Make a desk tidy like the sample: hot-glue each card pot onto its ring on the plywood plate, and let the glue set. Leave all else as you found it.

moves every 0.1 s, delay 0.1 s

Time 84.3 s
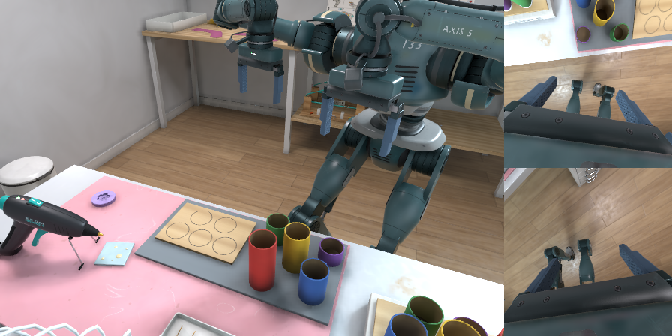C532 R509579468500600500427500569110e486535538 L551570389500600500427500568110e624528375

hold
B503498500
B511492500
B523485500
B533478500
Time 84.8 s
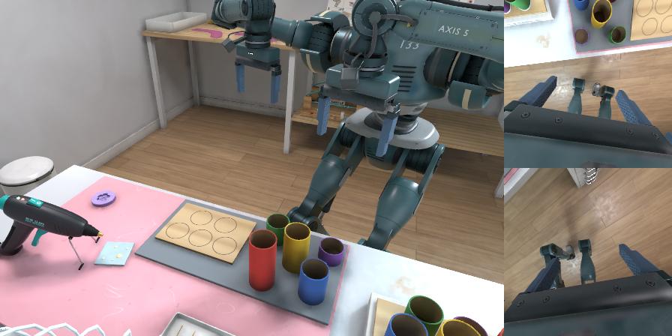C532 R506578467500600500427500569110e484535537 L548570388499600500427500568110e622528374

B541473500
B547469500
B549468500
B548468500
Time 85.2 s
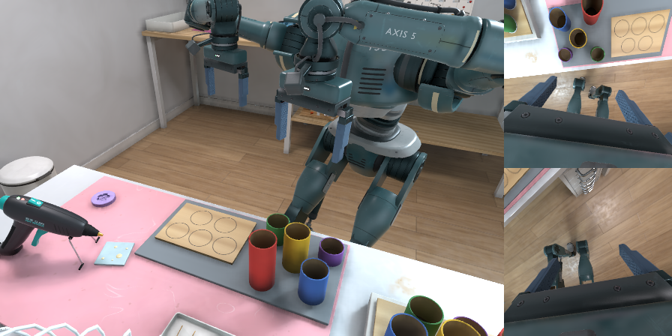C532 R484578462500600500427500569110e464535533 L526570383500600500427500568110e602528370

B545470500
B540474500
B531480500
B521486500
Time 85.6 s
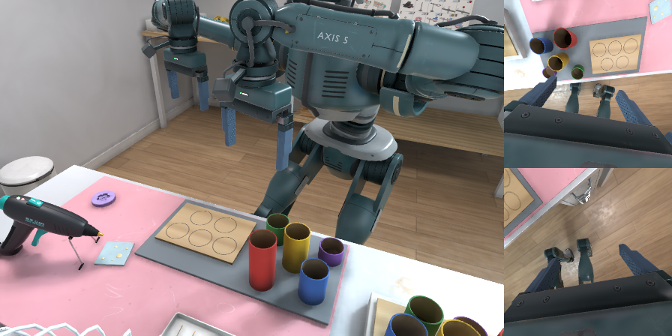C532 R462579456501600500427500569110e441535527 L503571377500600500427500568110e578528364

B510493500
hold
hold
hold
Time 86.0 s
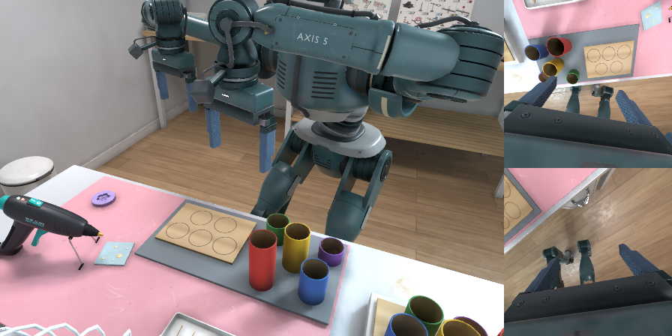C532 R457579455500600500427500569110e434536525 L499570376500600500427500568110e572528362

hold
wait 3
R502500499500500499500
R505500497499501496500
R510500495497502493500
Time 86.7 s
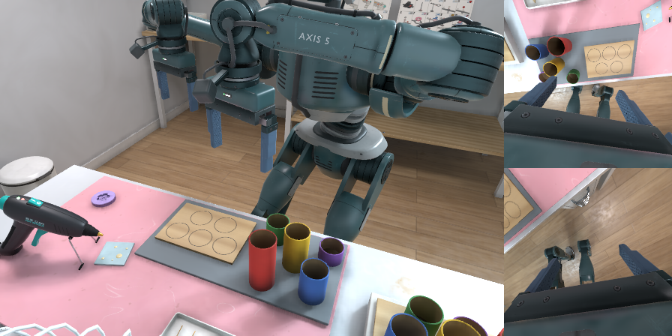C532 R458579455501600500427500569110e434535525 L499570376500600500427500568110e572528363

R514499492496504490500e500500504
R519497489495505486500e501498503
R523493486494507482500e501499504
R525489483492509479500e501501504
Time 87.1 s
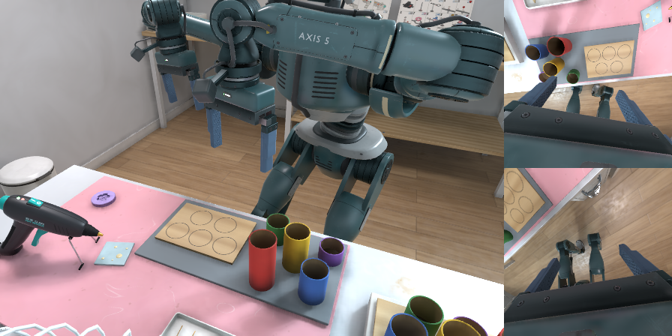C532 R464578452516599494432515572110e434536526 L499570376500600500427500568110e572528363

R527484479491511477500e501500505
R527478476491513474500e501500505
R524470472491516470500e501501505
R519463468490519467500e501503506
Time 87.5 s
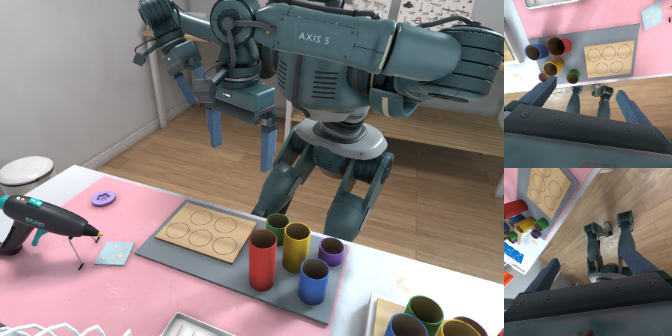C532 R475571443546586477455544578110e434535528 L499570376500600500427500568110e572528363

R511455465490522466500e501503506
R501448463491524464500e501502506
R487444461492527461500e501502506
R471442461493530460500e501503506
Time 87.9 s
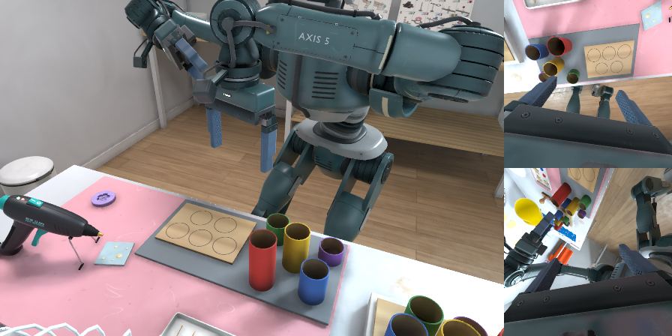C532 R480552427569550448510565576110e435536530 L499570376500600500427500568110e572528363

R455444464494531459500e501503507
R439449468495533457500e502501508
R423458475497535456500e502502508
R413470483499535455500e502502508
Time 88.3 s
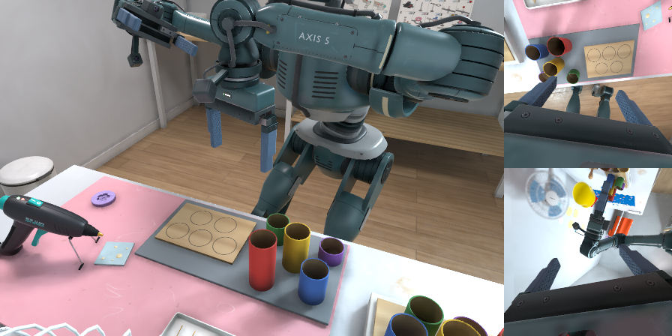C532 R462528411553504415576542549110e435537533 L499570376500600500427500568110e572528363

R411483490501533452500e501502504
R420496492503529447500
R436507491504523441500
R452518490503519437500
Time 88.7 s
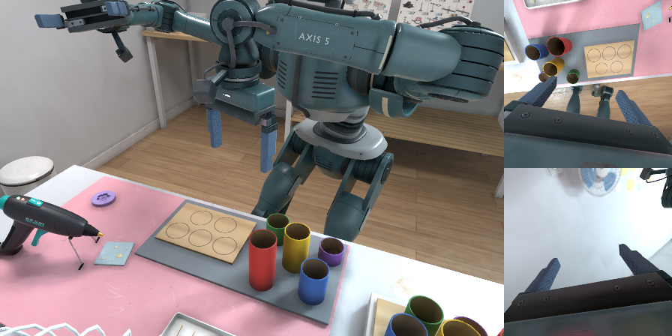C532 R425520406500486401596473504110e436537534 L499570376500600500427500568110e572528362

R465528491503518436500
R475538494504517438500
R485544497505517441500
R494547500507517445500
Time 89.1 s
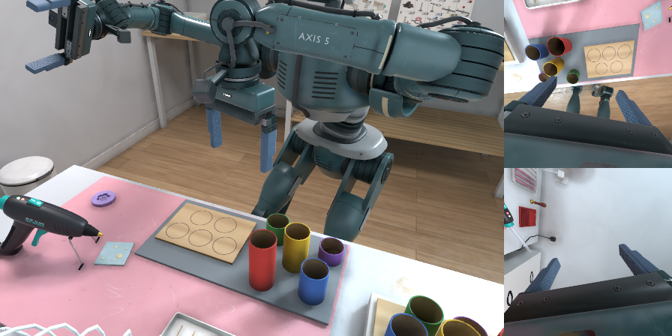C532 R408531402468509406532407481110e434538528 L499570376500600500427500568110e572528363

R504546502508516450500e497503487
R512544504509515454500e497505488
R517541506510514458500e497505488
R520536508511512464500e498503491
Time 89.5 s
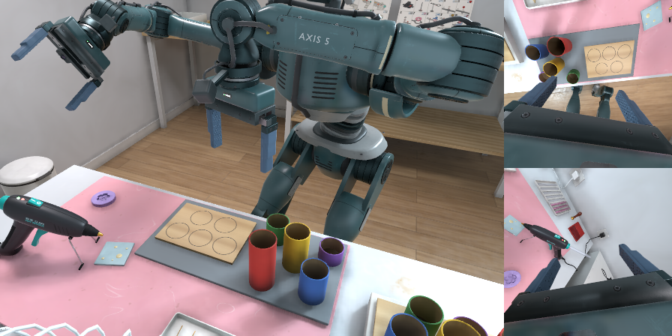C532 R409552403467546417453416472110e432539522 L499570376500600500427500568110e572528363

R520531510511511469500e498504491
R514527513510510475500
R507523514510508481500
R501519514509507487500
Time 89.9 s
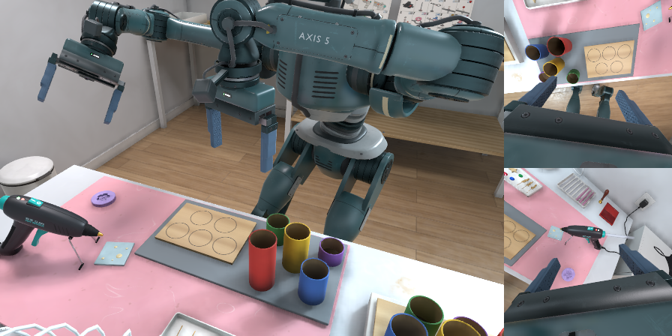C532 R417566408482570431416453474110e432541519 L499570376500600500427500568110e572528362

R499515512507505491500
R497510510504503495500
R497505505502501498500
hold
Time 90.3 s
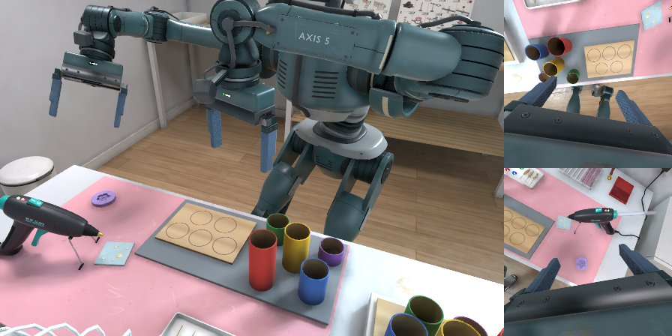C532 R417572413488579440408469477110e432542519 L499570376500600500427500568110e572528362

R500500500
hold
hold
R493514487496502505463
R486529474492503510500
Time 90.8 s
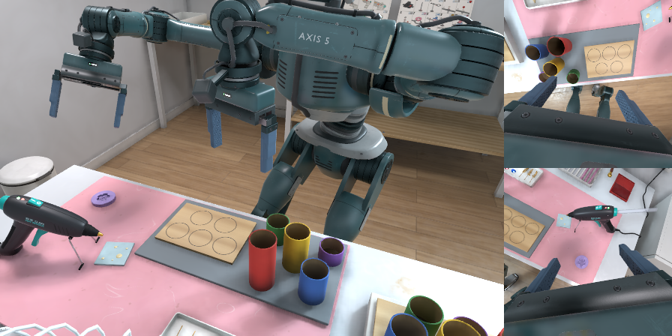C532 R416573414489580441407470477110e431542519 L499570376500600500427500568110e572528362

R484536469491503511500
R484535470490504512500
R483534470490504512500
R483534470490504512500
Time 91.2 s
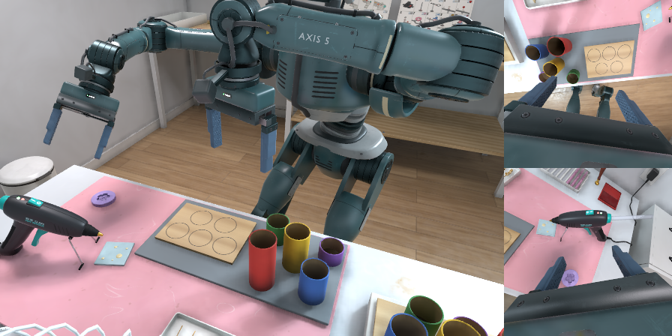C532 R410586402473569433413453487081e430549514 L499570376500600500427500568110e572528362

R484533471490504512500
R487530474491503511500
R492519483494502507500
R496508493
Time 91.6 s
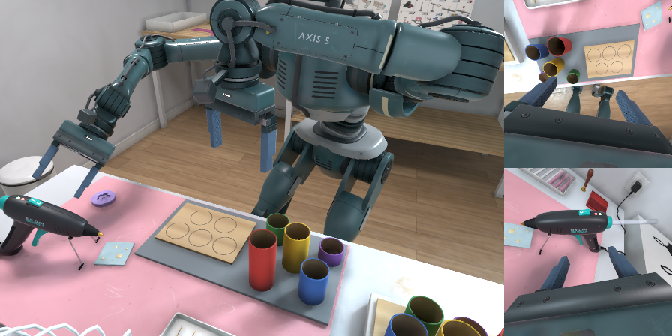C532 R403600390459553426421438498073e431560504 L499570376500600500427500568110e572528362

hold
hold
hold
hold
R495506489
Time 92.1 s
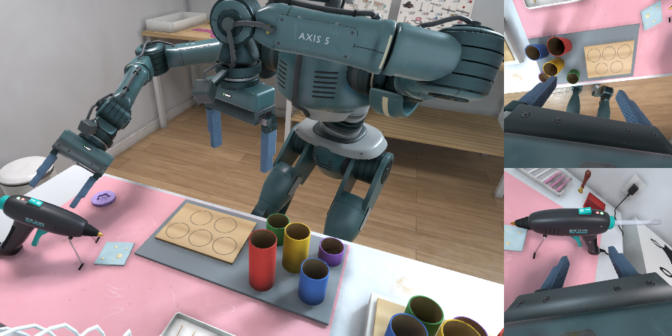C532 R402602388457551425423436501073e431562503 L499570376500600500427500568110e572528362

R490513479
R488516476500501500500
R488514478
R490512481
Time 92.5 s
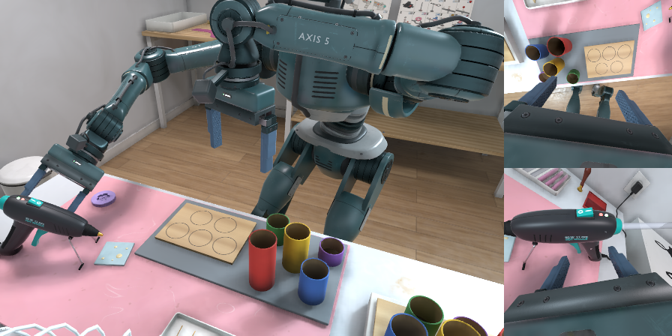C532 R398608379457551425423436501073e432564495 L499570376500600500427500568110e572528362

R491511483
R491510485
R491509486
R493507488
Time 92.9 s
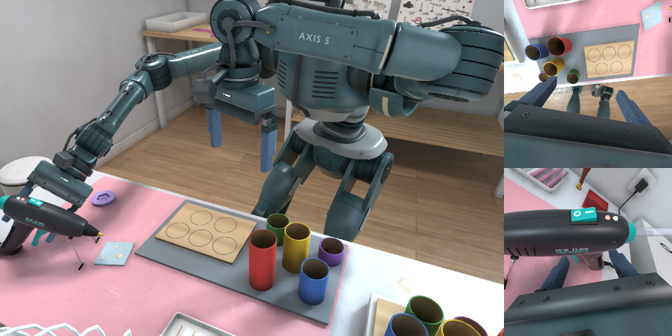C532 R394613372457551425423436501073e436566485 L499570376500600500427500568110e572528362

R495505491
R497503496
hold
hold
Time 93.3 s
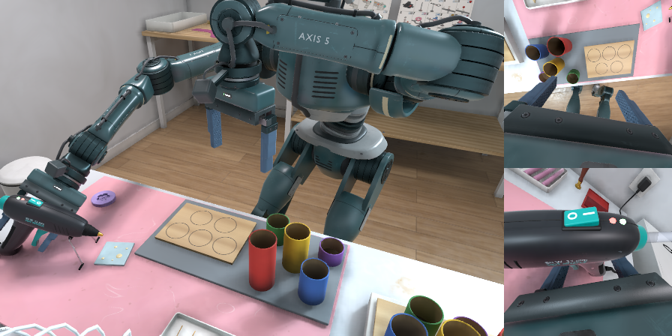C532 R392614369457551425423436501073e438567479 L499570376500600500427500568110e572528362

R500500500500500500497
hold
R500500500500500500497
R500500500500500500497
hold
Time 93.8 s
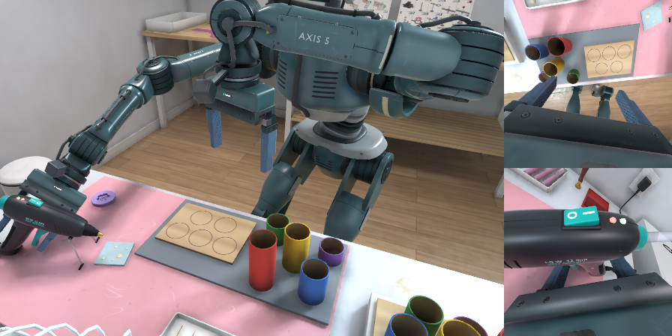C532 R392615369457551425423436501067e438567479 L499570376500600500427500568110e572528362

R500500500500500500497
hold
R500500500500500500497
hold
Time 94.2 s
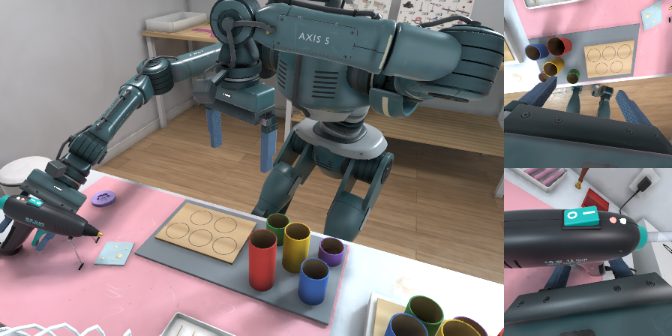C532 R392615369457551425423436501061e438567479 L499570376500600500427500568110e572528362

R500500500500500500497
hold
R500499500500500501497
hold
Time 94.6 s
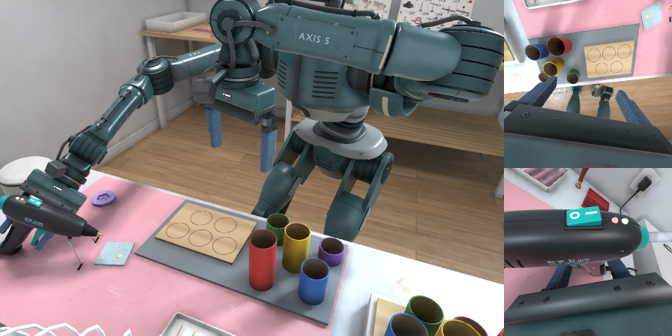C532 R392615369457551425423436501058e438567479 L499570376500600500427500568110e572528362

R500500500500500500497
hold
R500500500500500501497
hold
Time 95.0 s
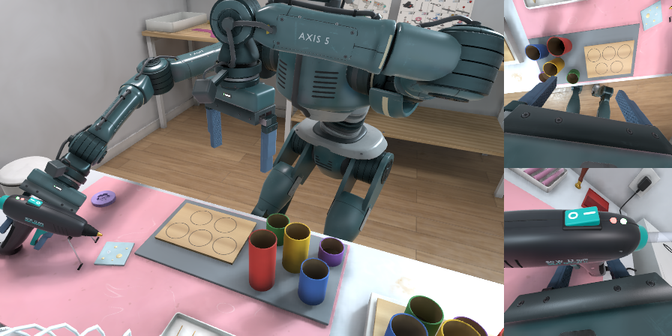C532 R392614369457551425423436501056e438567479 L499570376500600500427500568110e572528362

R500500500500500500497
hold
R500500499500500501497
hold
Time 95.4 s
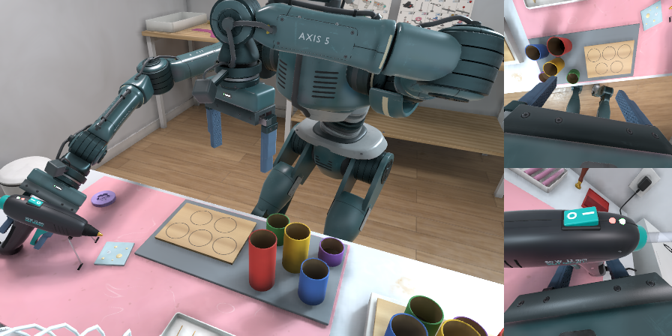C532 R392614369457551425423437501055e438567479 L499570376500600500427500568110e572528362

R500501499500500501497
R500498500 L502502499500501500497
R500488500 L512510497500507500500
R501475500e496486505 L523518495500514500500
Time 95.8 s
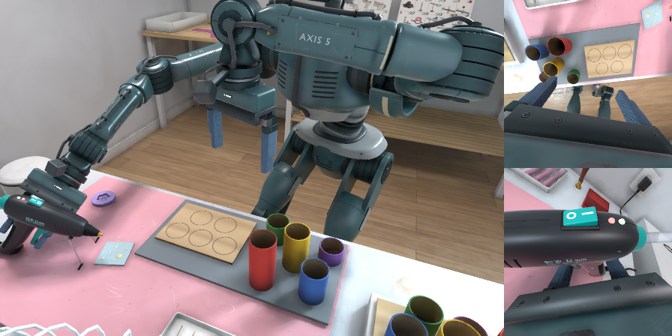C532 R392614369457551426423437501055e438567479 L500571376500600500428500570107e572528362

R506467502499500505500e493484509 L529522493500516500497
R514469506499499509500 L530523493500517500500
R521475510499498513500 L529523493500517500497
R527478511499498516500 L528522494500517500500
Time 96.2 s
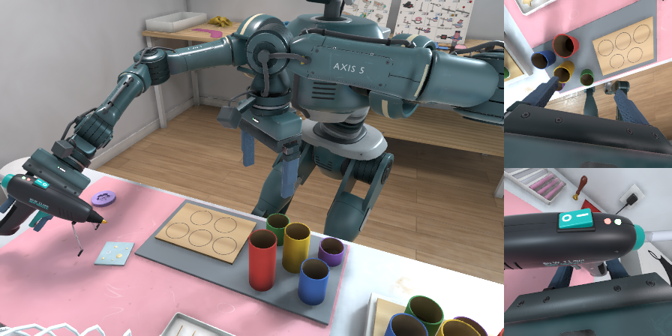C532 R396602371453546425429429501055e435562484 L512581373500600500448500585101e584534358

R530482512499498518500 L529523494500516500497
R530481512498498518500 L529523493500516499500
R531482512498498518500 L529523493500517499497e529511500
R531482512499497518500 L528522493500517500500
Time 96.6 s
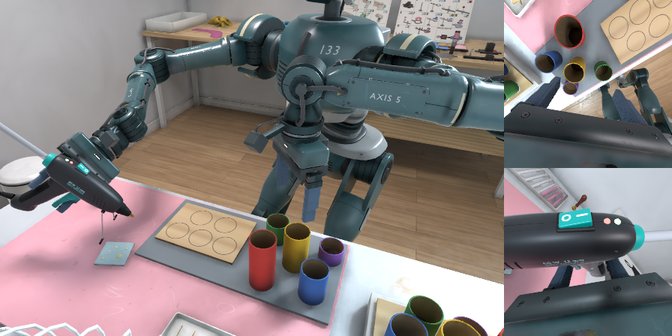C532 R409593376445531422450413501055e433565492 L525591370500600500471500596095e597541356

R530483512499497518500 L529522494500516500497
R530483512499498518500 L528523494500516500500
R531483512499498518500e499499504 L526524494500515500497
R532483512499498518500e499498503 L522523494500513500500
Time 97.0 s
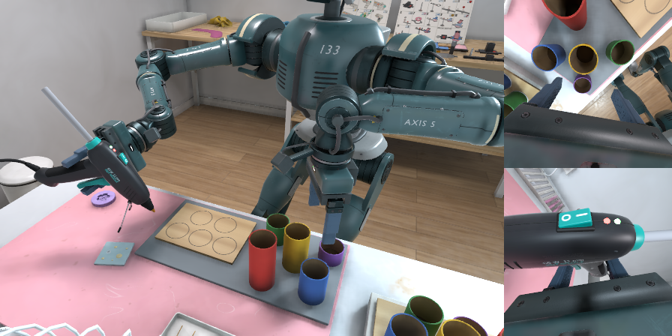C532 R423586382442515420475403500055e432566496 L537601367500600500495500600089e610546358

R533483511499498518500 L514515497500508499497
R536486510499498517500 L505505499
R543495504499498513500 L501501500500500500497
R547503498499498509500e508509475 L500500500500500500500
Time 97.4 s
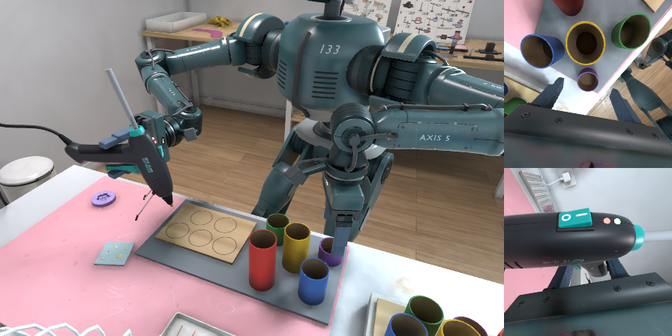C532 R438579387443498418500400502055e432566496 L542607366500600500505500600083e616549359

R544509494e510510471 L500500500500500500497
R537510493
R530510493 L500500500500500500497
R523508494
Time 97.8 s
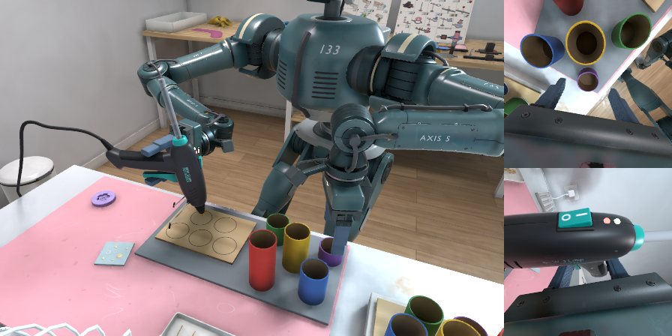C532 R456583384444495417505400502055e436571485 L542607366500600500505500600077e617549359

R514505497 L500500500500500500497
R506502499
L500500500500500500497
hold
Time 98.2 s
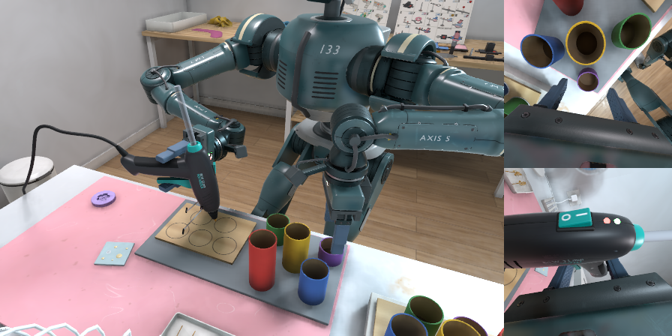C532 R461585383444495417506400502055e439574480 L542607366500600500505500600071e616549359

L500500500500500500497
hold
L500500500500500500497
hold
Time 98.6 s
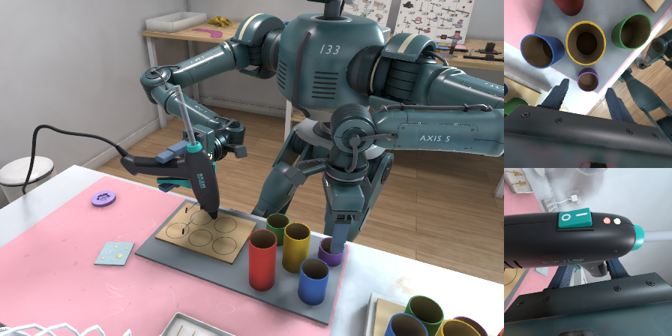C532 R461585383444495417505400502055e439574480 L542607366500600500505500600065e616549359

R500500500500500500493 L500501500
R503503501501500498500 L500510502
R505505503501499496500 L500519503
R506504501501499496500 L500520502
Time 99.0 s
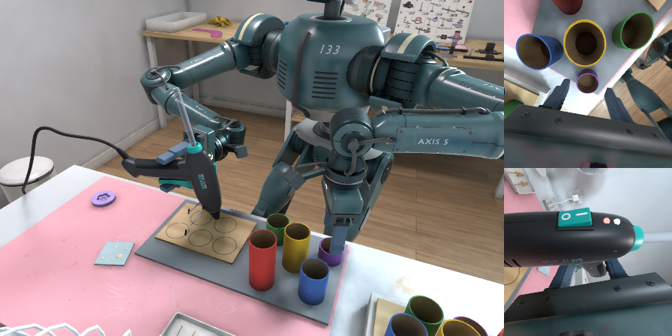C532 R462586383444497417503400501052e439574480 L542610366500600500505500600065e616550359

R504501498500499498490 L500517501500500500489
R505500498500500500490 L500514500
R505500499 L500510500
R506499500 L500505500
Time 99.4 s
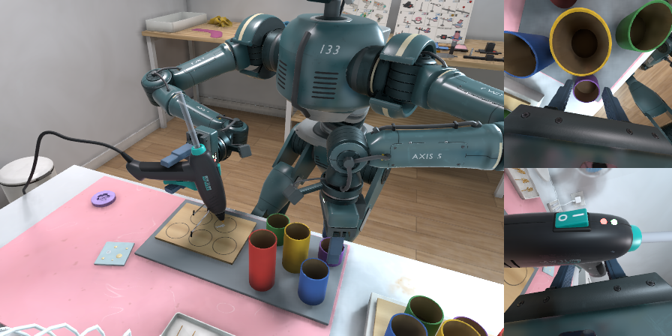C532 R464587383445499417501400501050e440575479 L542617366500600500505500600054e616553359

R505499501500500500490
R504499503
R503499504500500500490e499497500
R502500505
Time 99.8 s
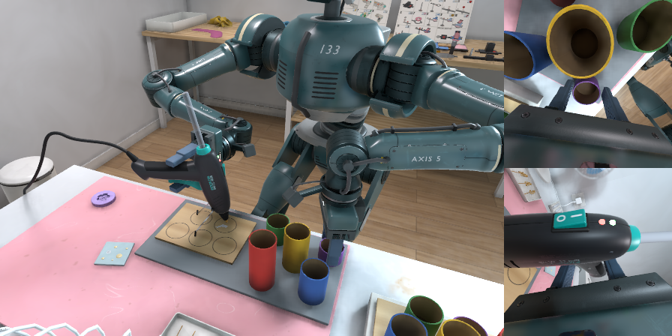C532 R466587384444499417501400501048e441576478 L542618366500600500505500600054e616553359

R502500504
R501500503
hold
hold
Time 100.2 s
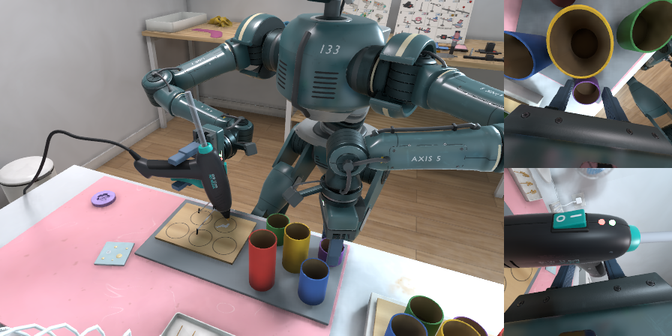C532 R467587385444499417501400501048e440576479 L542618366500600500505500600054e616553359

hold
R500499500500500500508 L500500500500500500497
hold
R500499500499499500508 L500500501500500500497
hold
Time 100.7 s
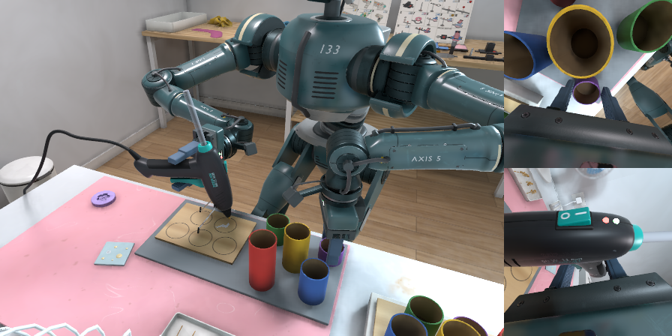C532 R467587385445499417501400501053e440575479 L542618366500600500505500600048e616553359

R500499500500500500508 L500500500500500500497
hold
L500500500500500500497
hold
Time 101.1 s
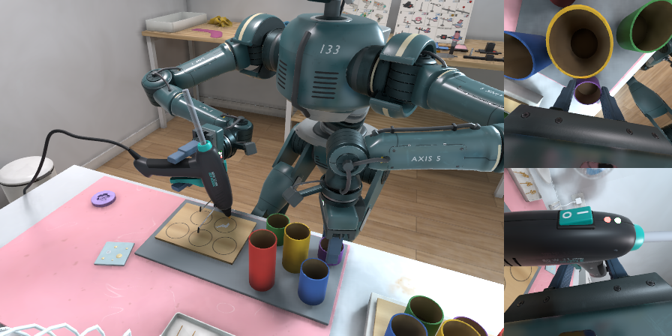C532 R466587385445499417501400501053e440575479 L542618366500600500505500600046e615553359

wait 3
R504499502500499502504
R506499505500499503490
R502499506
R496500506
R492500504
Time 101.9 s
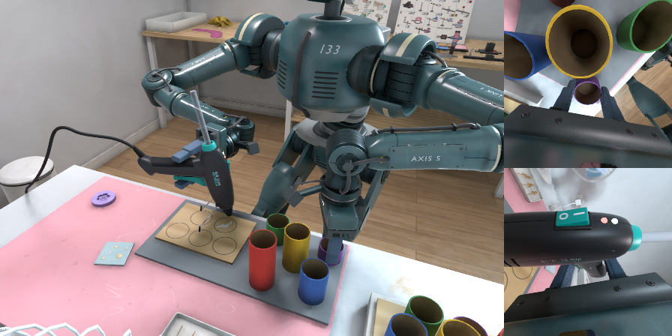C532 R468586387446497416503400501050e440576480 L542618367500600500505500600046e615553359

R491499502500499500490
R491499500
R491499498500500500490
R492499495
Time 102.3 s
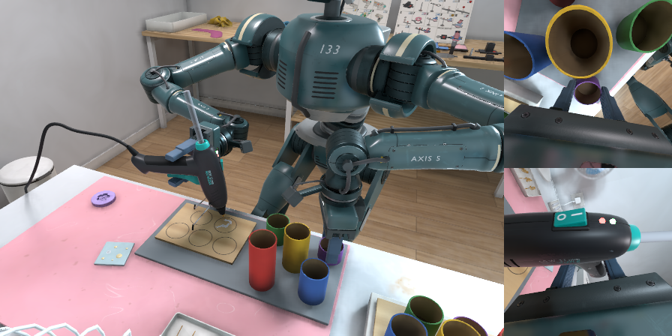C532 R464586388446498416503400501049e438575483 L542618367500600500505500600046e615553359

R494499493
R498499492
R501499492e502497493
R507500494e504498490
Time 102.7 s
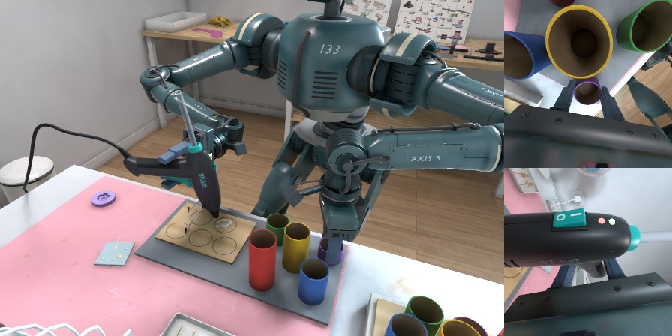C532 R461586385446498416503400501048e438574483 L542618367500600500505500600046e615553359

R511500497
R509500500
R503499500
hold
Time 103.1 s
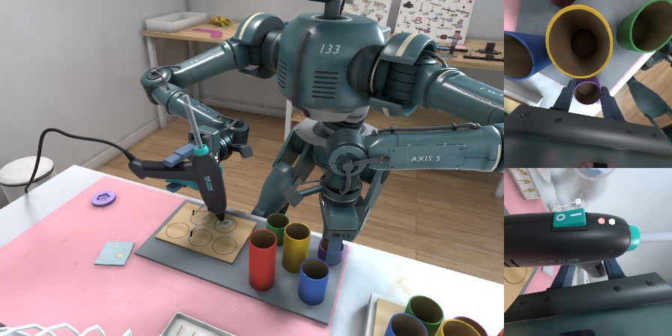C532 R465587384446498416503400501048e440574479 L542618366500600500505500600046e615553359

R500499500
hold
hold
R489493502500500500508 L500477500
R477487505 L499454500
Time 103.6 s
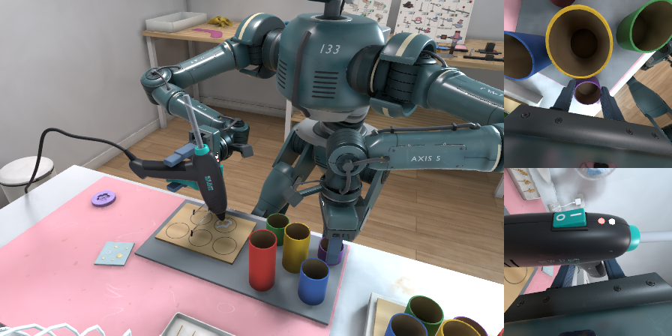C532 R464586384446498416503400500048e440574479 L542617367501600500505500600046e615553359

R465487508499500500508 L496446502e498479501
R458493509500500500508e486487532 L490451504e490479498
R454495509e488486534 L475466509
R454495509500500500508e491488532 L460482516
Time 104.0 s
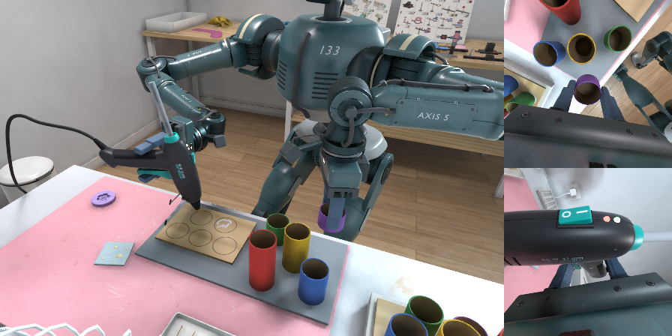C532 R448582387446498416504400501053e434570490 L538595368500600500505500600046e614545359

R453496509e493491531 L452494519
R456495509e495491527 L450499520
R474496506e497493517 L450500520
R492498502 L450500520
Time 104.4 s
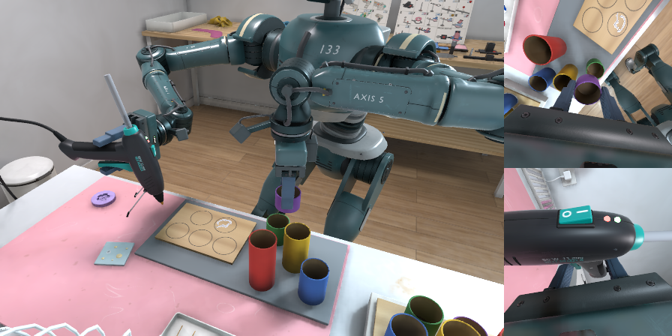C532 R429580391446498416503400501053e431565504 L517592376501600500505500600046e592541356

R500500500 L450500520
L451503519
L457512517
L466523514
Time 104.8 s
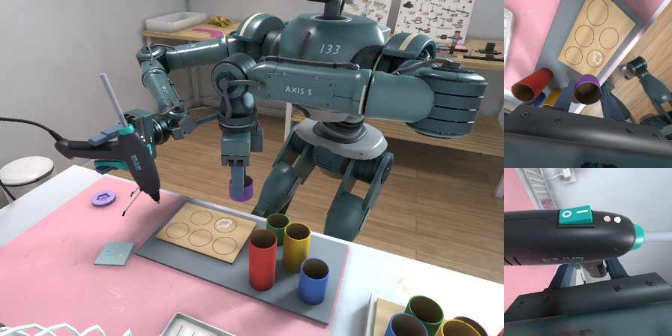C532 R429580391446498416503400501053e431564505 L496593385501600500505500600046e569539360

L481534508e480514506
L494539502e495516500
L500530500e501512498
L501516500
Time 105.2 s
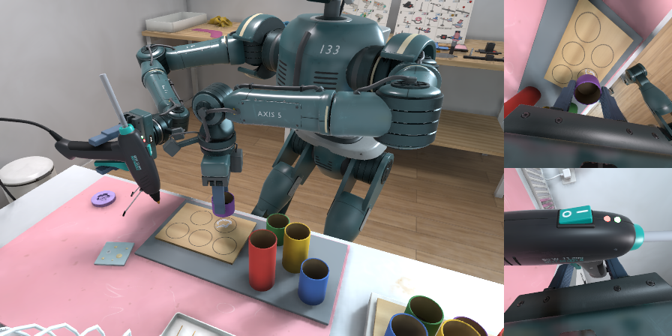C532 R429580391446498416503400500053e431564505 L489608388501600500505500600046e559545363

L500507500
hold
L501501500
hold
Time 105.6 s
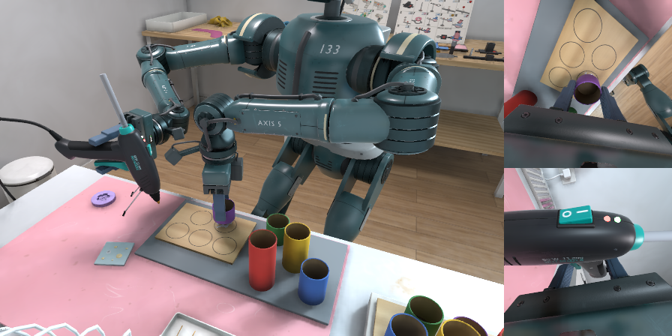C532 R429580391446498416503400501053e431564505 L488610388500600500505500600046e559547363

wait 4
R501499500
hold
hold
hold
R500499500 L501506500
L502513500
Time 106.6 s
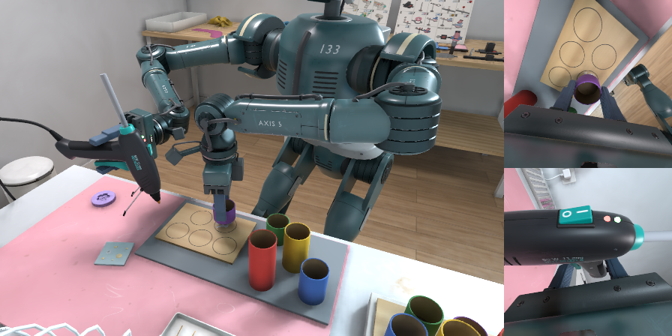C532 R429580391446498416503400501053e431564505 L489611388500600500505500600046e559547363

L502513500
L501509500
L500507500
L500507500
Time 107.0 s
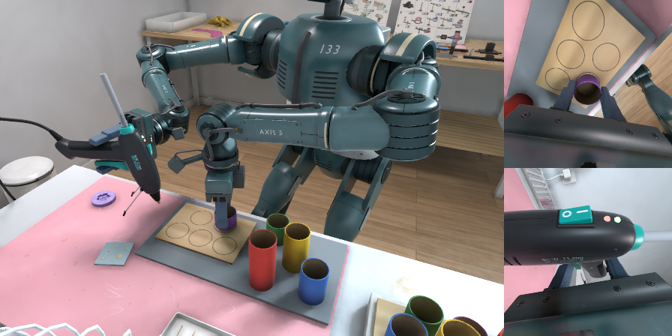C532 R429580391446498416503400501053e431564505 L489615388500600500505500600046e559550362

hold
hold
hold
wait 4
R518504500 L500505500500500500513
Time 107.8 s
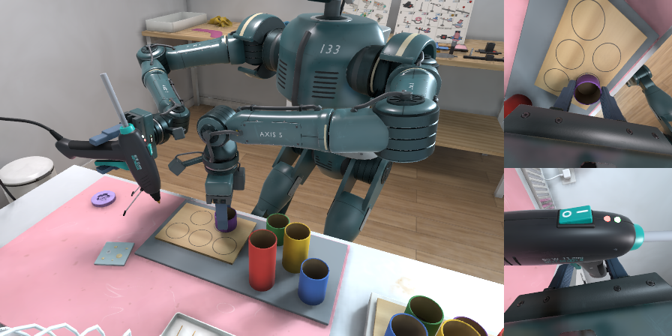C532 R429580391446498416503400501053e431564505 L489616388500600500505500600046e559550362

R534509501 L500501500
R535511500 L500484500
R527509498 L500463500500500501508
R522507497 L507457498500502500500
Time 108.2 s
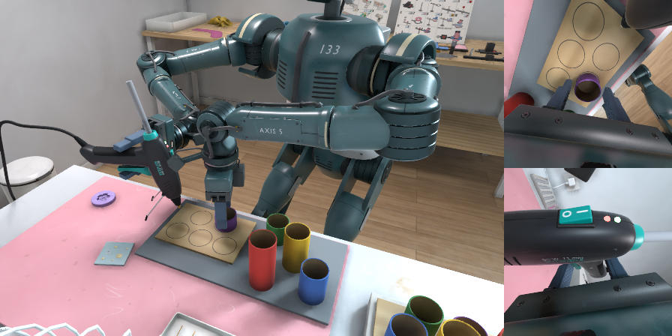C532 R441584391446498416503400501053e432568500 L489612388500600500505500600063e559550362

R519507496e504505486 L515462495500504500500e516478497
R512504497 L525475492500507500500
L533488490500509500500
L536496489500510500500
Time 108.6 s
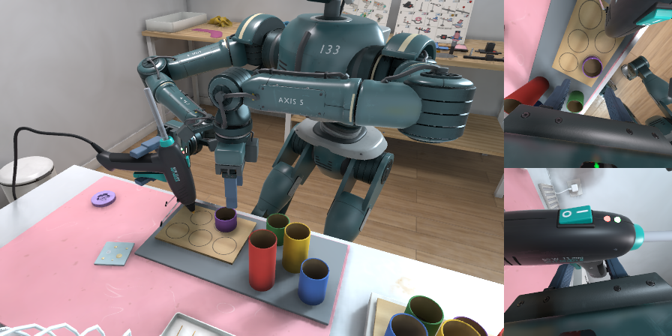C532 R447586390446498416503400501054e434571495 L497598385500600500513500599064e566541360

L536499489500510499500
L535500489500509499500
L532500490500508500500
R501499500 L521500494500506500500
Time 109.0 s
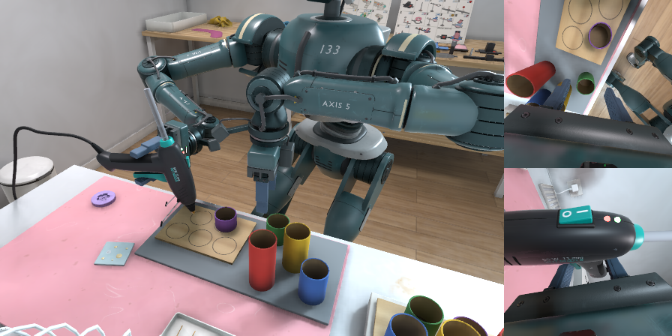C532 R447586390446498416503400501054e434571495 L513597380500600500527500596064e582542357

L509500497
hold
hold
hold
R502500496500499500504 L500515502
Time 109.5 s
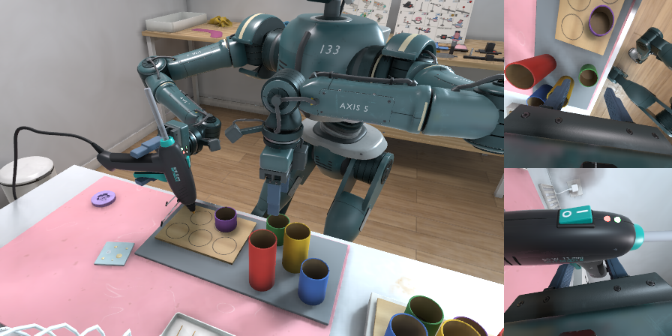C532 R447586390446498416503400501054e434571495 L517597379500600500531500595064e588543356

R503500492500499500490 L501529503e498510499
R505499492 L501532502e498510499
R507499494 L501526501500500500490
R509499496 L500520501
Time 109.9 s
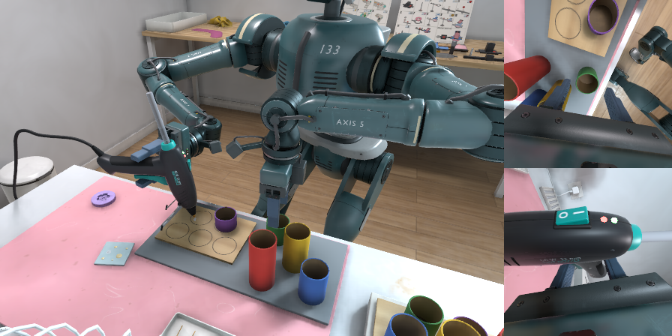C532 R449586387446498416503400500050e434571492 L517607380500600500531500595064e588547356

R509500498500499500490 L500516500
R509499501500499500490 L500508500
R509499503
R508499505
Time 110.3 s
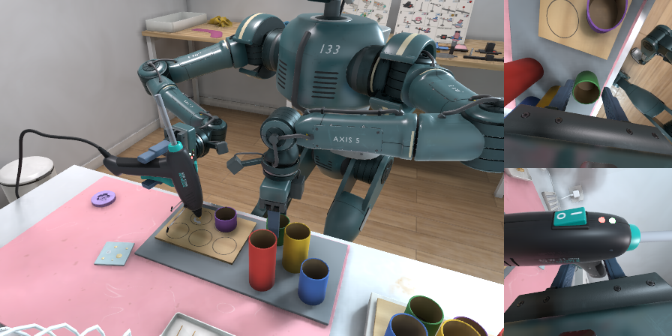C532 R452586386447498415503400500049e435572490 L517614380500600500531500595054e587550355

R506500507500500500490 L500500500
R504500508
R502499508
R501499505
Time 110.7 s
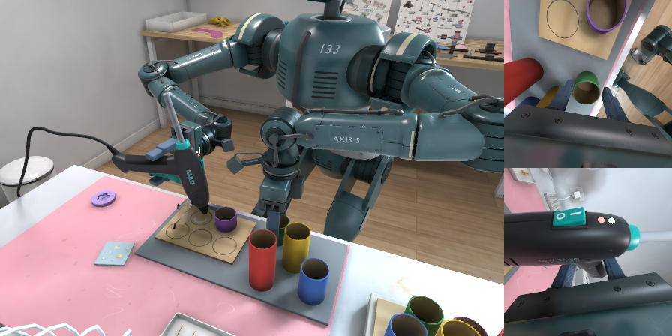C532 R455587389447498415503400500048e435573490 L517614380500600500531500595054e587550355

hold
hold
hold
R501499500500500500508 L500500500500500500497
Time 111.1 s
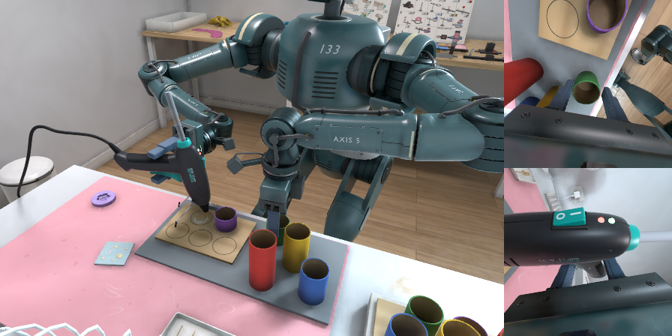C532 R455586390447498415503400500048e435573491 L517614380500600500531500595054e587550355

hold
R500499500500500500508
L500500500500500500497
R500499500500500500508
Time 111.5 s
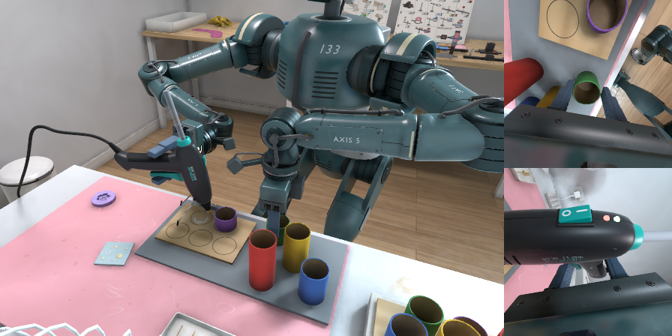C532 R455586390447498415503400500053e435573491 L517614380500600500531500595048e587550355

L500499500500500500497
hold
L500500500500500500497
hold
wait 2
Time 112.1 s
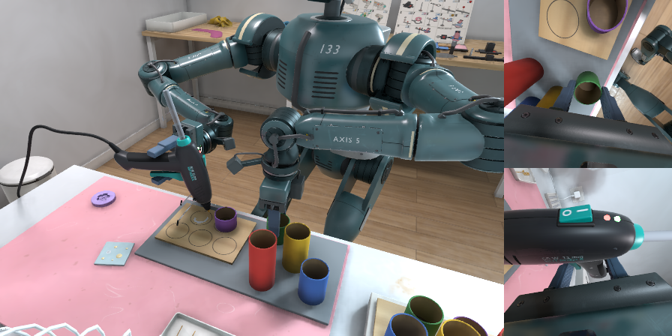C532 R455586390447498415503400500053e435573491 L517614380500600500531500595046e587550355

hold
R499500504499499500504
R497500508499499501490e497496508
R495500508500499501500
R493499506
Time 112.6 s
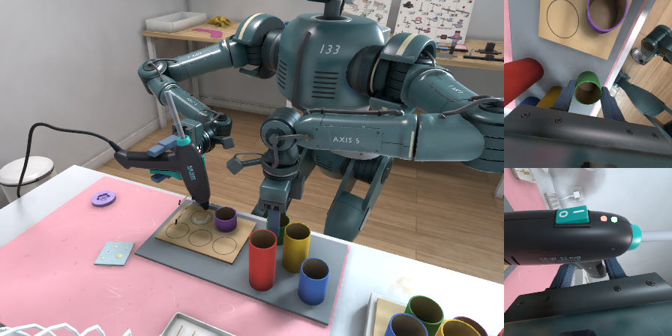C532 R455586392448497415504400501050e434572493 L517614380500600500531500595046e587550355

R492499504
R491499502500500500490
R491499500
R491500498500500500490
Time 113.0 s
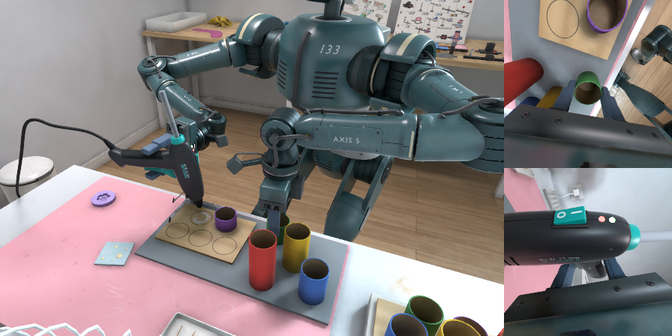C532 R451586394448498415504400500049e433571497 L517614380500600500531500595046e587550355

R492500495
R494499493
R498499492
R502499492
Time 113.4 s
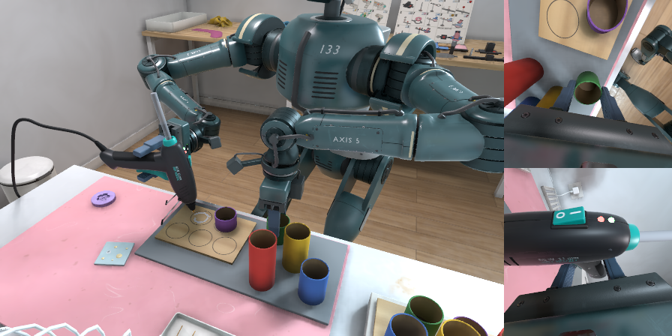C532 R448586391448498415504400500048e433570498 L517614380500600500531500595046e587550355

R507500494
R511500498
R508499500
R503499500
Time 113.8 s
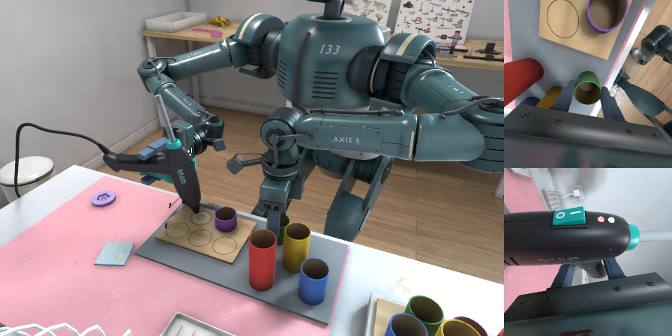C532 R451587389448498415504400500048e434571494 L517614380500600500531500595046e587550355

hold
hold
R490493502500500500508 L500479500
R477487505e494486516 L497459501
R465487508499500500508e493484524 L485459506
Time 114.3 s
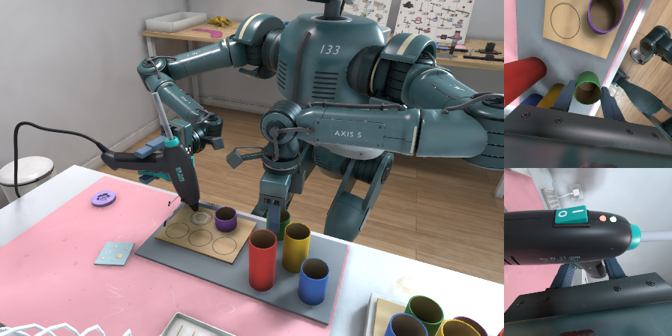C532 R448585390448498415504400500051e434571495 L517608380500600500531500595046e588549355

R457493509500500500508 L472471510
R453495509 L461485513
R454495509500500499508 L456495515e456494510
R454494509 L454500516e453496514
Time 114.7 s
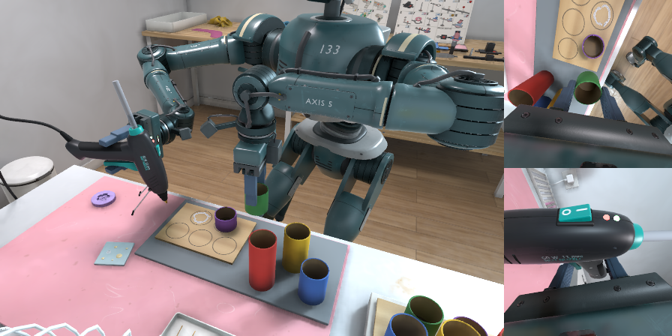C532 R430582394448498415504400500053e431565507 L503597384500600500531500595046e576542358

R457495509 L454500515e454498517
R473497506 L454500516e457501519
L456502515e459503521
L466514511e469508517
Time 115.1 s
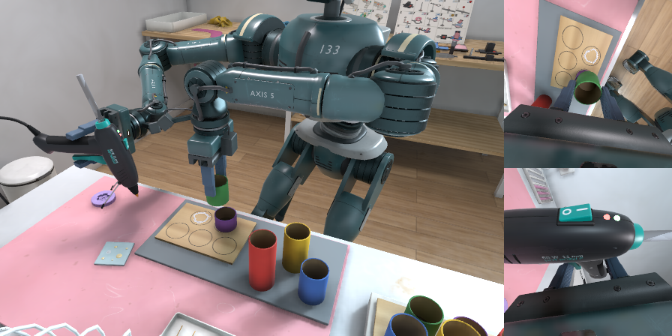C532 R415580397448498415503400500053e431563515 L483597391501600500531500595046e556541365

R501499500 L479525507e482512510
L490523503
L497514500
L500507500
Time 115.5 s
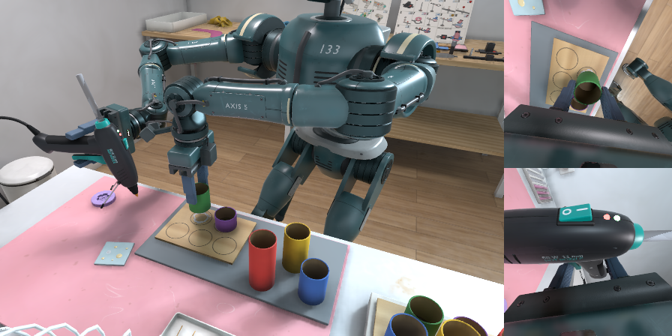C532 R415580396448498415503400500053e431563515 L475605394501600500531500595046e546546370

L501503500
hold
hold
hold
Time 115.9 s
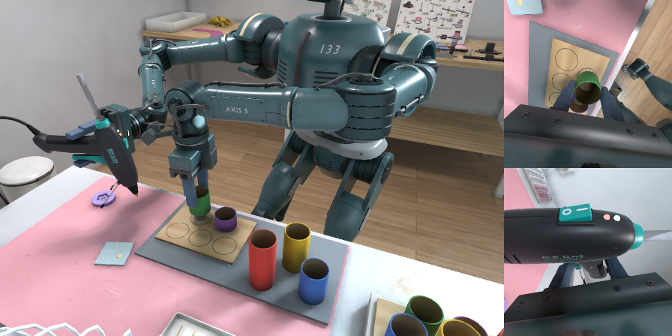C532 R415580397448498415503400500053e431563515 L475607394500600500531500595046e546547370

L501506499
L502513498
L502513498
L501509499
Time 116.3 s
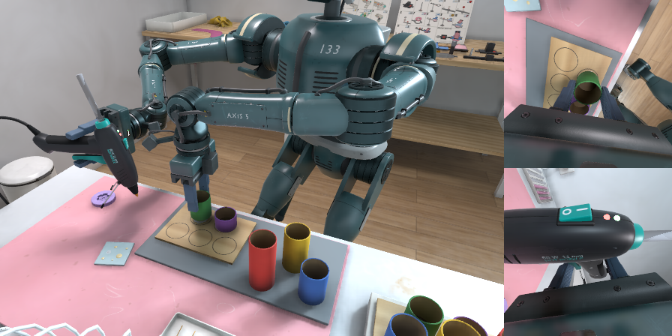C532 R415580397448498415503400500053e431563515 L476610393500600500531500595046e546548370

L500507500
L500507500
hold
hold
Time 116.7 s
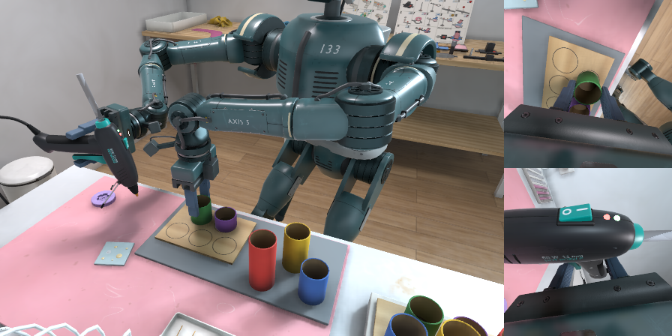C532 R415580397448498415503400500053e431563515 L476612393500600500531500595046e546550370

hold
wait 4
L500504500500500500513
hold
hold
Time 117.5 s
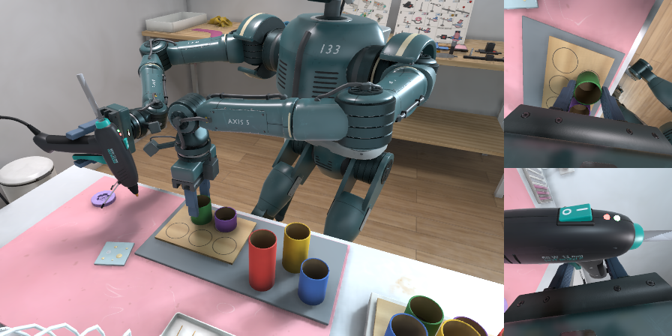C532 R415580397448498415503400500053e431563515 L476613393500600500531500595051e546550370

L500500501
R510499493 L500487501
R526501481500498501500 L500465500
R538502472500497501500e501504467 L503451496500500500505e505474500
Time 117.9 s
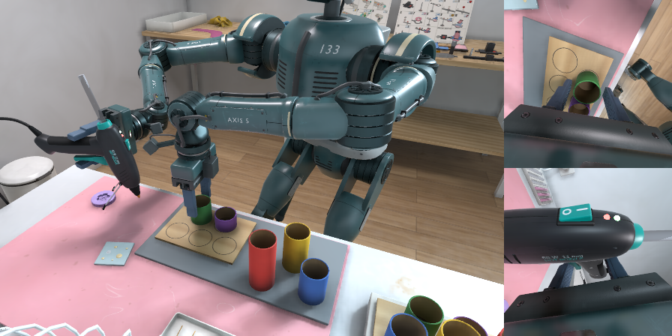C532 R418580394448498415503400500053e431563514 L476609393500600500531500595059e546550370

R541503469500497500500e503503462 L507449491e510473498
R541502469500497500500e505504461 L513459482e517480493
R542503470500496500500e508506462 L520475473e524489488
R542503470500496500500e510507462 L526489468e529496485
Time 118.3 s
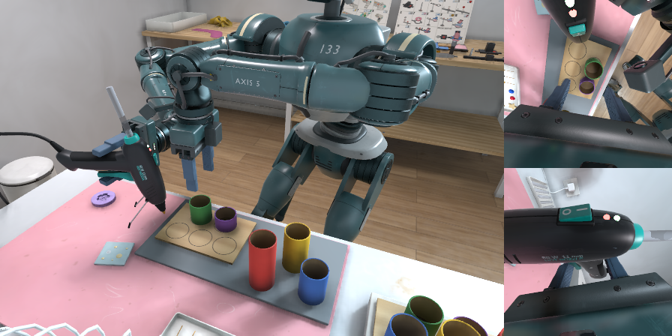C532 R436582381452498412504400500053e432565498 L480590388500600500531500595064e551539368

R541502470500496500500e512506462 L527496465e530499485
R539503473500497500500e514505464 L528499465
R534505480500498500500 L528500464
R530507487 L528501464
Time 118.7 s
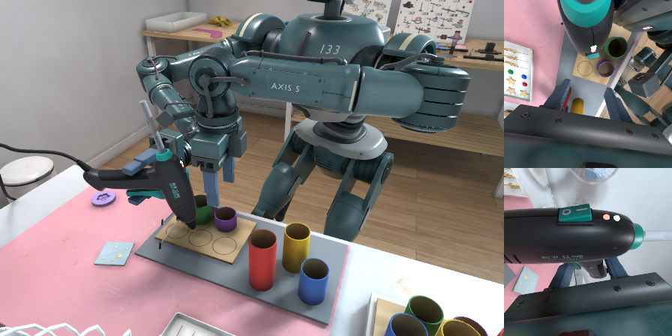C532 R453583369456498410504400500053e437568482 L492588373500600500531500595064e564538362

R524507492 L527501465
R517506495 L527500466
R508503498 L527499466
R503501500 L520500474
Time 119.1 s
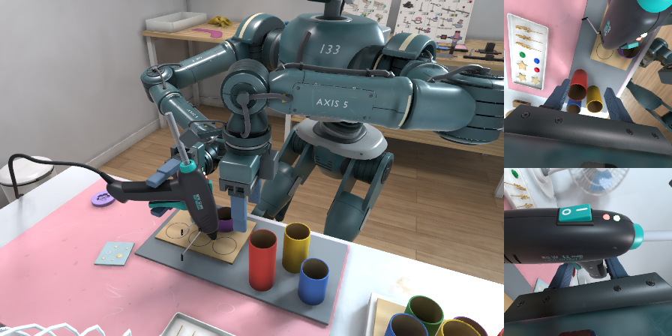C532 R462586365457498410504400500053e442571474 L504588357500600500531500595064e577541358

L510500487
L503500496
R500499500
hold
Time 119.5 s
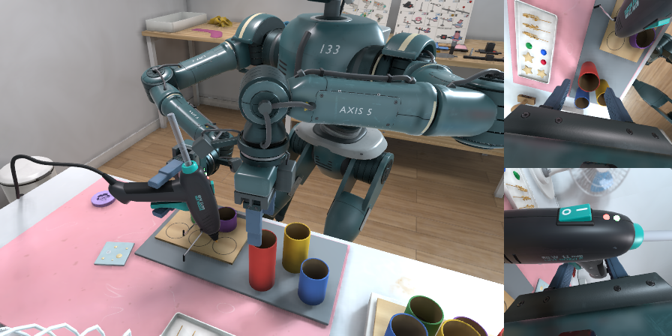C532 R463587365457498410504400500054e442572474 L508588352500600500531500595064e582542357

hold
R502499497500499500504 L500511503e501500500
R504499494500499500490 L500522504
R506499494 L501523503
R508499495 L501520501500500500490
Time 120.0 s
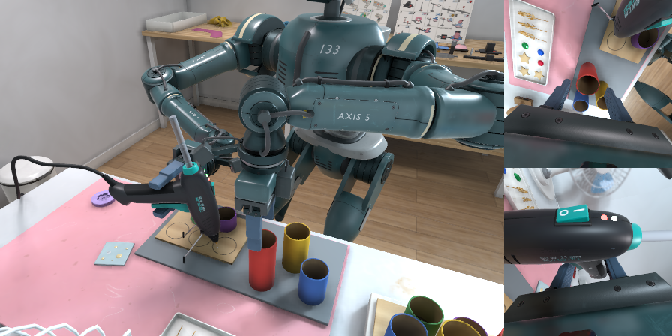C532 R463586364457498410504400500050e442572473 L508593353500600500531500595064e583543357

R508499497 L500516500
R509499499500500499490 L500512500
R509499502500500500490e502498496 L500506500
R509499504e501497497
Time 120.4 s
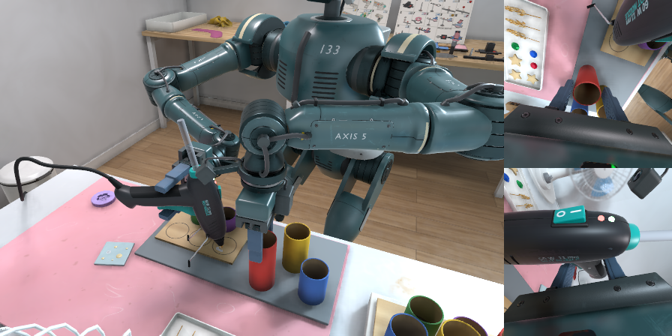C532 R467586363457499410503400500049e444572470 L508600353500600500531500595054e583546356

R507499505
R505500507500500499490
R503500509
R502500509 L500500501
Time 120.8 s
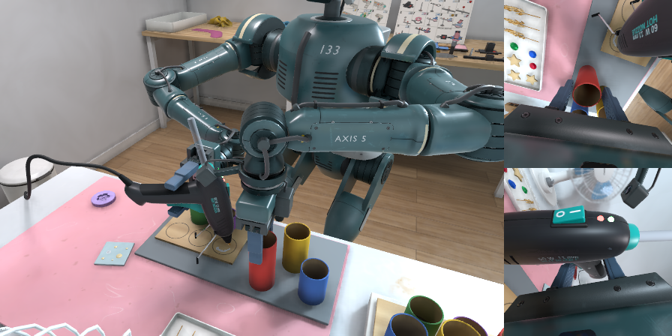C532 R470586365457499410503400500048e444572470 L508601353500600500531500595054e583546356

hold
R500499501
R500499500
hold
R500499500500500500508 L500500500500500500497
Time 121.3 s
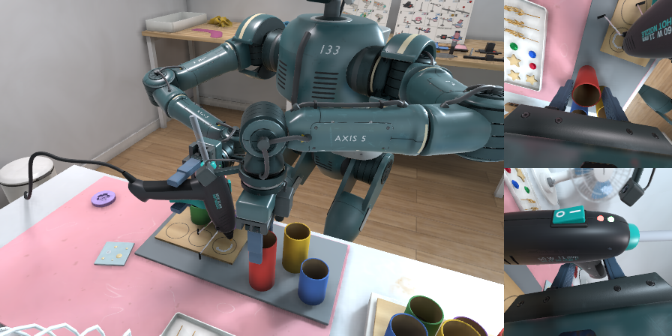C532 R470586367457499410503400500048e444572471 L508601353500600500531500595054e583546356

hold
R500499500500499500508
R500499500500499501508 L500500500500500500497
hold
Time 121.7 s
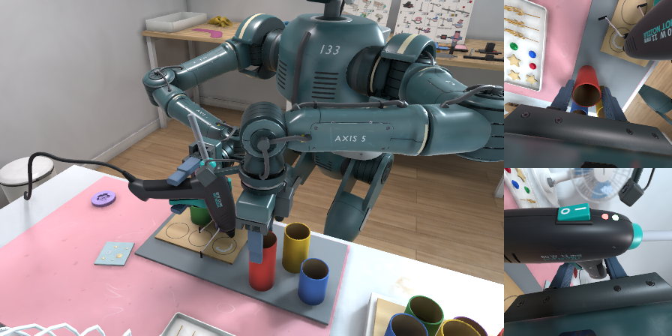C532 R470586367458499409503400500052e443572471 L508601353500600500531500595051e583546356

R500500500500501500508 L501500500500500500497
hold
hold
hold
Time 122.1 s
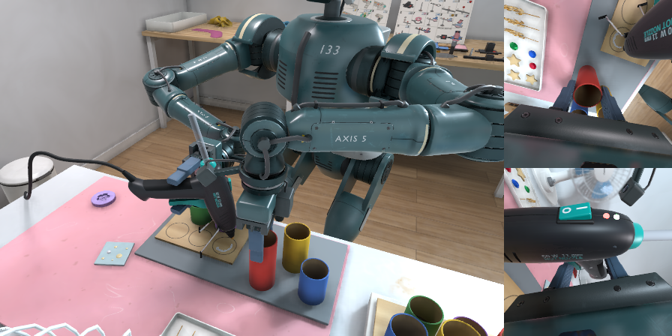C532 R470586367457499410503400500053e444572471 L508601353500600500531500595047e583546356

hold
R499499504500498500504
R497499508500498500490
R494499509
R493499506499499500500
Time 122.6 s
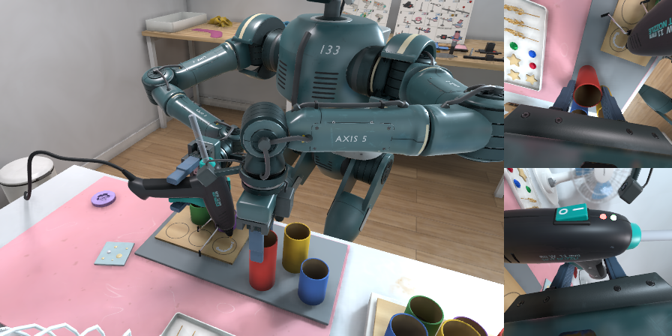C532 R470586369459499409503400500050e442572473 L508601353500600500531500595047e583546356

R491500503
R491500501500500500490
R491499499
R492498496500500500490
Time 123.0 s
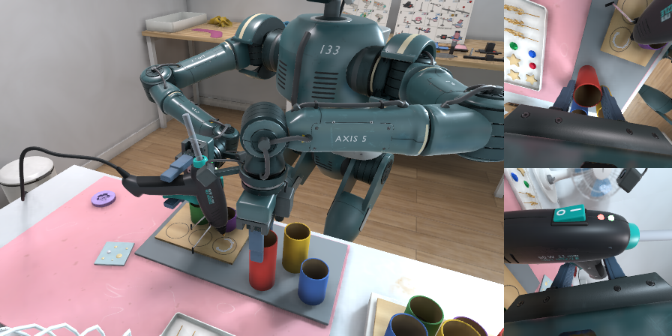C532 R466587371459498409503400500048e440572477 L508601353500600500531500595047e583546356

R493499494
R494500493e501496497
R499500492
R502499492
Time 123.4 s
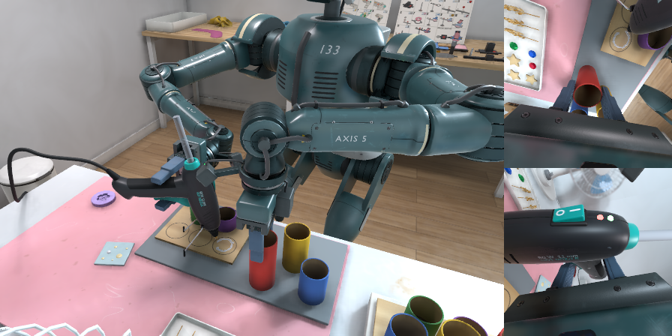C532 R463586368459498409503400500048e440571476 L508601353500600500531500595047e583546356

R507500495 L500500500
R511499499
R509499501
hold
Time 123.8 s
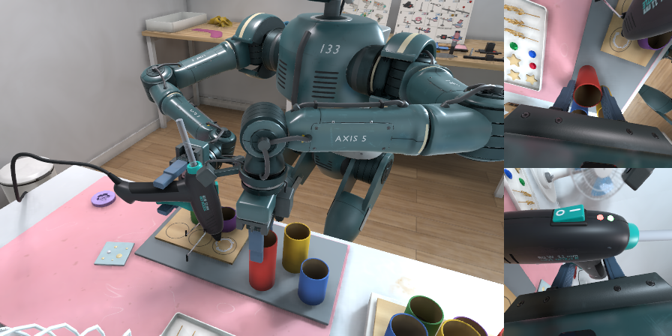C532 R465586366459499409503400500048e442571474 L508601353500600500531500595047e583546356

hold
R490493502500500500508 L497482503
R477487504 L493467507
R465488507500500500508e486487522 L485473517
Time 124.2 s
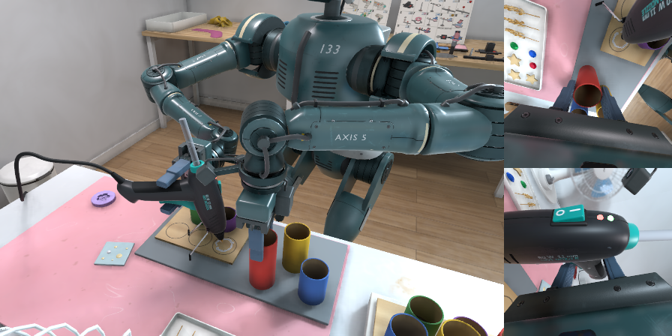C532 R465585366459499409503400500051e441571474 L508598353500600500531500595047e583545356

R458493508e486488525 L478490525
R454495509500500500508e487491528 L474498528
R453494509e489492527 L474499528
R453495509e491493525 L474500528
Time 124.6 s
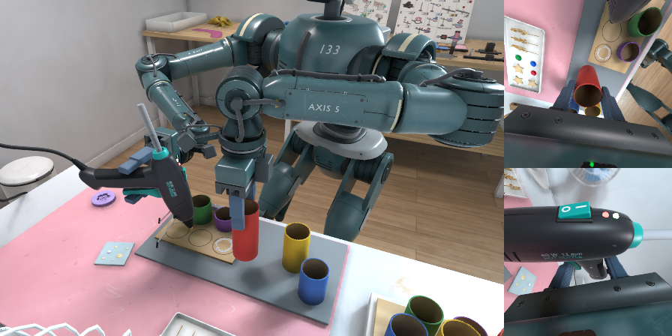C532 R447582370459499409503400500053e435566485 L499591362500600500531500595047e574541358

R457496508e493494522 L476501526
R474496505 L485504517
R492498502 L496507506
L501507500
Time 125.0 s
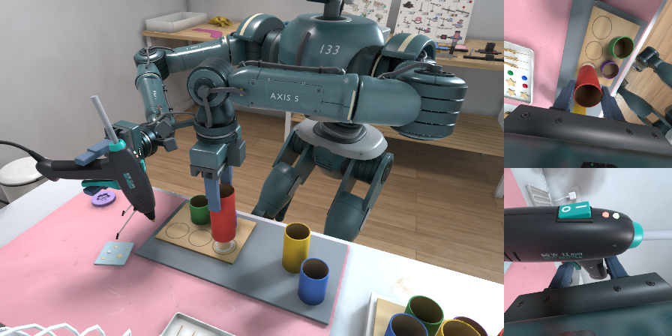C532 R430580373459499409503400500053e433563494 L490592373500600500531500595047e564541361

L500504499
hold
hold
hold
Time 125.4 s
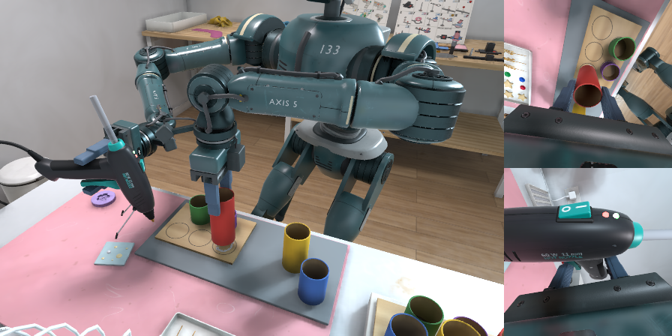C532 R430580373459499409503400500053e433564494 L490594373500600500531500595047e564542361

R500499500 L501501500
L501506500
L501512500e502502499
L501512500
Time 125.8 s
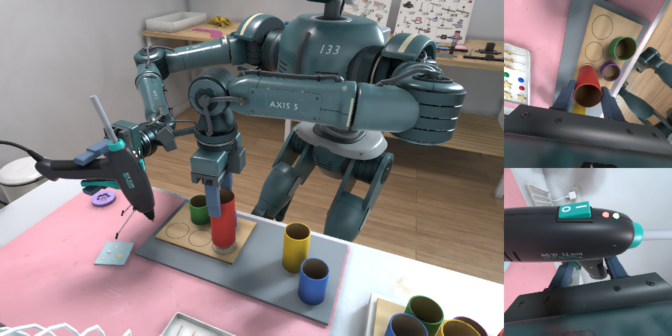C532 R430580373459499409503400500054e433564494 L490596373500600500531500595047e564543361

L500509500
L500508500
L500507500
hold
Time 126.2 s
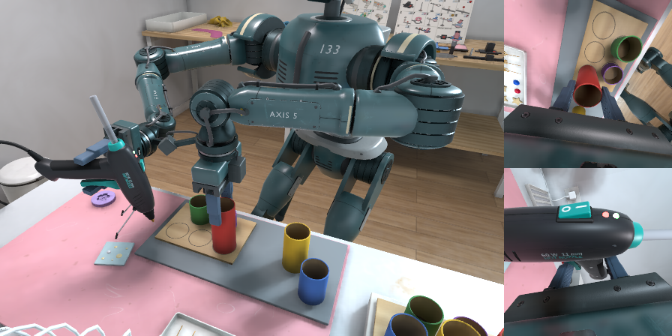C532 R430580373459499409503400500054e433563494 L490600373500600500531500595047e564544361

hold
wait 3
L501503501501500500497
hold
hold
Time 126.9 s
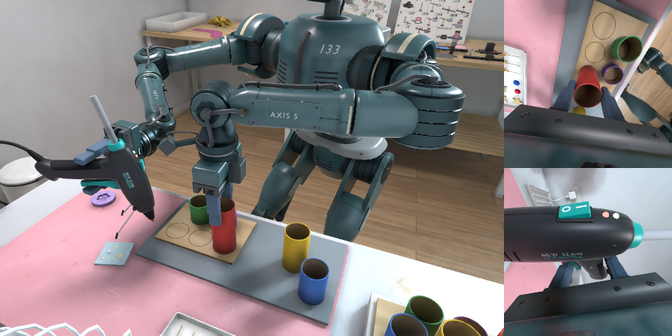C532 R430580373459499409503400500054e433563494 L490600373500600500531500595046e564544361

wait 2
R519504500 L500503501500500499513
R536509500 L502500500500500499518
R537511499 L508485498
R529509497 L515468495
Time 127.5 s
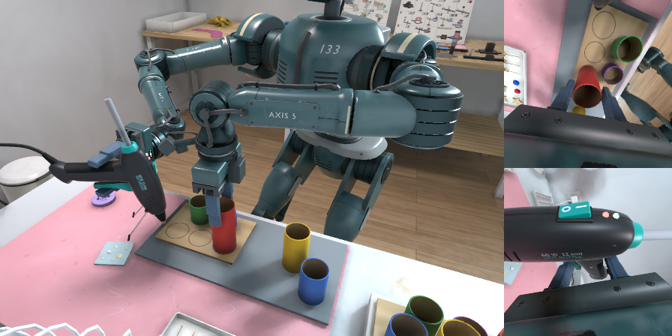C532 R438582373459499409503400500054e433565491 L490600373501600500531500595055e564544361

R524507496 L530474490
R519506496e505504488 L544491486e544496490
R512504497e503501493 L550499484e551500491
R505501499e501500497 L549500485e550503494
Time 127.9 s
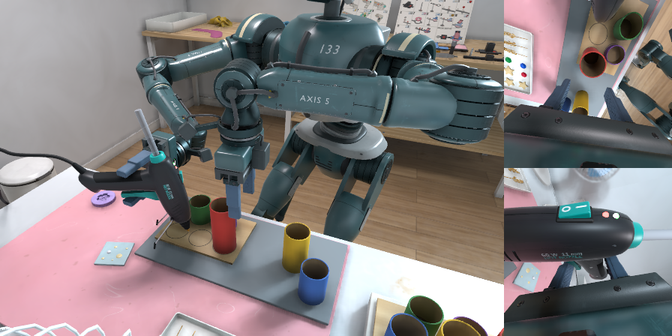C532 R448586372459499409503400500054e436569486 L502591369500600500531500595064e577541358

L544504486e545505497
L537508488
L522506493
L509503498
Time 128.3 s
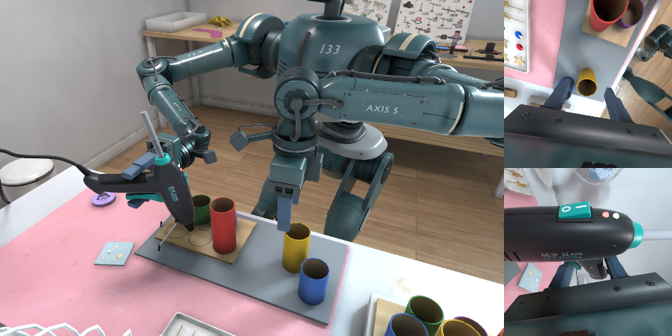C532 R450586371459499409503400500054e436569485 L522593362500600500531500595064e596543356

L502501500500500500500
hold
hold
hold
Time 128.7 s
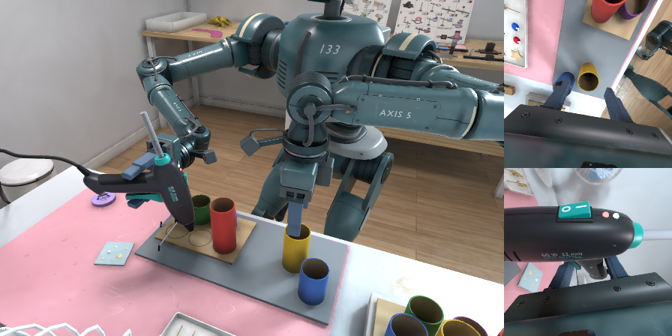C532 R450586371459499409503400500054e436569485 L524594362500600500531500595064e599543356

R502499496500499500504 L500511502
R504499491500498500490 L500522503
R506499491 L500524502
R508499494 L500520501500500500490
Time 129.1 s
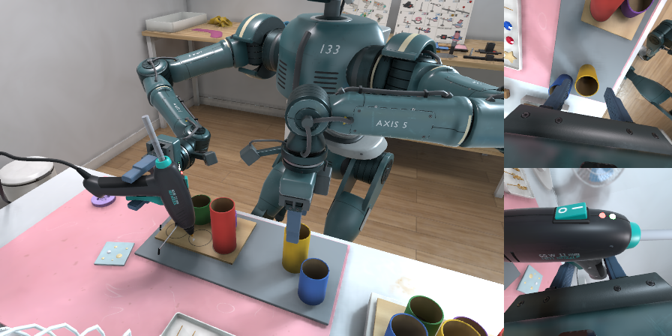C532 R451586369460499408503400500050e437569484 L524600363500600500531500595064e599545356

R509499497 L500516501
R509499499500500500490 L500512500
R508499503500500500490 L500507500
R507500506
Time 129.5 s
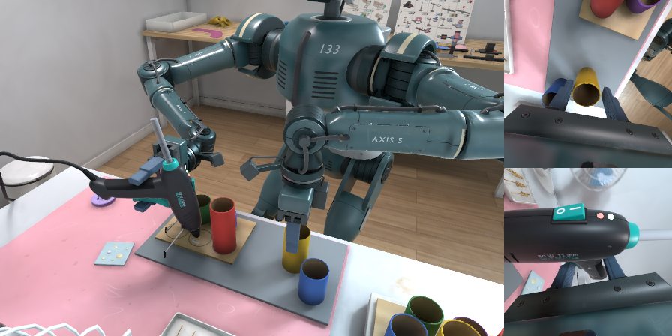C532 R454586368460499408503400500048e438569481 L524606363500600500531500595054e598548356

R505500507
R503500507500500500490
R503499507
R503499507
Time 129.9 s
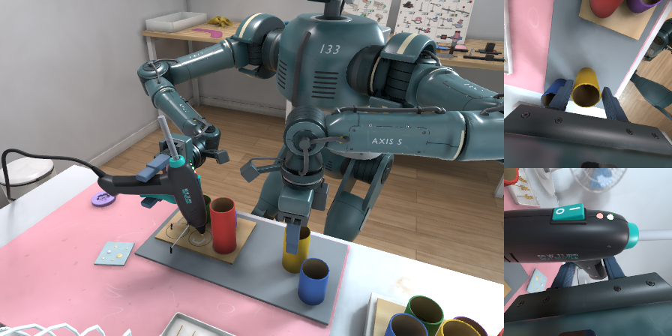C532 R456586371460499408503400500048e437570482 L524606363500600500531500595054e599549356

hold
R501500501
hold
hold
hold
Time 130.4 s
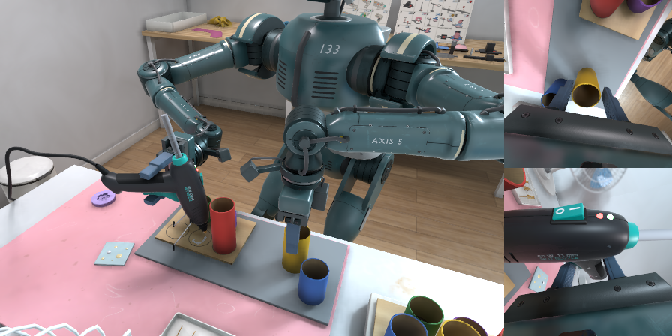C532 R457586372460499408503400500048e437570483 L524606363500600500531500595054e599549356

hold
R500499500499500500508 L500500500500500500497
hold
R500500500500500500508
L500500500500500500497
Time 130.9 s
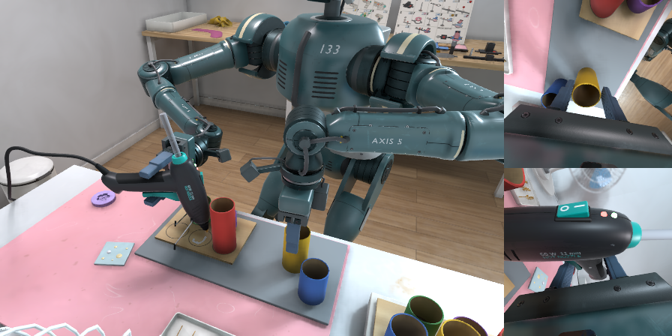C532 R457586372460498408503400500053e437571483 L524606363500600500531500595051e599549356

R500499500500500500508
L500500500500500500497
hold
hold
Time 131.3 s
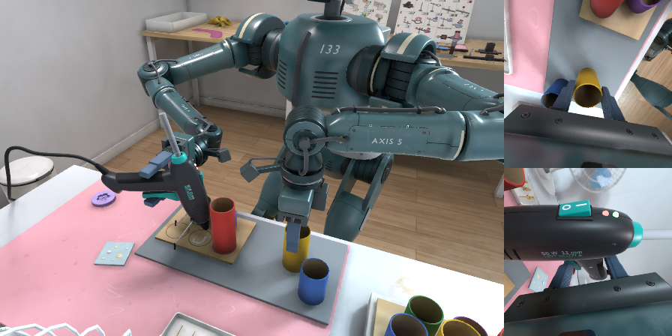C532 R457586372460499408503400500053e437571483 L524606363500600500531500595046e598549356

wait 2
R499499503500499500504
R497500506500498500490
R495500505e496496508
R493500503e497495505
R493499501
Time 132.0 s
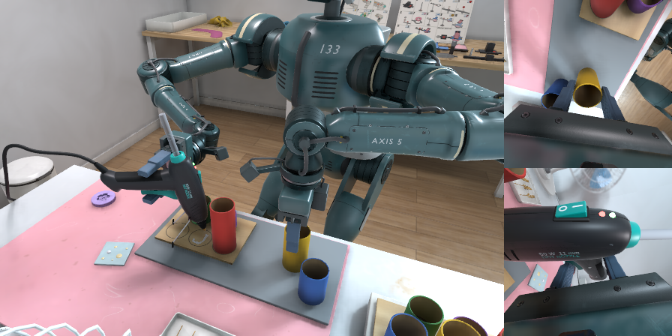C532 R456586374462499408503400500050e436570486 L524606363500600500531500595046e598549356

R493499500500500501490
R492499500
R492499500500500500490
R492499498
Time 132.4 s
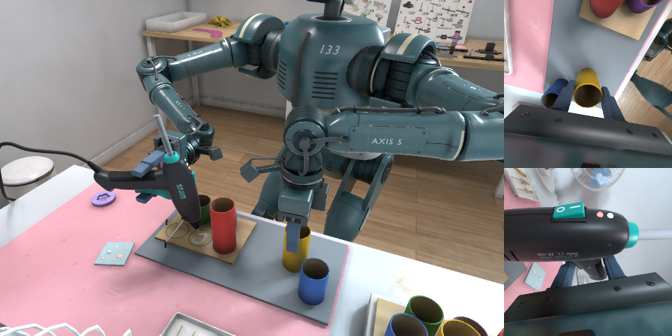C532 R452586374462498408504400500048e435569487 L524606363500600500531500595046e598549356

R494499494
R498499492
R502499492
R507499496
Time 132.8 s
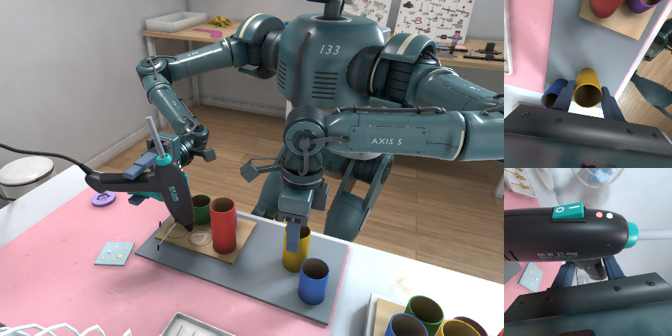C532 R450586372462499408504400500047e435569487 L524606363500600500531500595046e598549356

R511499499
R509499500
hold
hold
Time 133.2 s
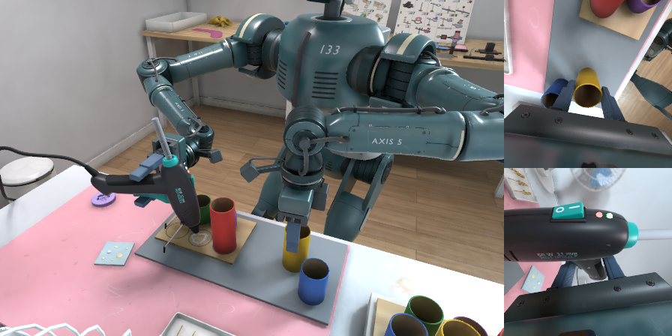C532 R453586371462499408504400500047e436569484 L524606363500600500531500595046e598549356

hold
R489493502500500500508 L500477500e501488501
R477488505 L500454500e501480502
R466488508500499500508 L500444501e499478503
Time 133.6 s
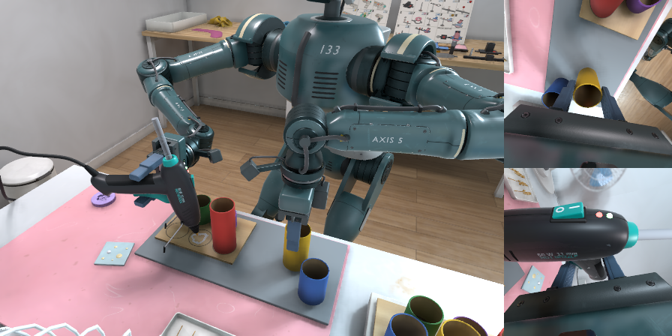C532 R452585371462499408504400500051e436569485 L524603363500600500531500595046e599547356

R458493508 L499447501e496479503
R453494508499500500508 L491452502e487480503
R453495509 L482460506e477481503
R454496509 L467477511e466486503
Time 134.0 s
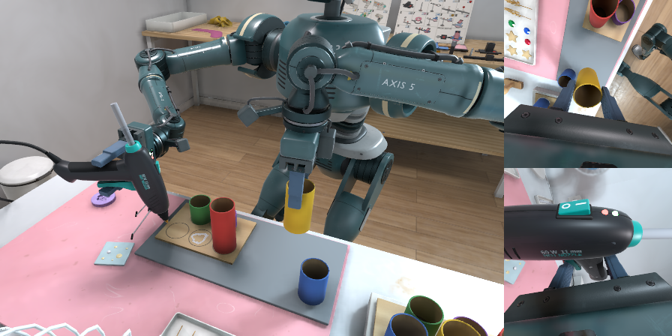C532 R434581375462498407504400500053e432565495 L522579363500600500531500595046e596538357

R457494508 L455492515e454490505
R473497506 L449501517e450494508
L449501517e450495511
L450500517e451495515
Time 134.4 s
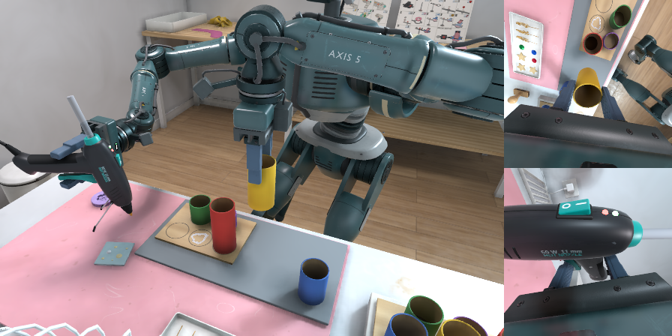C532 R417580378462498407504400500053e431564502 L505573369500600500531500595046e578533360

L450502516
L452507515
L459514514
L476527508
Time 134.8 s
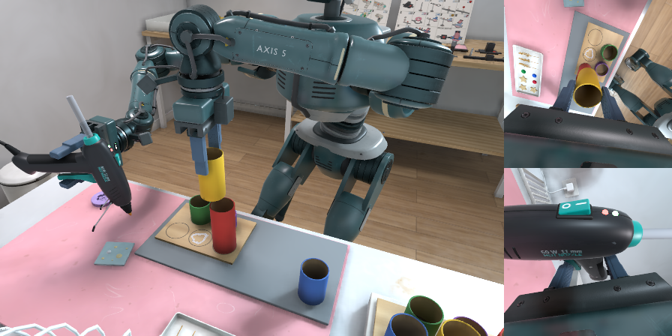C532 R417580378462498408504400501053e431564502 L483575376501600500531500595046e556532367

L492539502
L500545499e501518494
L501543500
L501529500
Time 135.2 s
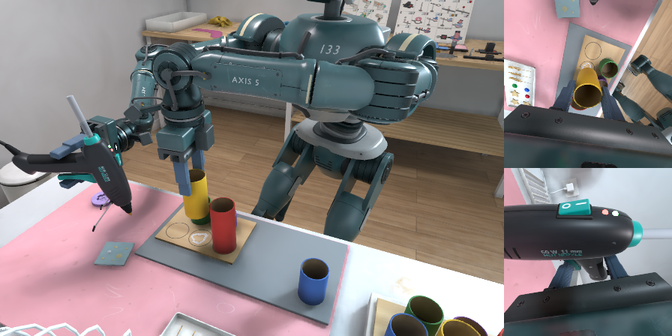C532 R417580378462498407504400500053e431564502 L477590378500600500531500595046e551539369

L500516500
R500499500 L500507500
hold
L500500500
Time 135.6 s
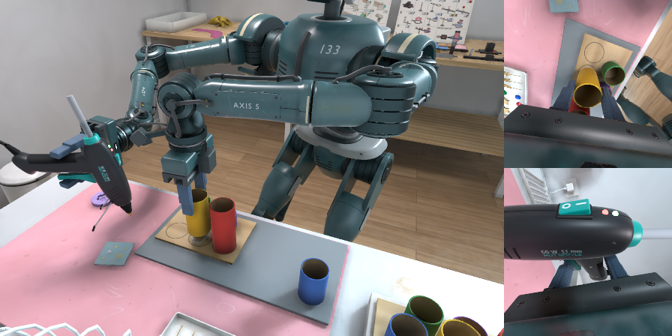C532 R417580378462498407504400501053e431564502 L477599379500600500531500595046e551543368

L500500500
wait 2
L501506499
L501512499
L501513499
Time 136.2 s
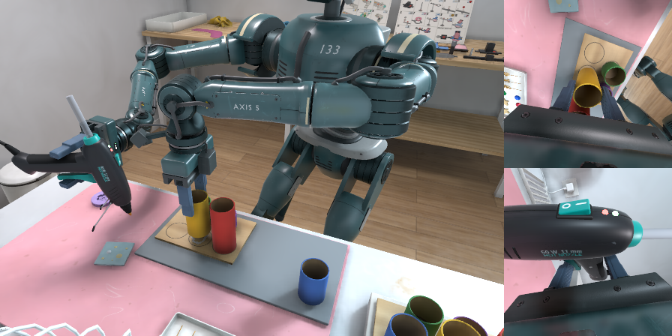C532 R417580378462498407504400501053e431564502 L477600378500600500531500595046e551544367

L500510499
L500507500
L500506500
hold
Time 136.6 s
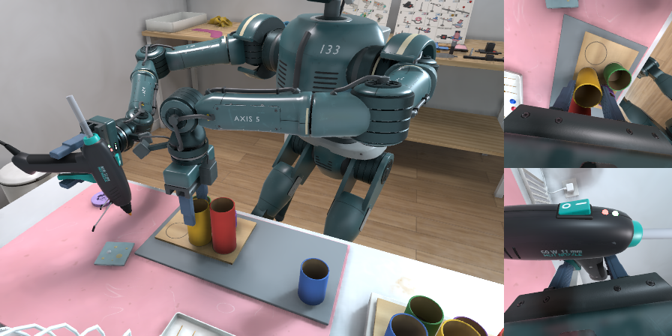C532 R417580378462498407504400501053e431564502 L477605378500600500531500595047e551547367

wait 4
L500503501501500500497
hold
L500503501500500500508
hold
hold
hold
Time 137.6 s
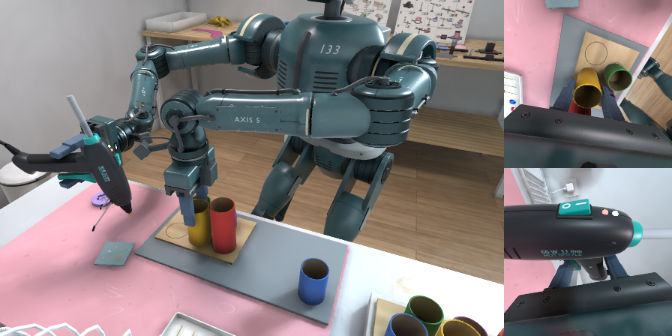C532 R417580378462498407504400501053e431564502 L477605378500600500531500595046e551547367

hold
R517504504500505500500 L501503501501500500513
R533509508500509500500 L501500500
R536511506500507500500e502504489 L502479498500500500500
R528509502500504500500 L506461496500499500505
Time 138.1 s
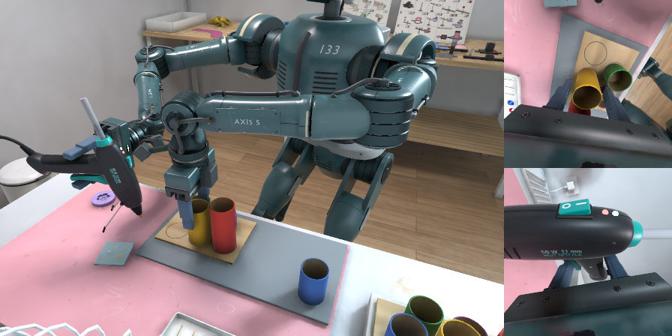C532 R424582380456498410504400500053e432565500 L477605378500600500531500595059e551547367

R523507499 L520467487500496500500e520480492
R520507497 L535484478500493500500
R513504497 L542494474500492500500
R505502499 L544498473500492500500
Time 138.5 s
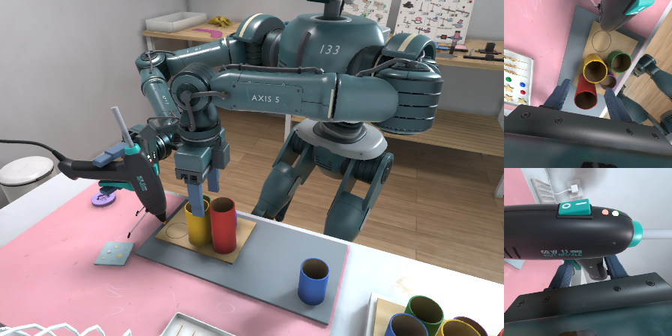C532 R435586380453498412504400500053e433567495 L485593372500600500525500597064e560540363

R501500500500500500500 L544500473500492499500
L544500473500492499500e542499491
L543500473500492500500
L543500473500492500500
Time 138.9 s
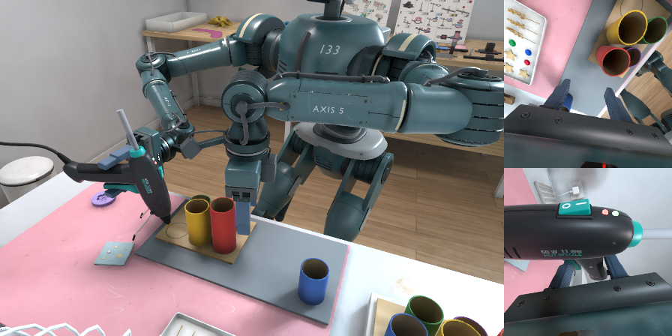C532 R436586379453498412504400500053e433568494 L505593361500600500513500599064e580541357

L543500473500492499500
L541501474500492499500
R500499500 L533510480500493500500
L524519486500496500500
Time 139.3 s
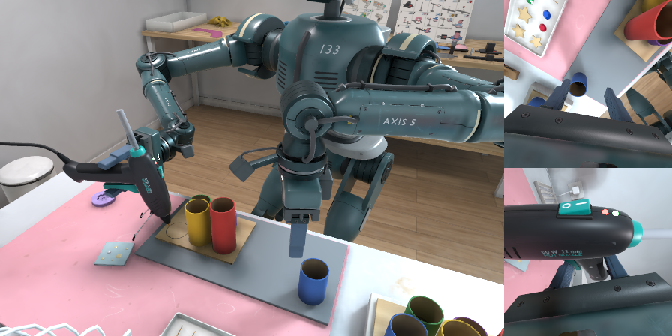C532 R436586379453498412504400500053e433568494 L523593349500600500501500600064e598543356

L512515492500498499500
L504506497
hold
hold
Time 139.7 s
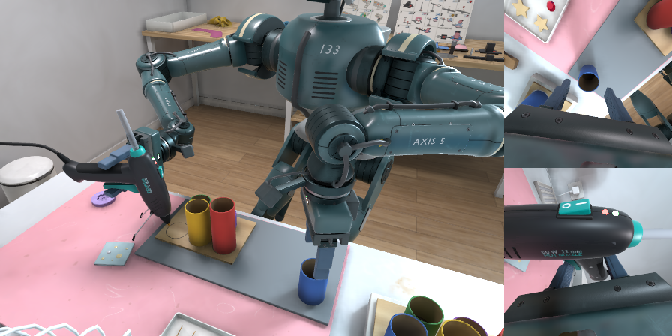C532 R436586379453498412504400500053e433568494 L530598345500600500497500600064e604546357

hold
R502499496501499500504 L500510502e500500500
R504499492501499500490 L500520504e502503500
R506500492 L500522503
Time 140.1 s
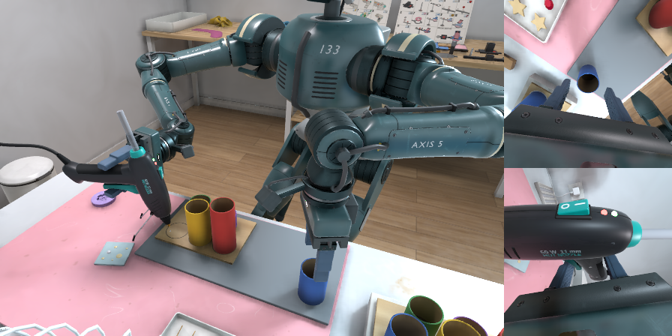C532 R437586378453499412504400499050e433567494 L530602345500600500497500600064e604546357

R507500494500499500500 L500518501500500500490
R508499496 L500513500
R509499498500500500490 L500510500
R509500501 L500505500
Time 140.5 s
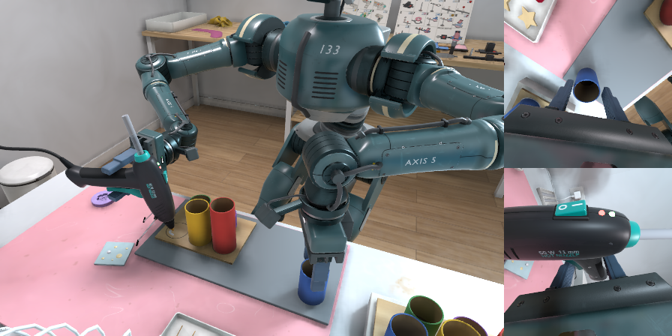C532 R440586376454499411504400499048e434568491 L530609346500600500497500600054e604549356

R508500504
R506499507
R503499508500500500490
R503499507
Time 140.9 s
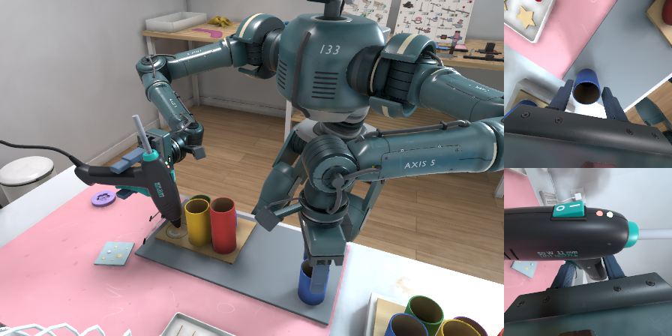C532 R443586378454500411503400499047e434568491 L530610346500600500497500600054e603549356

R502499506
R502499504
hold
hold
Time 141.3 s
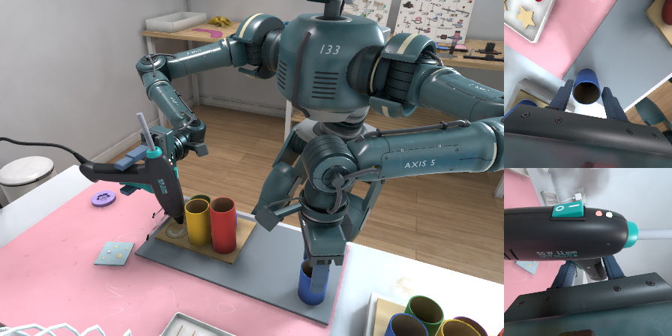C532 R443586380454500411503400499047e434569493 L530610346500600500497500600054e604549356

hold
R500499500500500500508 L500500500500500500497
hold
R500499500500500500508 L500500500500500500497
hold
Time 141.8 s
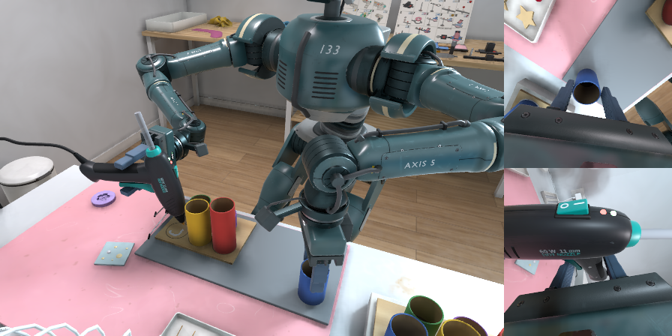C532 R443586380454500411503400499051e434569493 L530610346500600500497500600051e603549356

R500499500499500500508 L500500500500500500497
hold
R501500500 L500500500500500500497
hold
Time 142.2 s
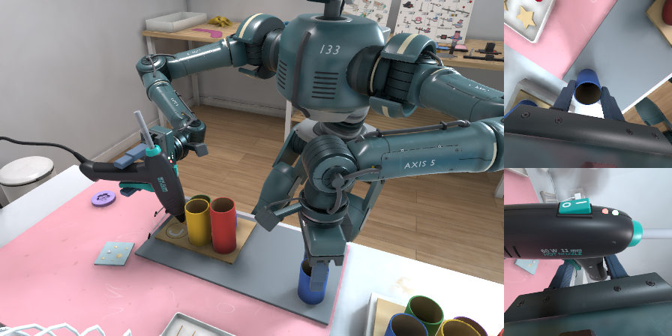C532 R443586380454499411503400499053e434569493 L530610346500600500497500600046e603549356

hold
hold
R500499503500499501504
R499499507500499501490
R496499508
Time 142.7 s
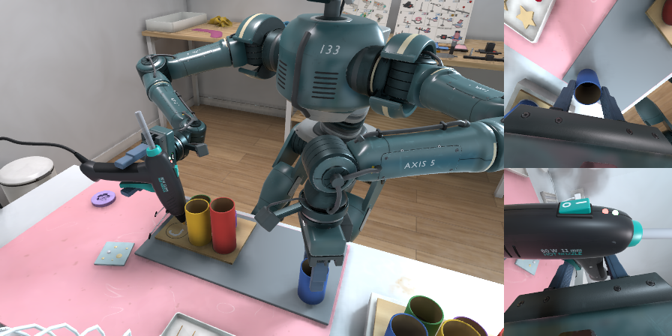C532 R444586380454499411504400499053e433569493 L530610346500600500497500600046e603549356

R494499506e498495506
R492499504
R491499502500500500490
R491500500
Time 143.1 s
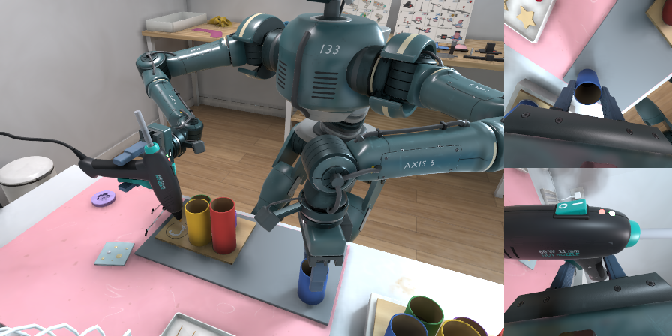C532 R441586383454499411504400499050e433567496 L530610346500600500497500600046e603549356

R492499497500500500490
R493499495
R494499493
R497499492
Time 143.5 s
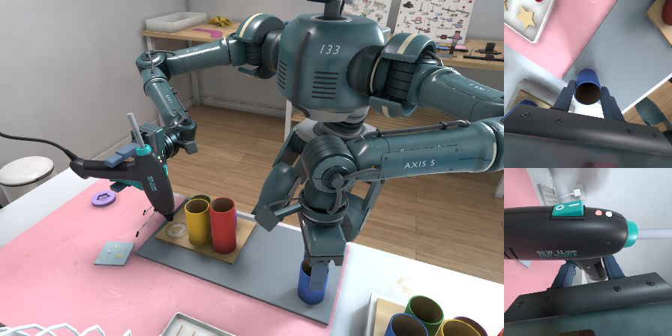C532 R437586382454499411504400499047e432567497 L530610346500600500497500600046e603549356

R501499492
R507499495
R511500498
R509500499
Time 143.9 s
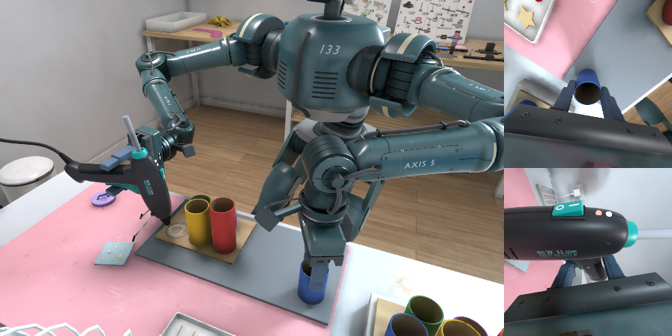C532 R438586379454499411504400499047e433567494 L530610346500600500497500600046e603549356

hold
hold
hold
R489493503500500500508 L500478500
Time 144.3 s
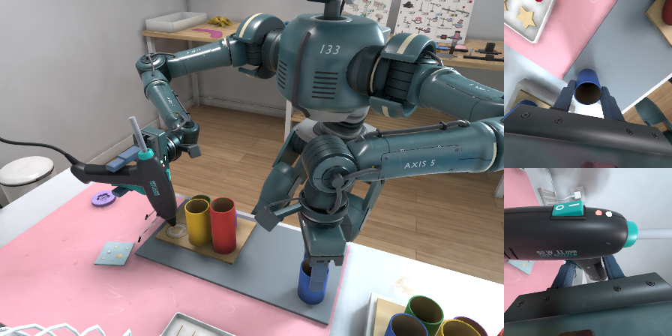C532 R440586379454499411504400499047e433568493 L530610346500600500497500600046e603549356

R477487505 L500455500
R465487508500500500508e495488518 L500444500
R458493509e495490522 L498448501
R454495509500500500508e496492521 L490456506500500500500
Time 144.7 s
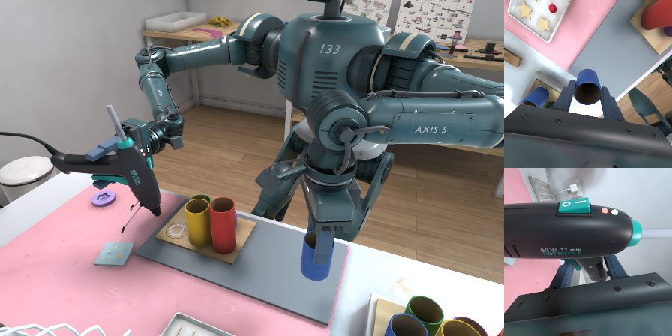C532 R428582381454499411504400499053e432565498 L530591346500600500497500600046e604544357

R454495509e498495518 L479465512e478482501
R453494509e499497516 L467480519e468484501
R457495509e499499513 L458494524e461489501
R473497506e500501508 L454501527
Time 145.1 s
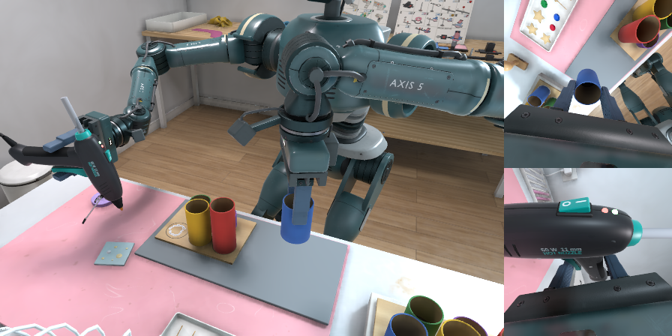C532 R408580385454500411504400499053e431562506 L519579352500600500497500600046e595537357

Re500500503 L454500527
L455500527
L454500527
L454500527
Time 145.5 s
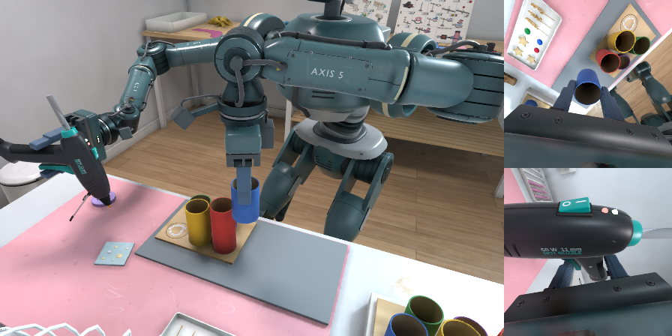C532 R404580386454500411504400499053e431563508 L498579364501600500497500600046e575534360

L454500527
L455501526e456497522
L455501526e456498526
L455502526e457500530
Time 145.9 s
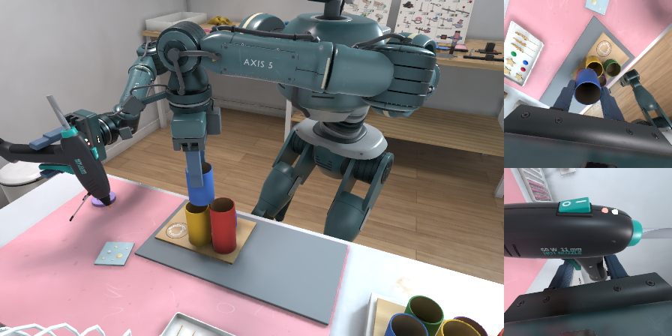C532 R404580386454500411504400499053e431563508 L478579376501600500497500600046e555533368

L459509524
L474523515
L490537506
L499543500
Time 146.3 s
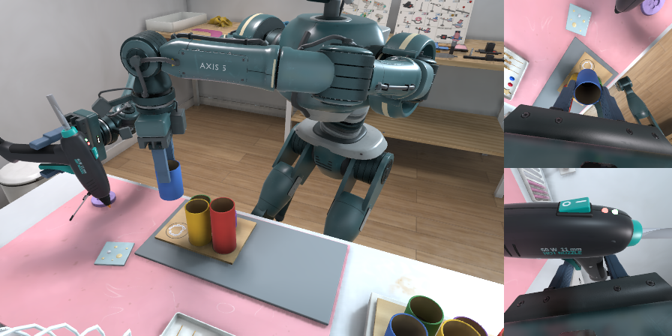C532 R404580386454499411504400499053e431563508 L464586384501600500497500600046e538536379

L501542499
L501529500
L500515500e501504499
L500506500
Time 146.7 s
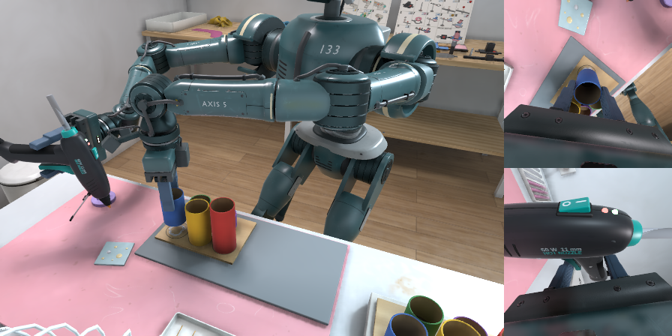C532 R404580386454500411504400499053e431563508 L464601384500600500497500600046e538545377

L500503500
hold
hold
hold
L502506500
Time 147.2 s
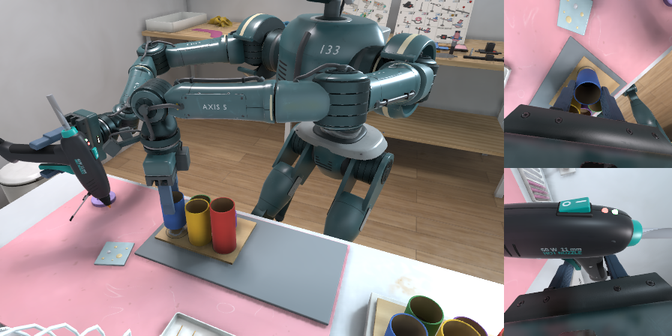C532 R404580386454499411504400499053e431563508 L464603384500600500497500600046e538545377

L503512499
L502513499
L501509500
L501507501
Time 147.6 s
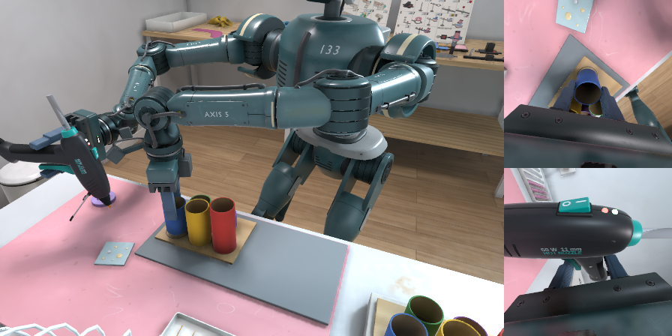C532 R404580386454500411504400499053e431563508 L464607384500600500497500600046e539547376

L500507500
hold
hold
hold
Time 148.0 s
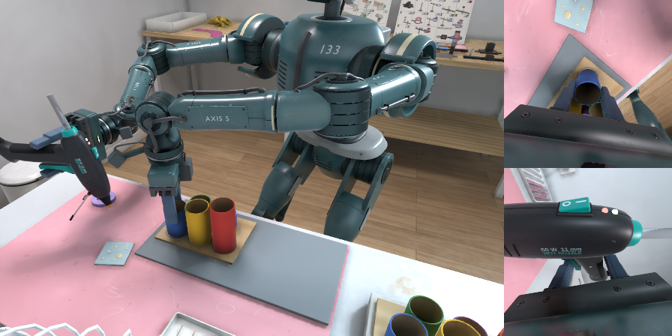C532 R404580386454499411504400499053e431563508 L464608384500600500497500600046e539548376

hold
hold
hold
hold
R497506495500500493500 L500504501500500500513
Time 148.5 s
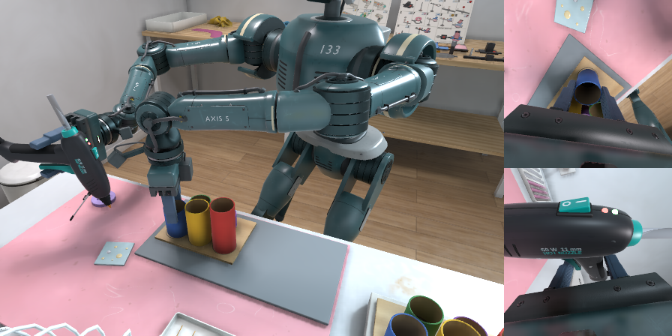C532 R404580386454499411504400499053e431563508 L464608384500600500497500600046e539548376

R493511490500501485500 L500501501
R492514488501502482500 L500483501
R493513489501502482500 L500458500
R494513489501502482500 L500448500e502473504
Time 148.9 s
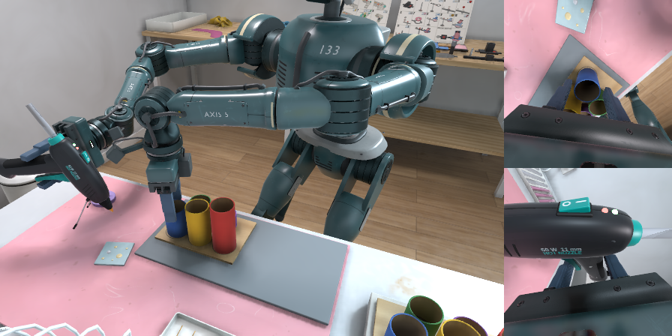C532 R401585382453510412483402498053e431562504 L464603384500600500497500600059e539547376

R494514489502502482500 L500449500e500472507
R493513489501502483500 L502449501
R494513489501502483500 L507450502
R495513488501501482500 L518457506
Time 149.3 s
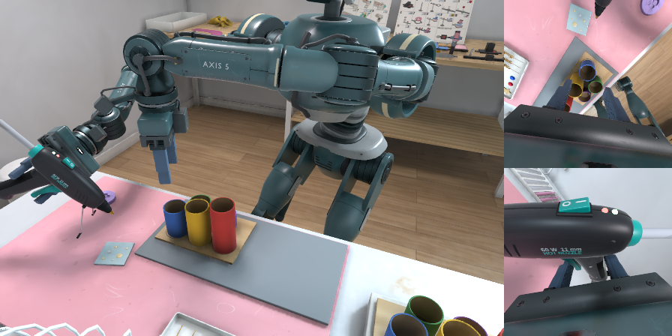C532 R398591377455524414457410498053e431560498 L465581384500600500497500600059e539536378

R495513489501501482500 L530467510
R494513489501502483500 L540480514e533484481
R494514489501502483500 L546492517
R495517490501502483500 L549499518
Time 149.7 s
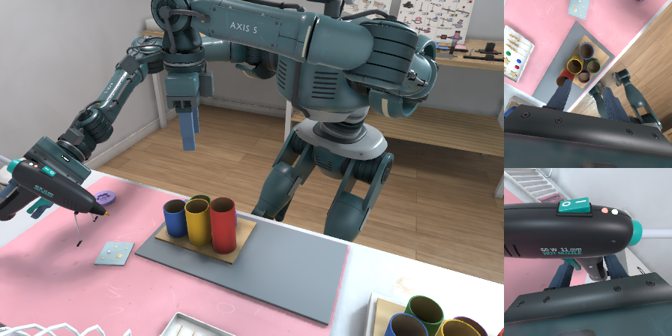C532 R396598372461536415434425498053e433555489 L479568389500600500497500600059e549527374

R496519491501502485500 L546500516
R497521494501501491500 L528500510
R498523498500501496500 L510501504
R499522500
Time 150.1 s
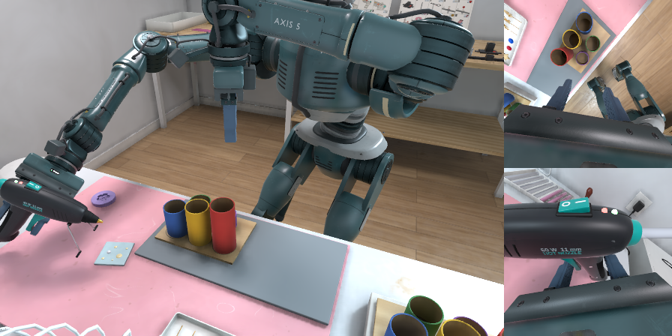C532 R394606368467544416422438498053e437551479 L494568394499600500497500600059e563526366

R500516500
R501510500
R500508501
R500504501
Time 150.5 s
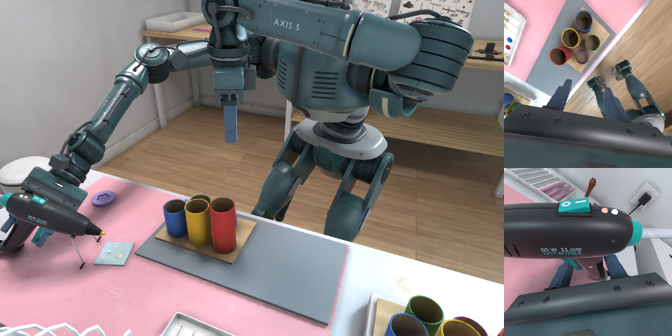C532 R394613368467544417422438499053e437559479 L494568395500600500497500600059e563526366

hold
R501500500500499500508
hold
R500500500
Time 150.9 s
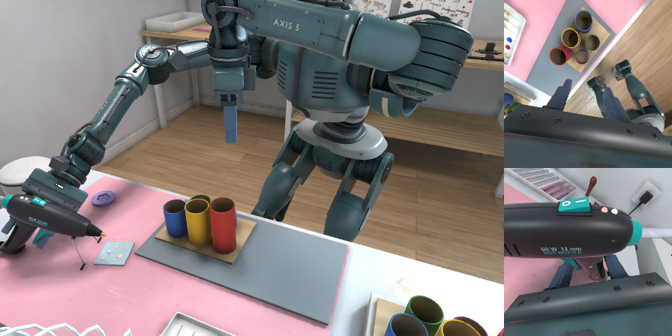C532 R394614369467544416421439498054e437559479 L494568395500600500497500600059e563527366

hold
hold
hold
R500500500501500501519
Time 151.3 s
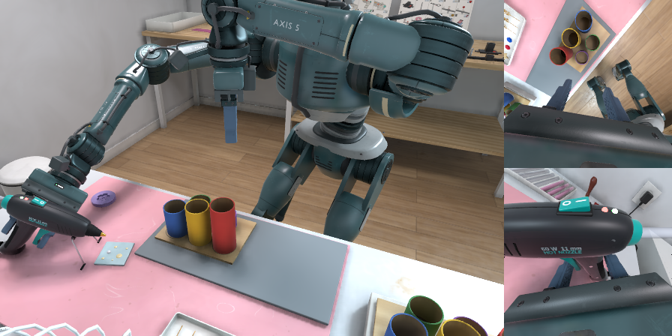C532 R394614368468544416421439498054e437559478 L494568395500600500497500600059e563527366

hold
R500501500500500500500
hold
hold
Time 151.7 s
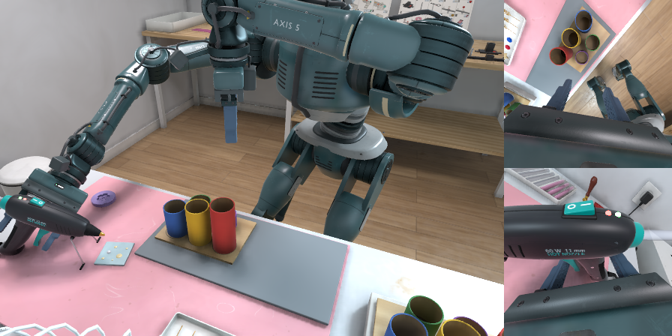C532 R394614368467544416421438498073e437559478 L494568395500600500497500600059e563527366

R500501501
R500504502
R500504503
R501501505
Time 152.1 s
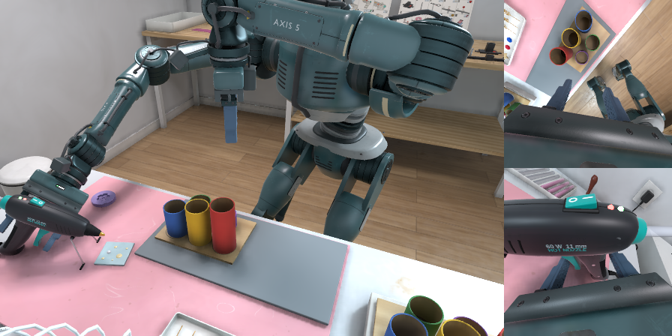C532 R394615369467544416421438498073e437560479 L494568395500600500497500600059e563527366

R501499511
R502499518
R505495524
R509489526
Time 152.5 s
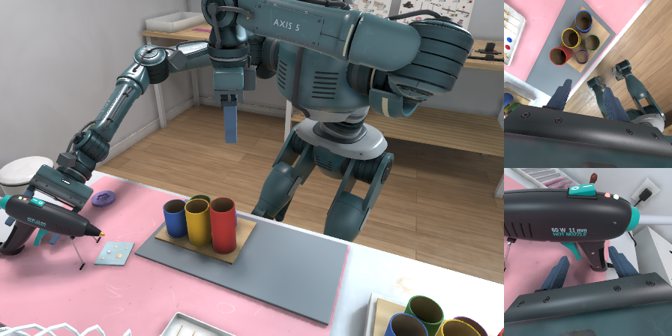C532 R395615375467544417421438498073e435561485 L494568395500600500497500600059e563527366

R510483526
R510480526
R511474526
R511466526e498471531
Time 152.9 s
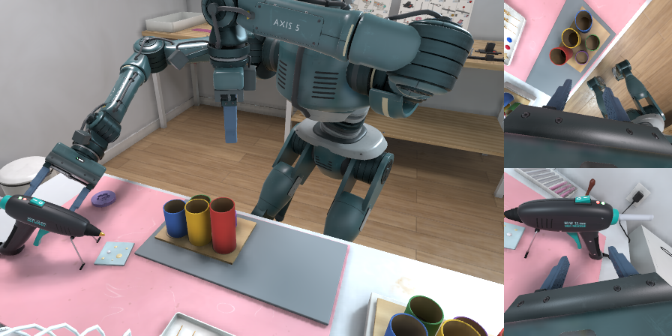C532 R399607387467544416421438498073e431558500 L494568395500600500497500600059e563527366

R511461525
R511461524
R507474516
R502490506
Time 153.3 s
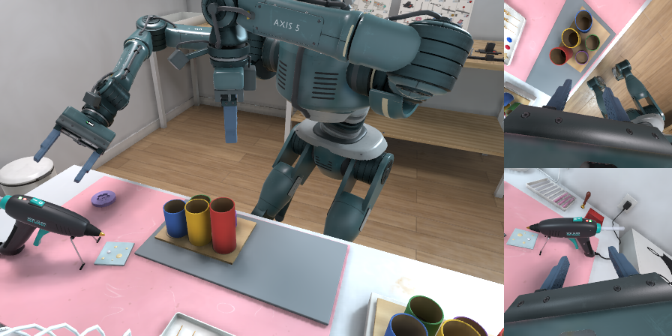C532 R404590397467544416422438499073e431546514 L494568395500600500497500600059e563527366

hold
hold
hold
hold
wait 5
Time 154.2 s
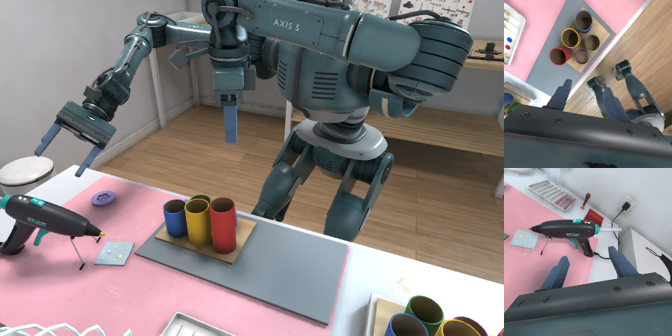C532 R404590398467544416421438498073e431544515 L494568395500600500497500600059e563527366

hold
hold
hold
hold
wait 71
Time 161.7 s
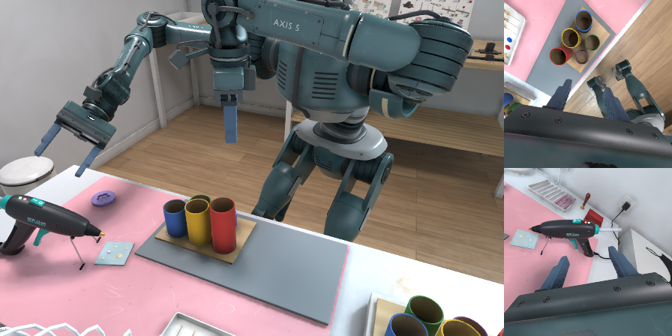C532 R404590398467544416421438498073e431544515 L494568395500600500497500600059e563527366

hold
hold
hold
hold
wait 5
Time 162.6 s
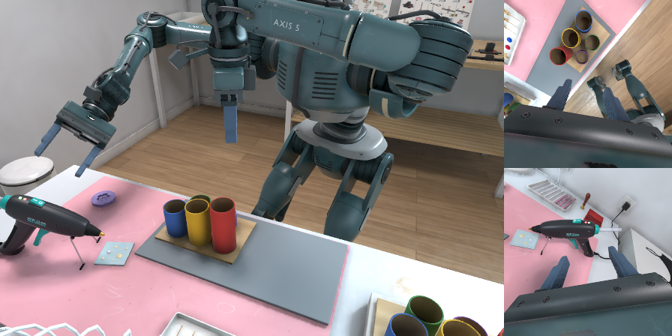C532 R404590398467544416421438498073e431544515 L494568395500600500497500600059e563527366

hold
hold
hold
hold
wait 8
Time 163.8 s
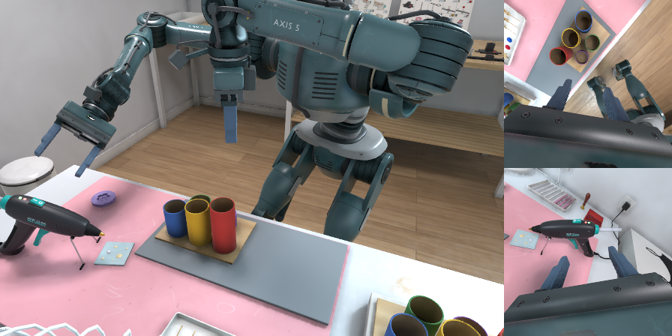C532 R404590398467544416421438498073e431544515 L494568395500600500497500600059e563527366

hold
hold
hold
hold
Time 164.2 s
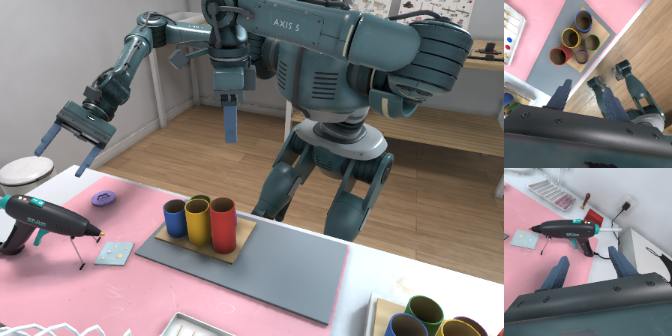C532 R404590398467544416421438498073e431544515 L494568395500600500497500600059e563527366

hold
hold
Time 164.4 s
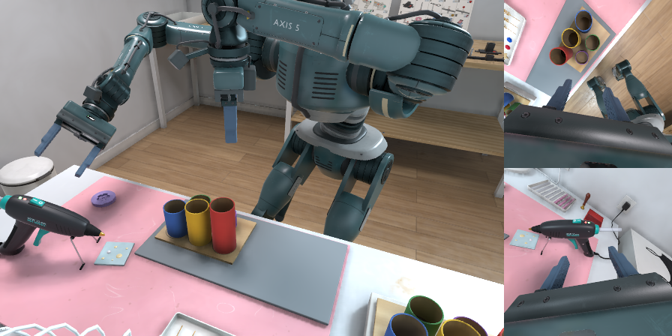C532 R404590398467544416421438498073e431544515 L494568395500600500497500600059e563527366

hold
hold
hold
hold
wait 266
done
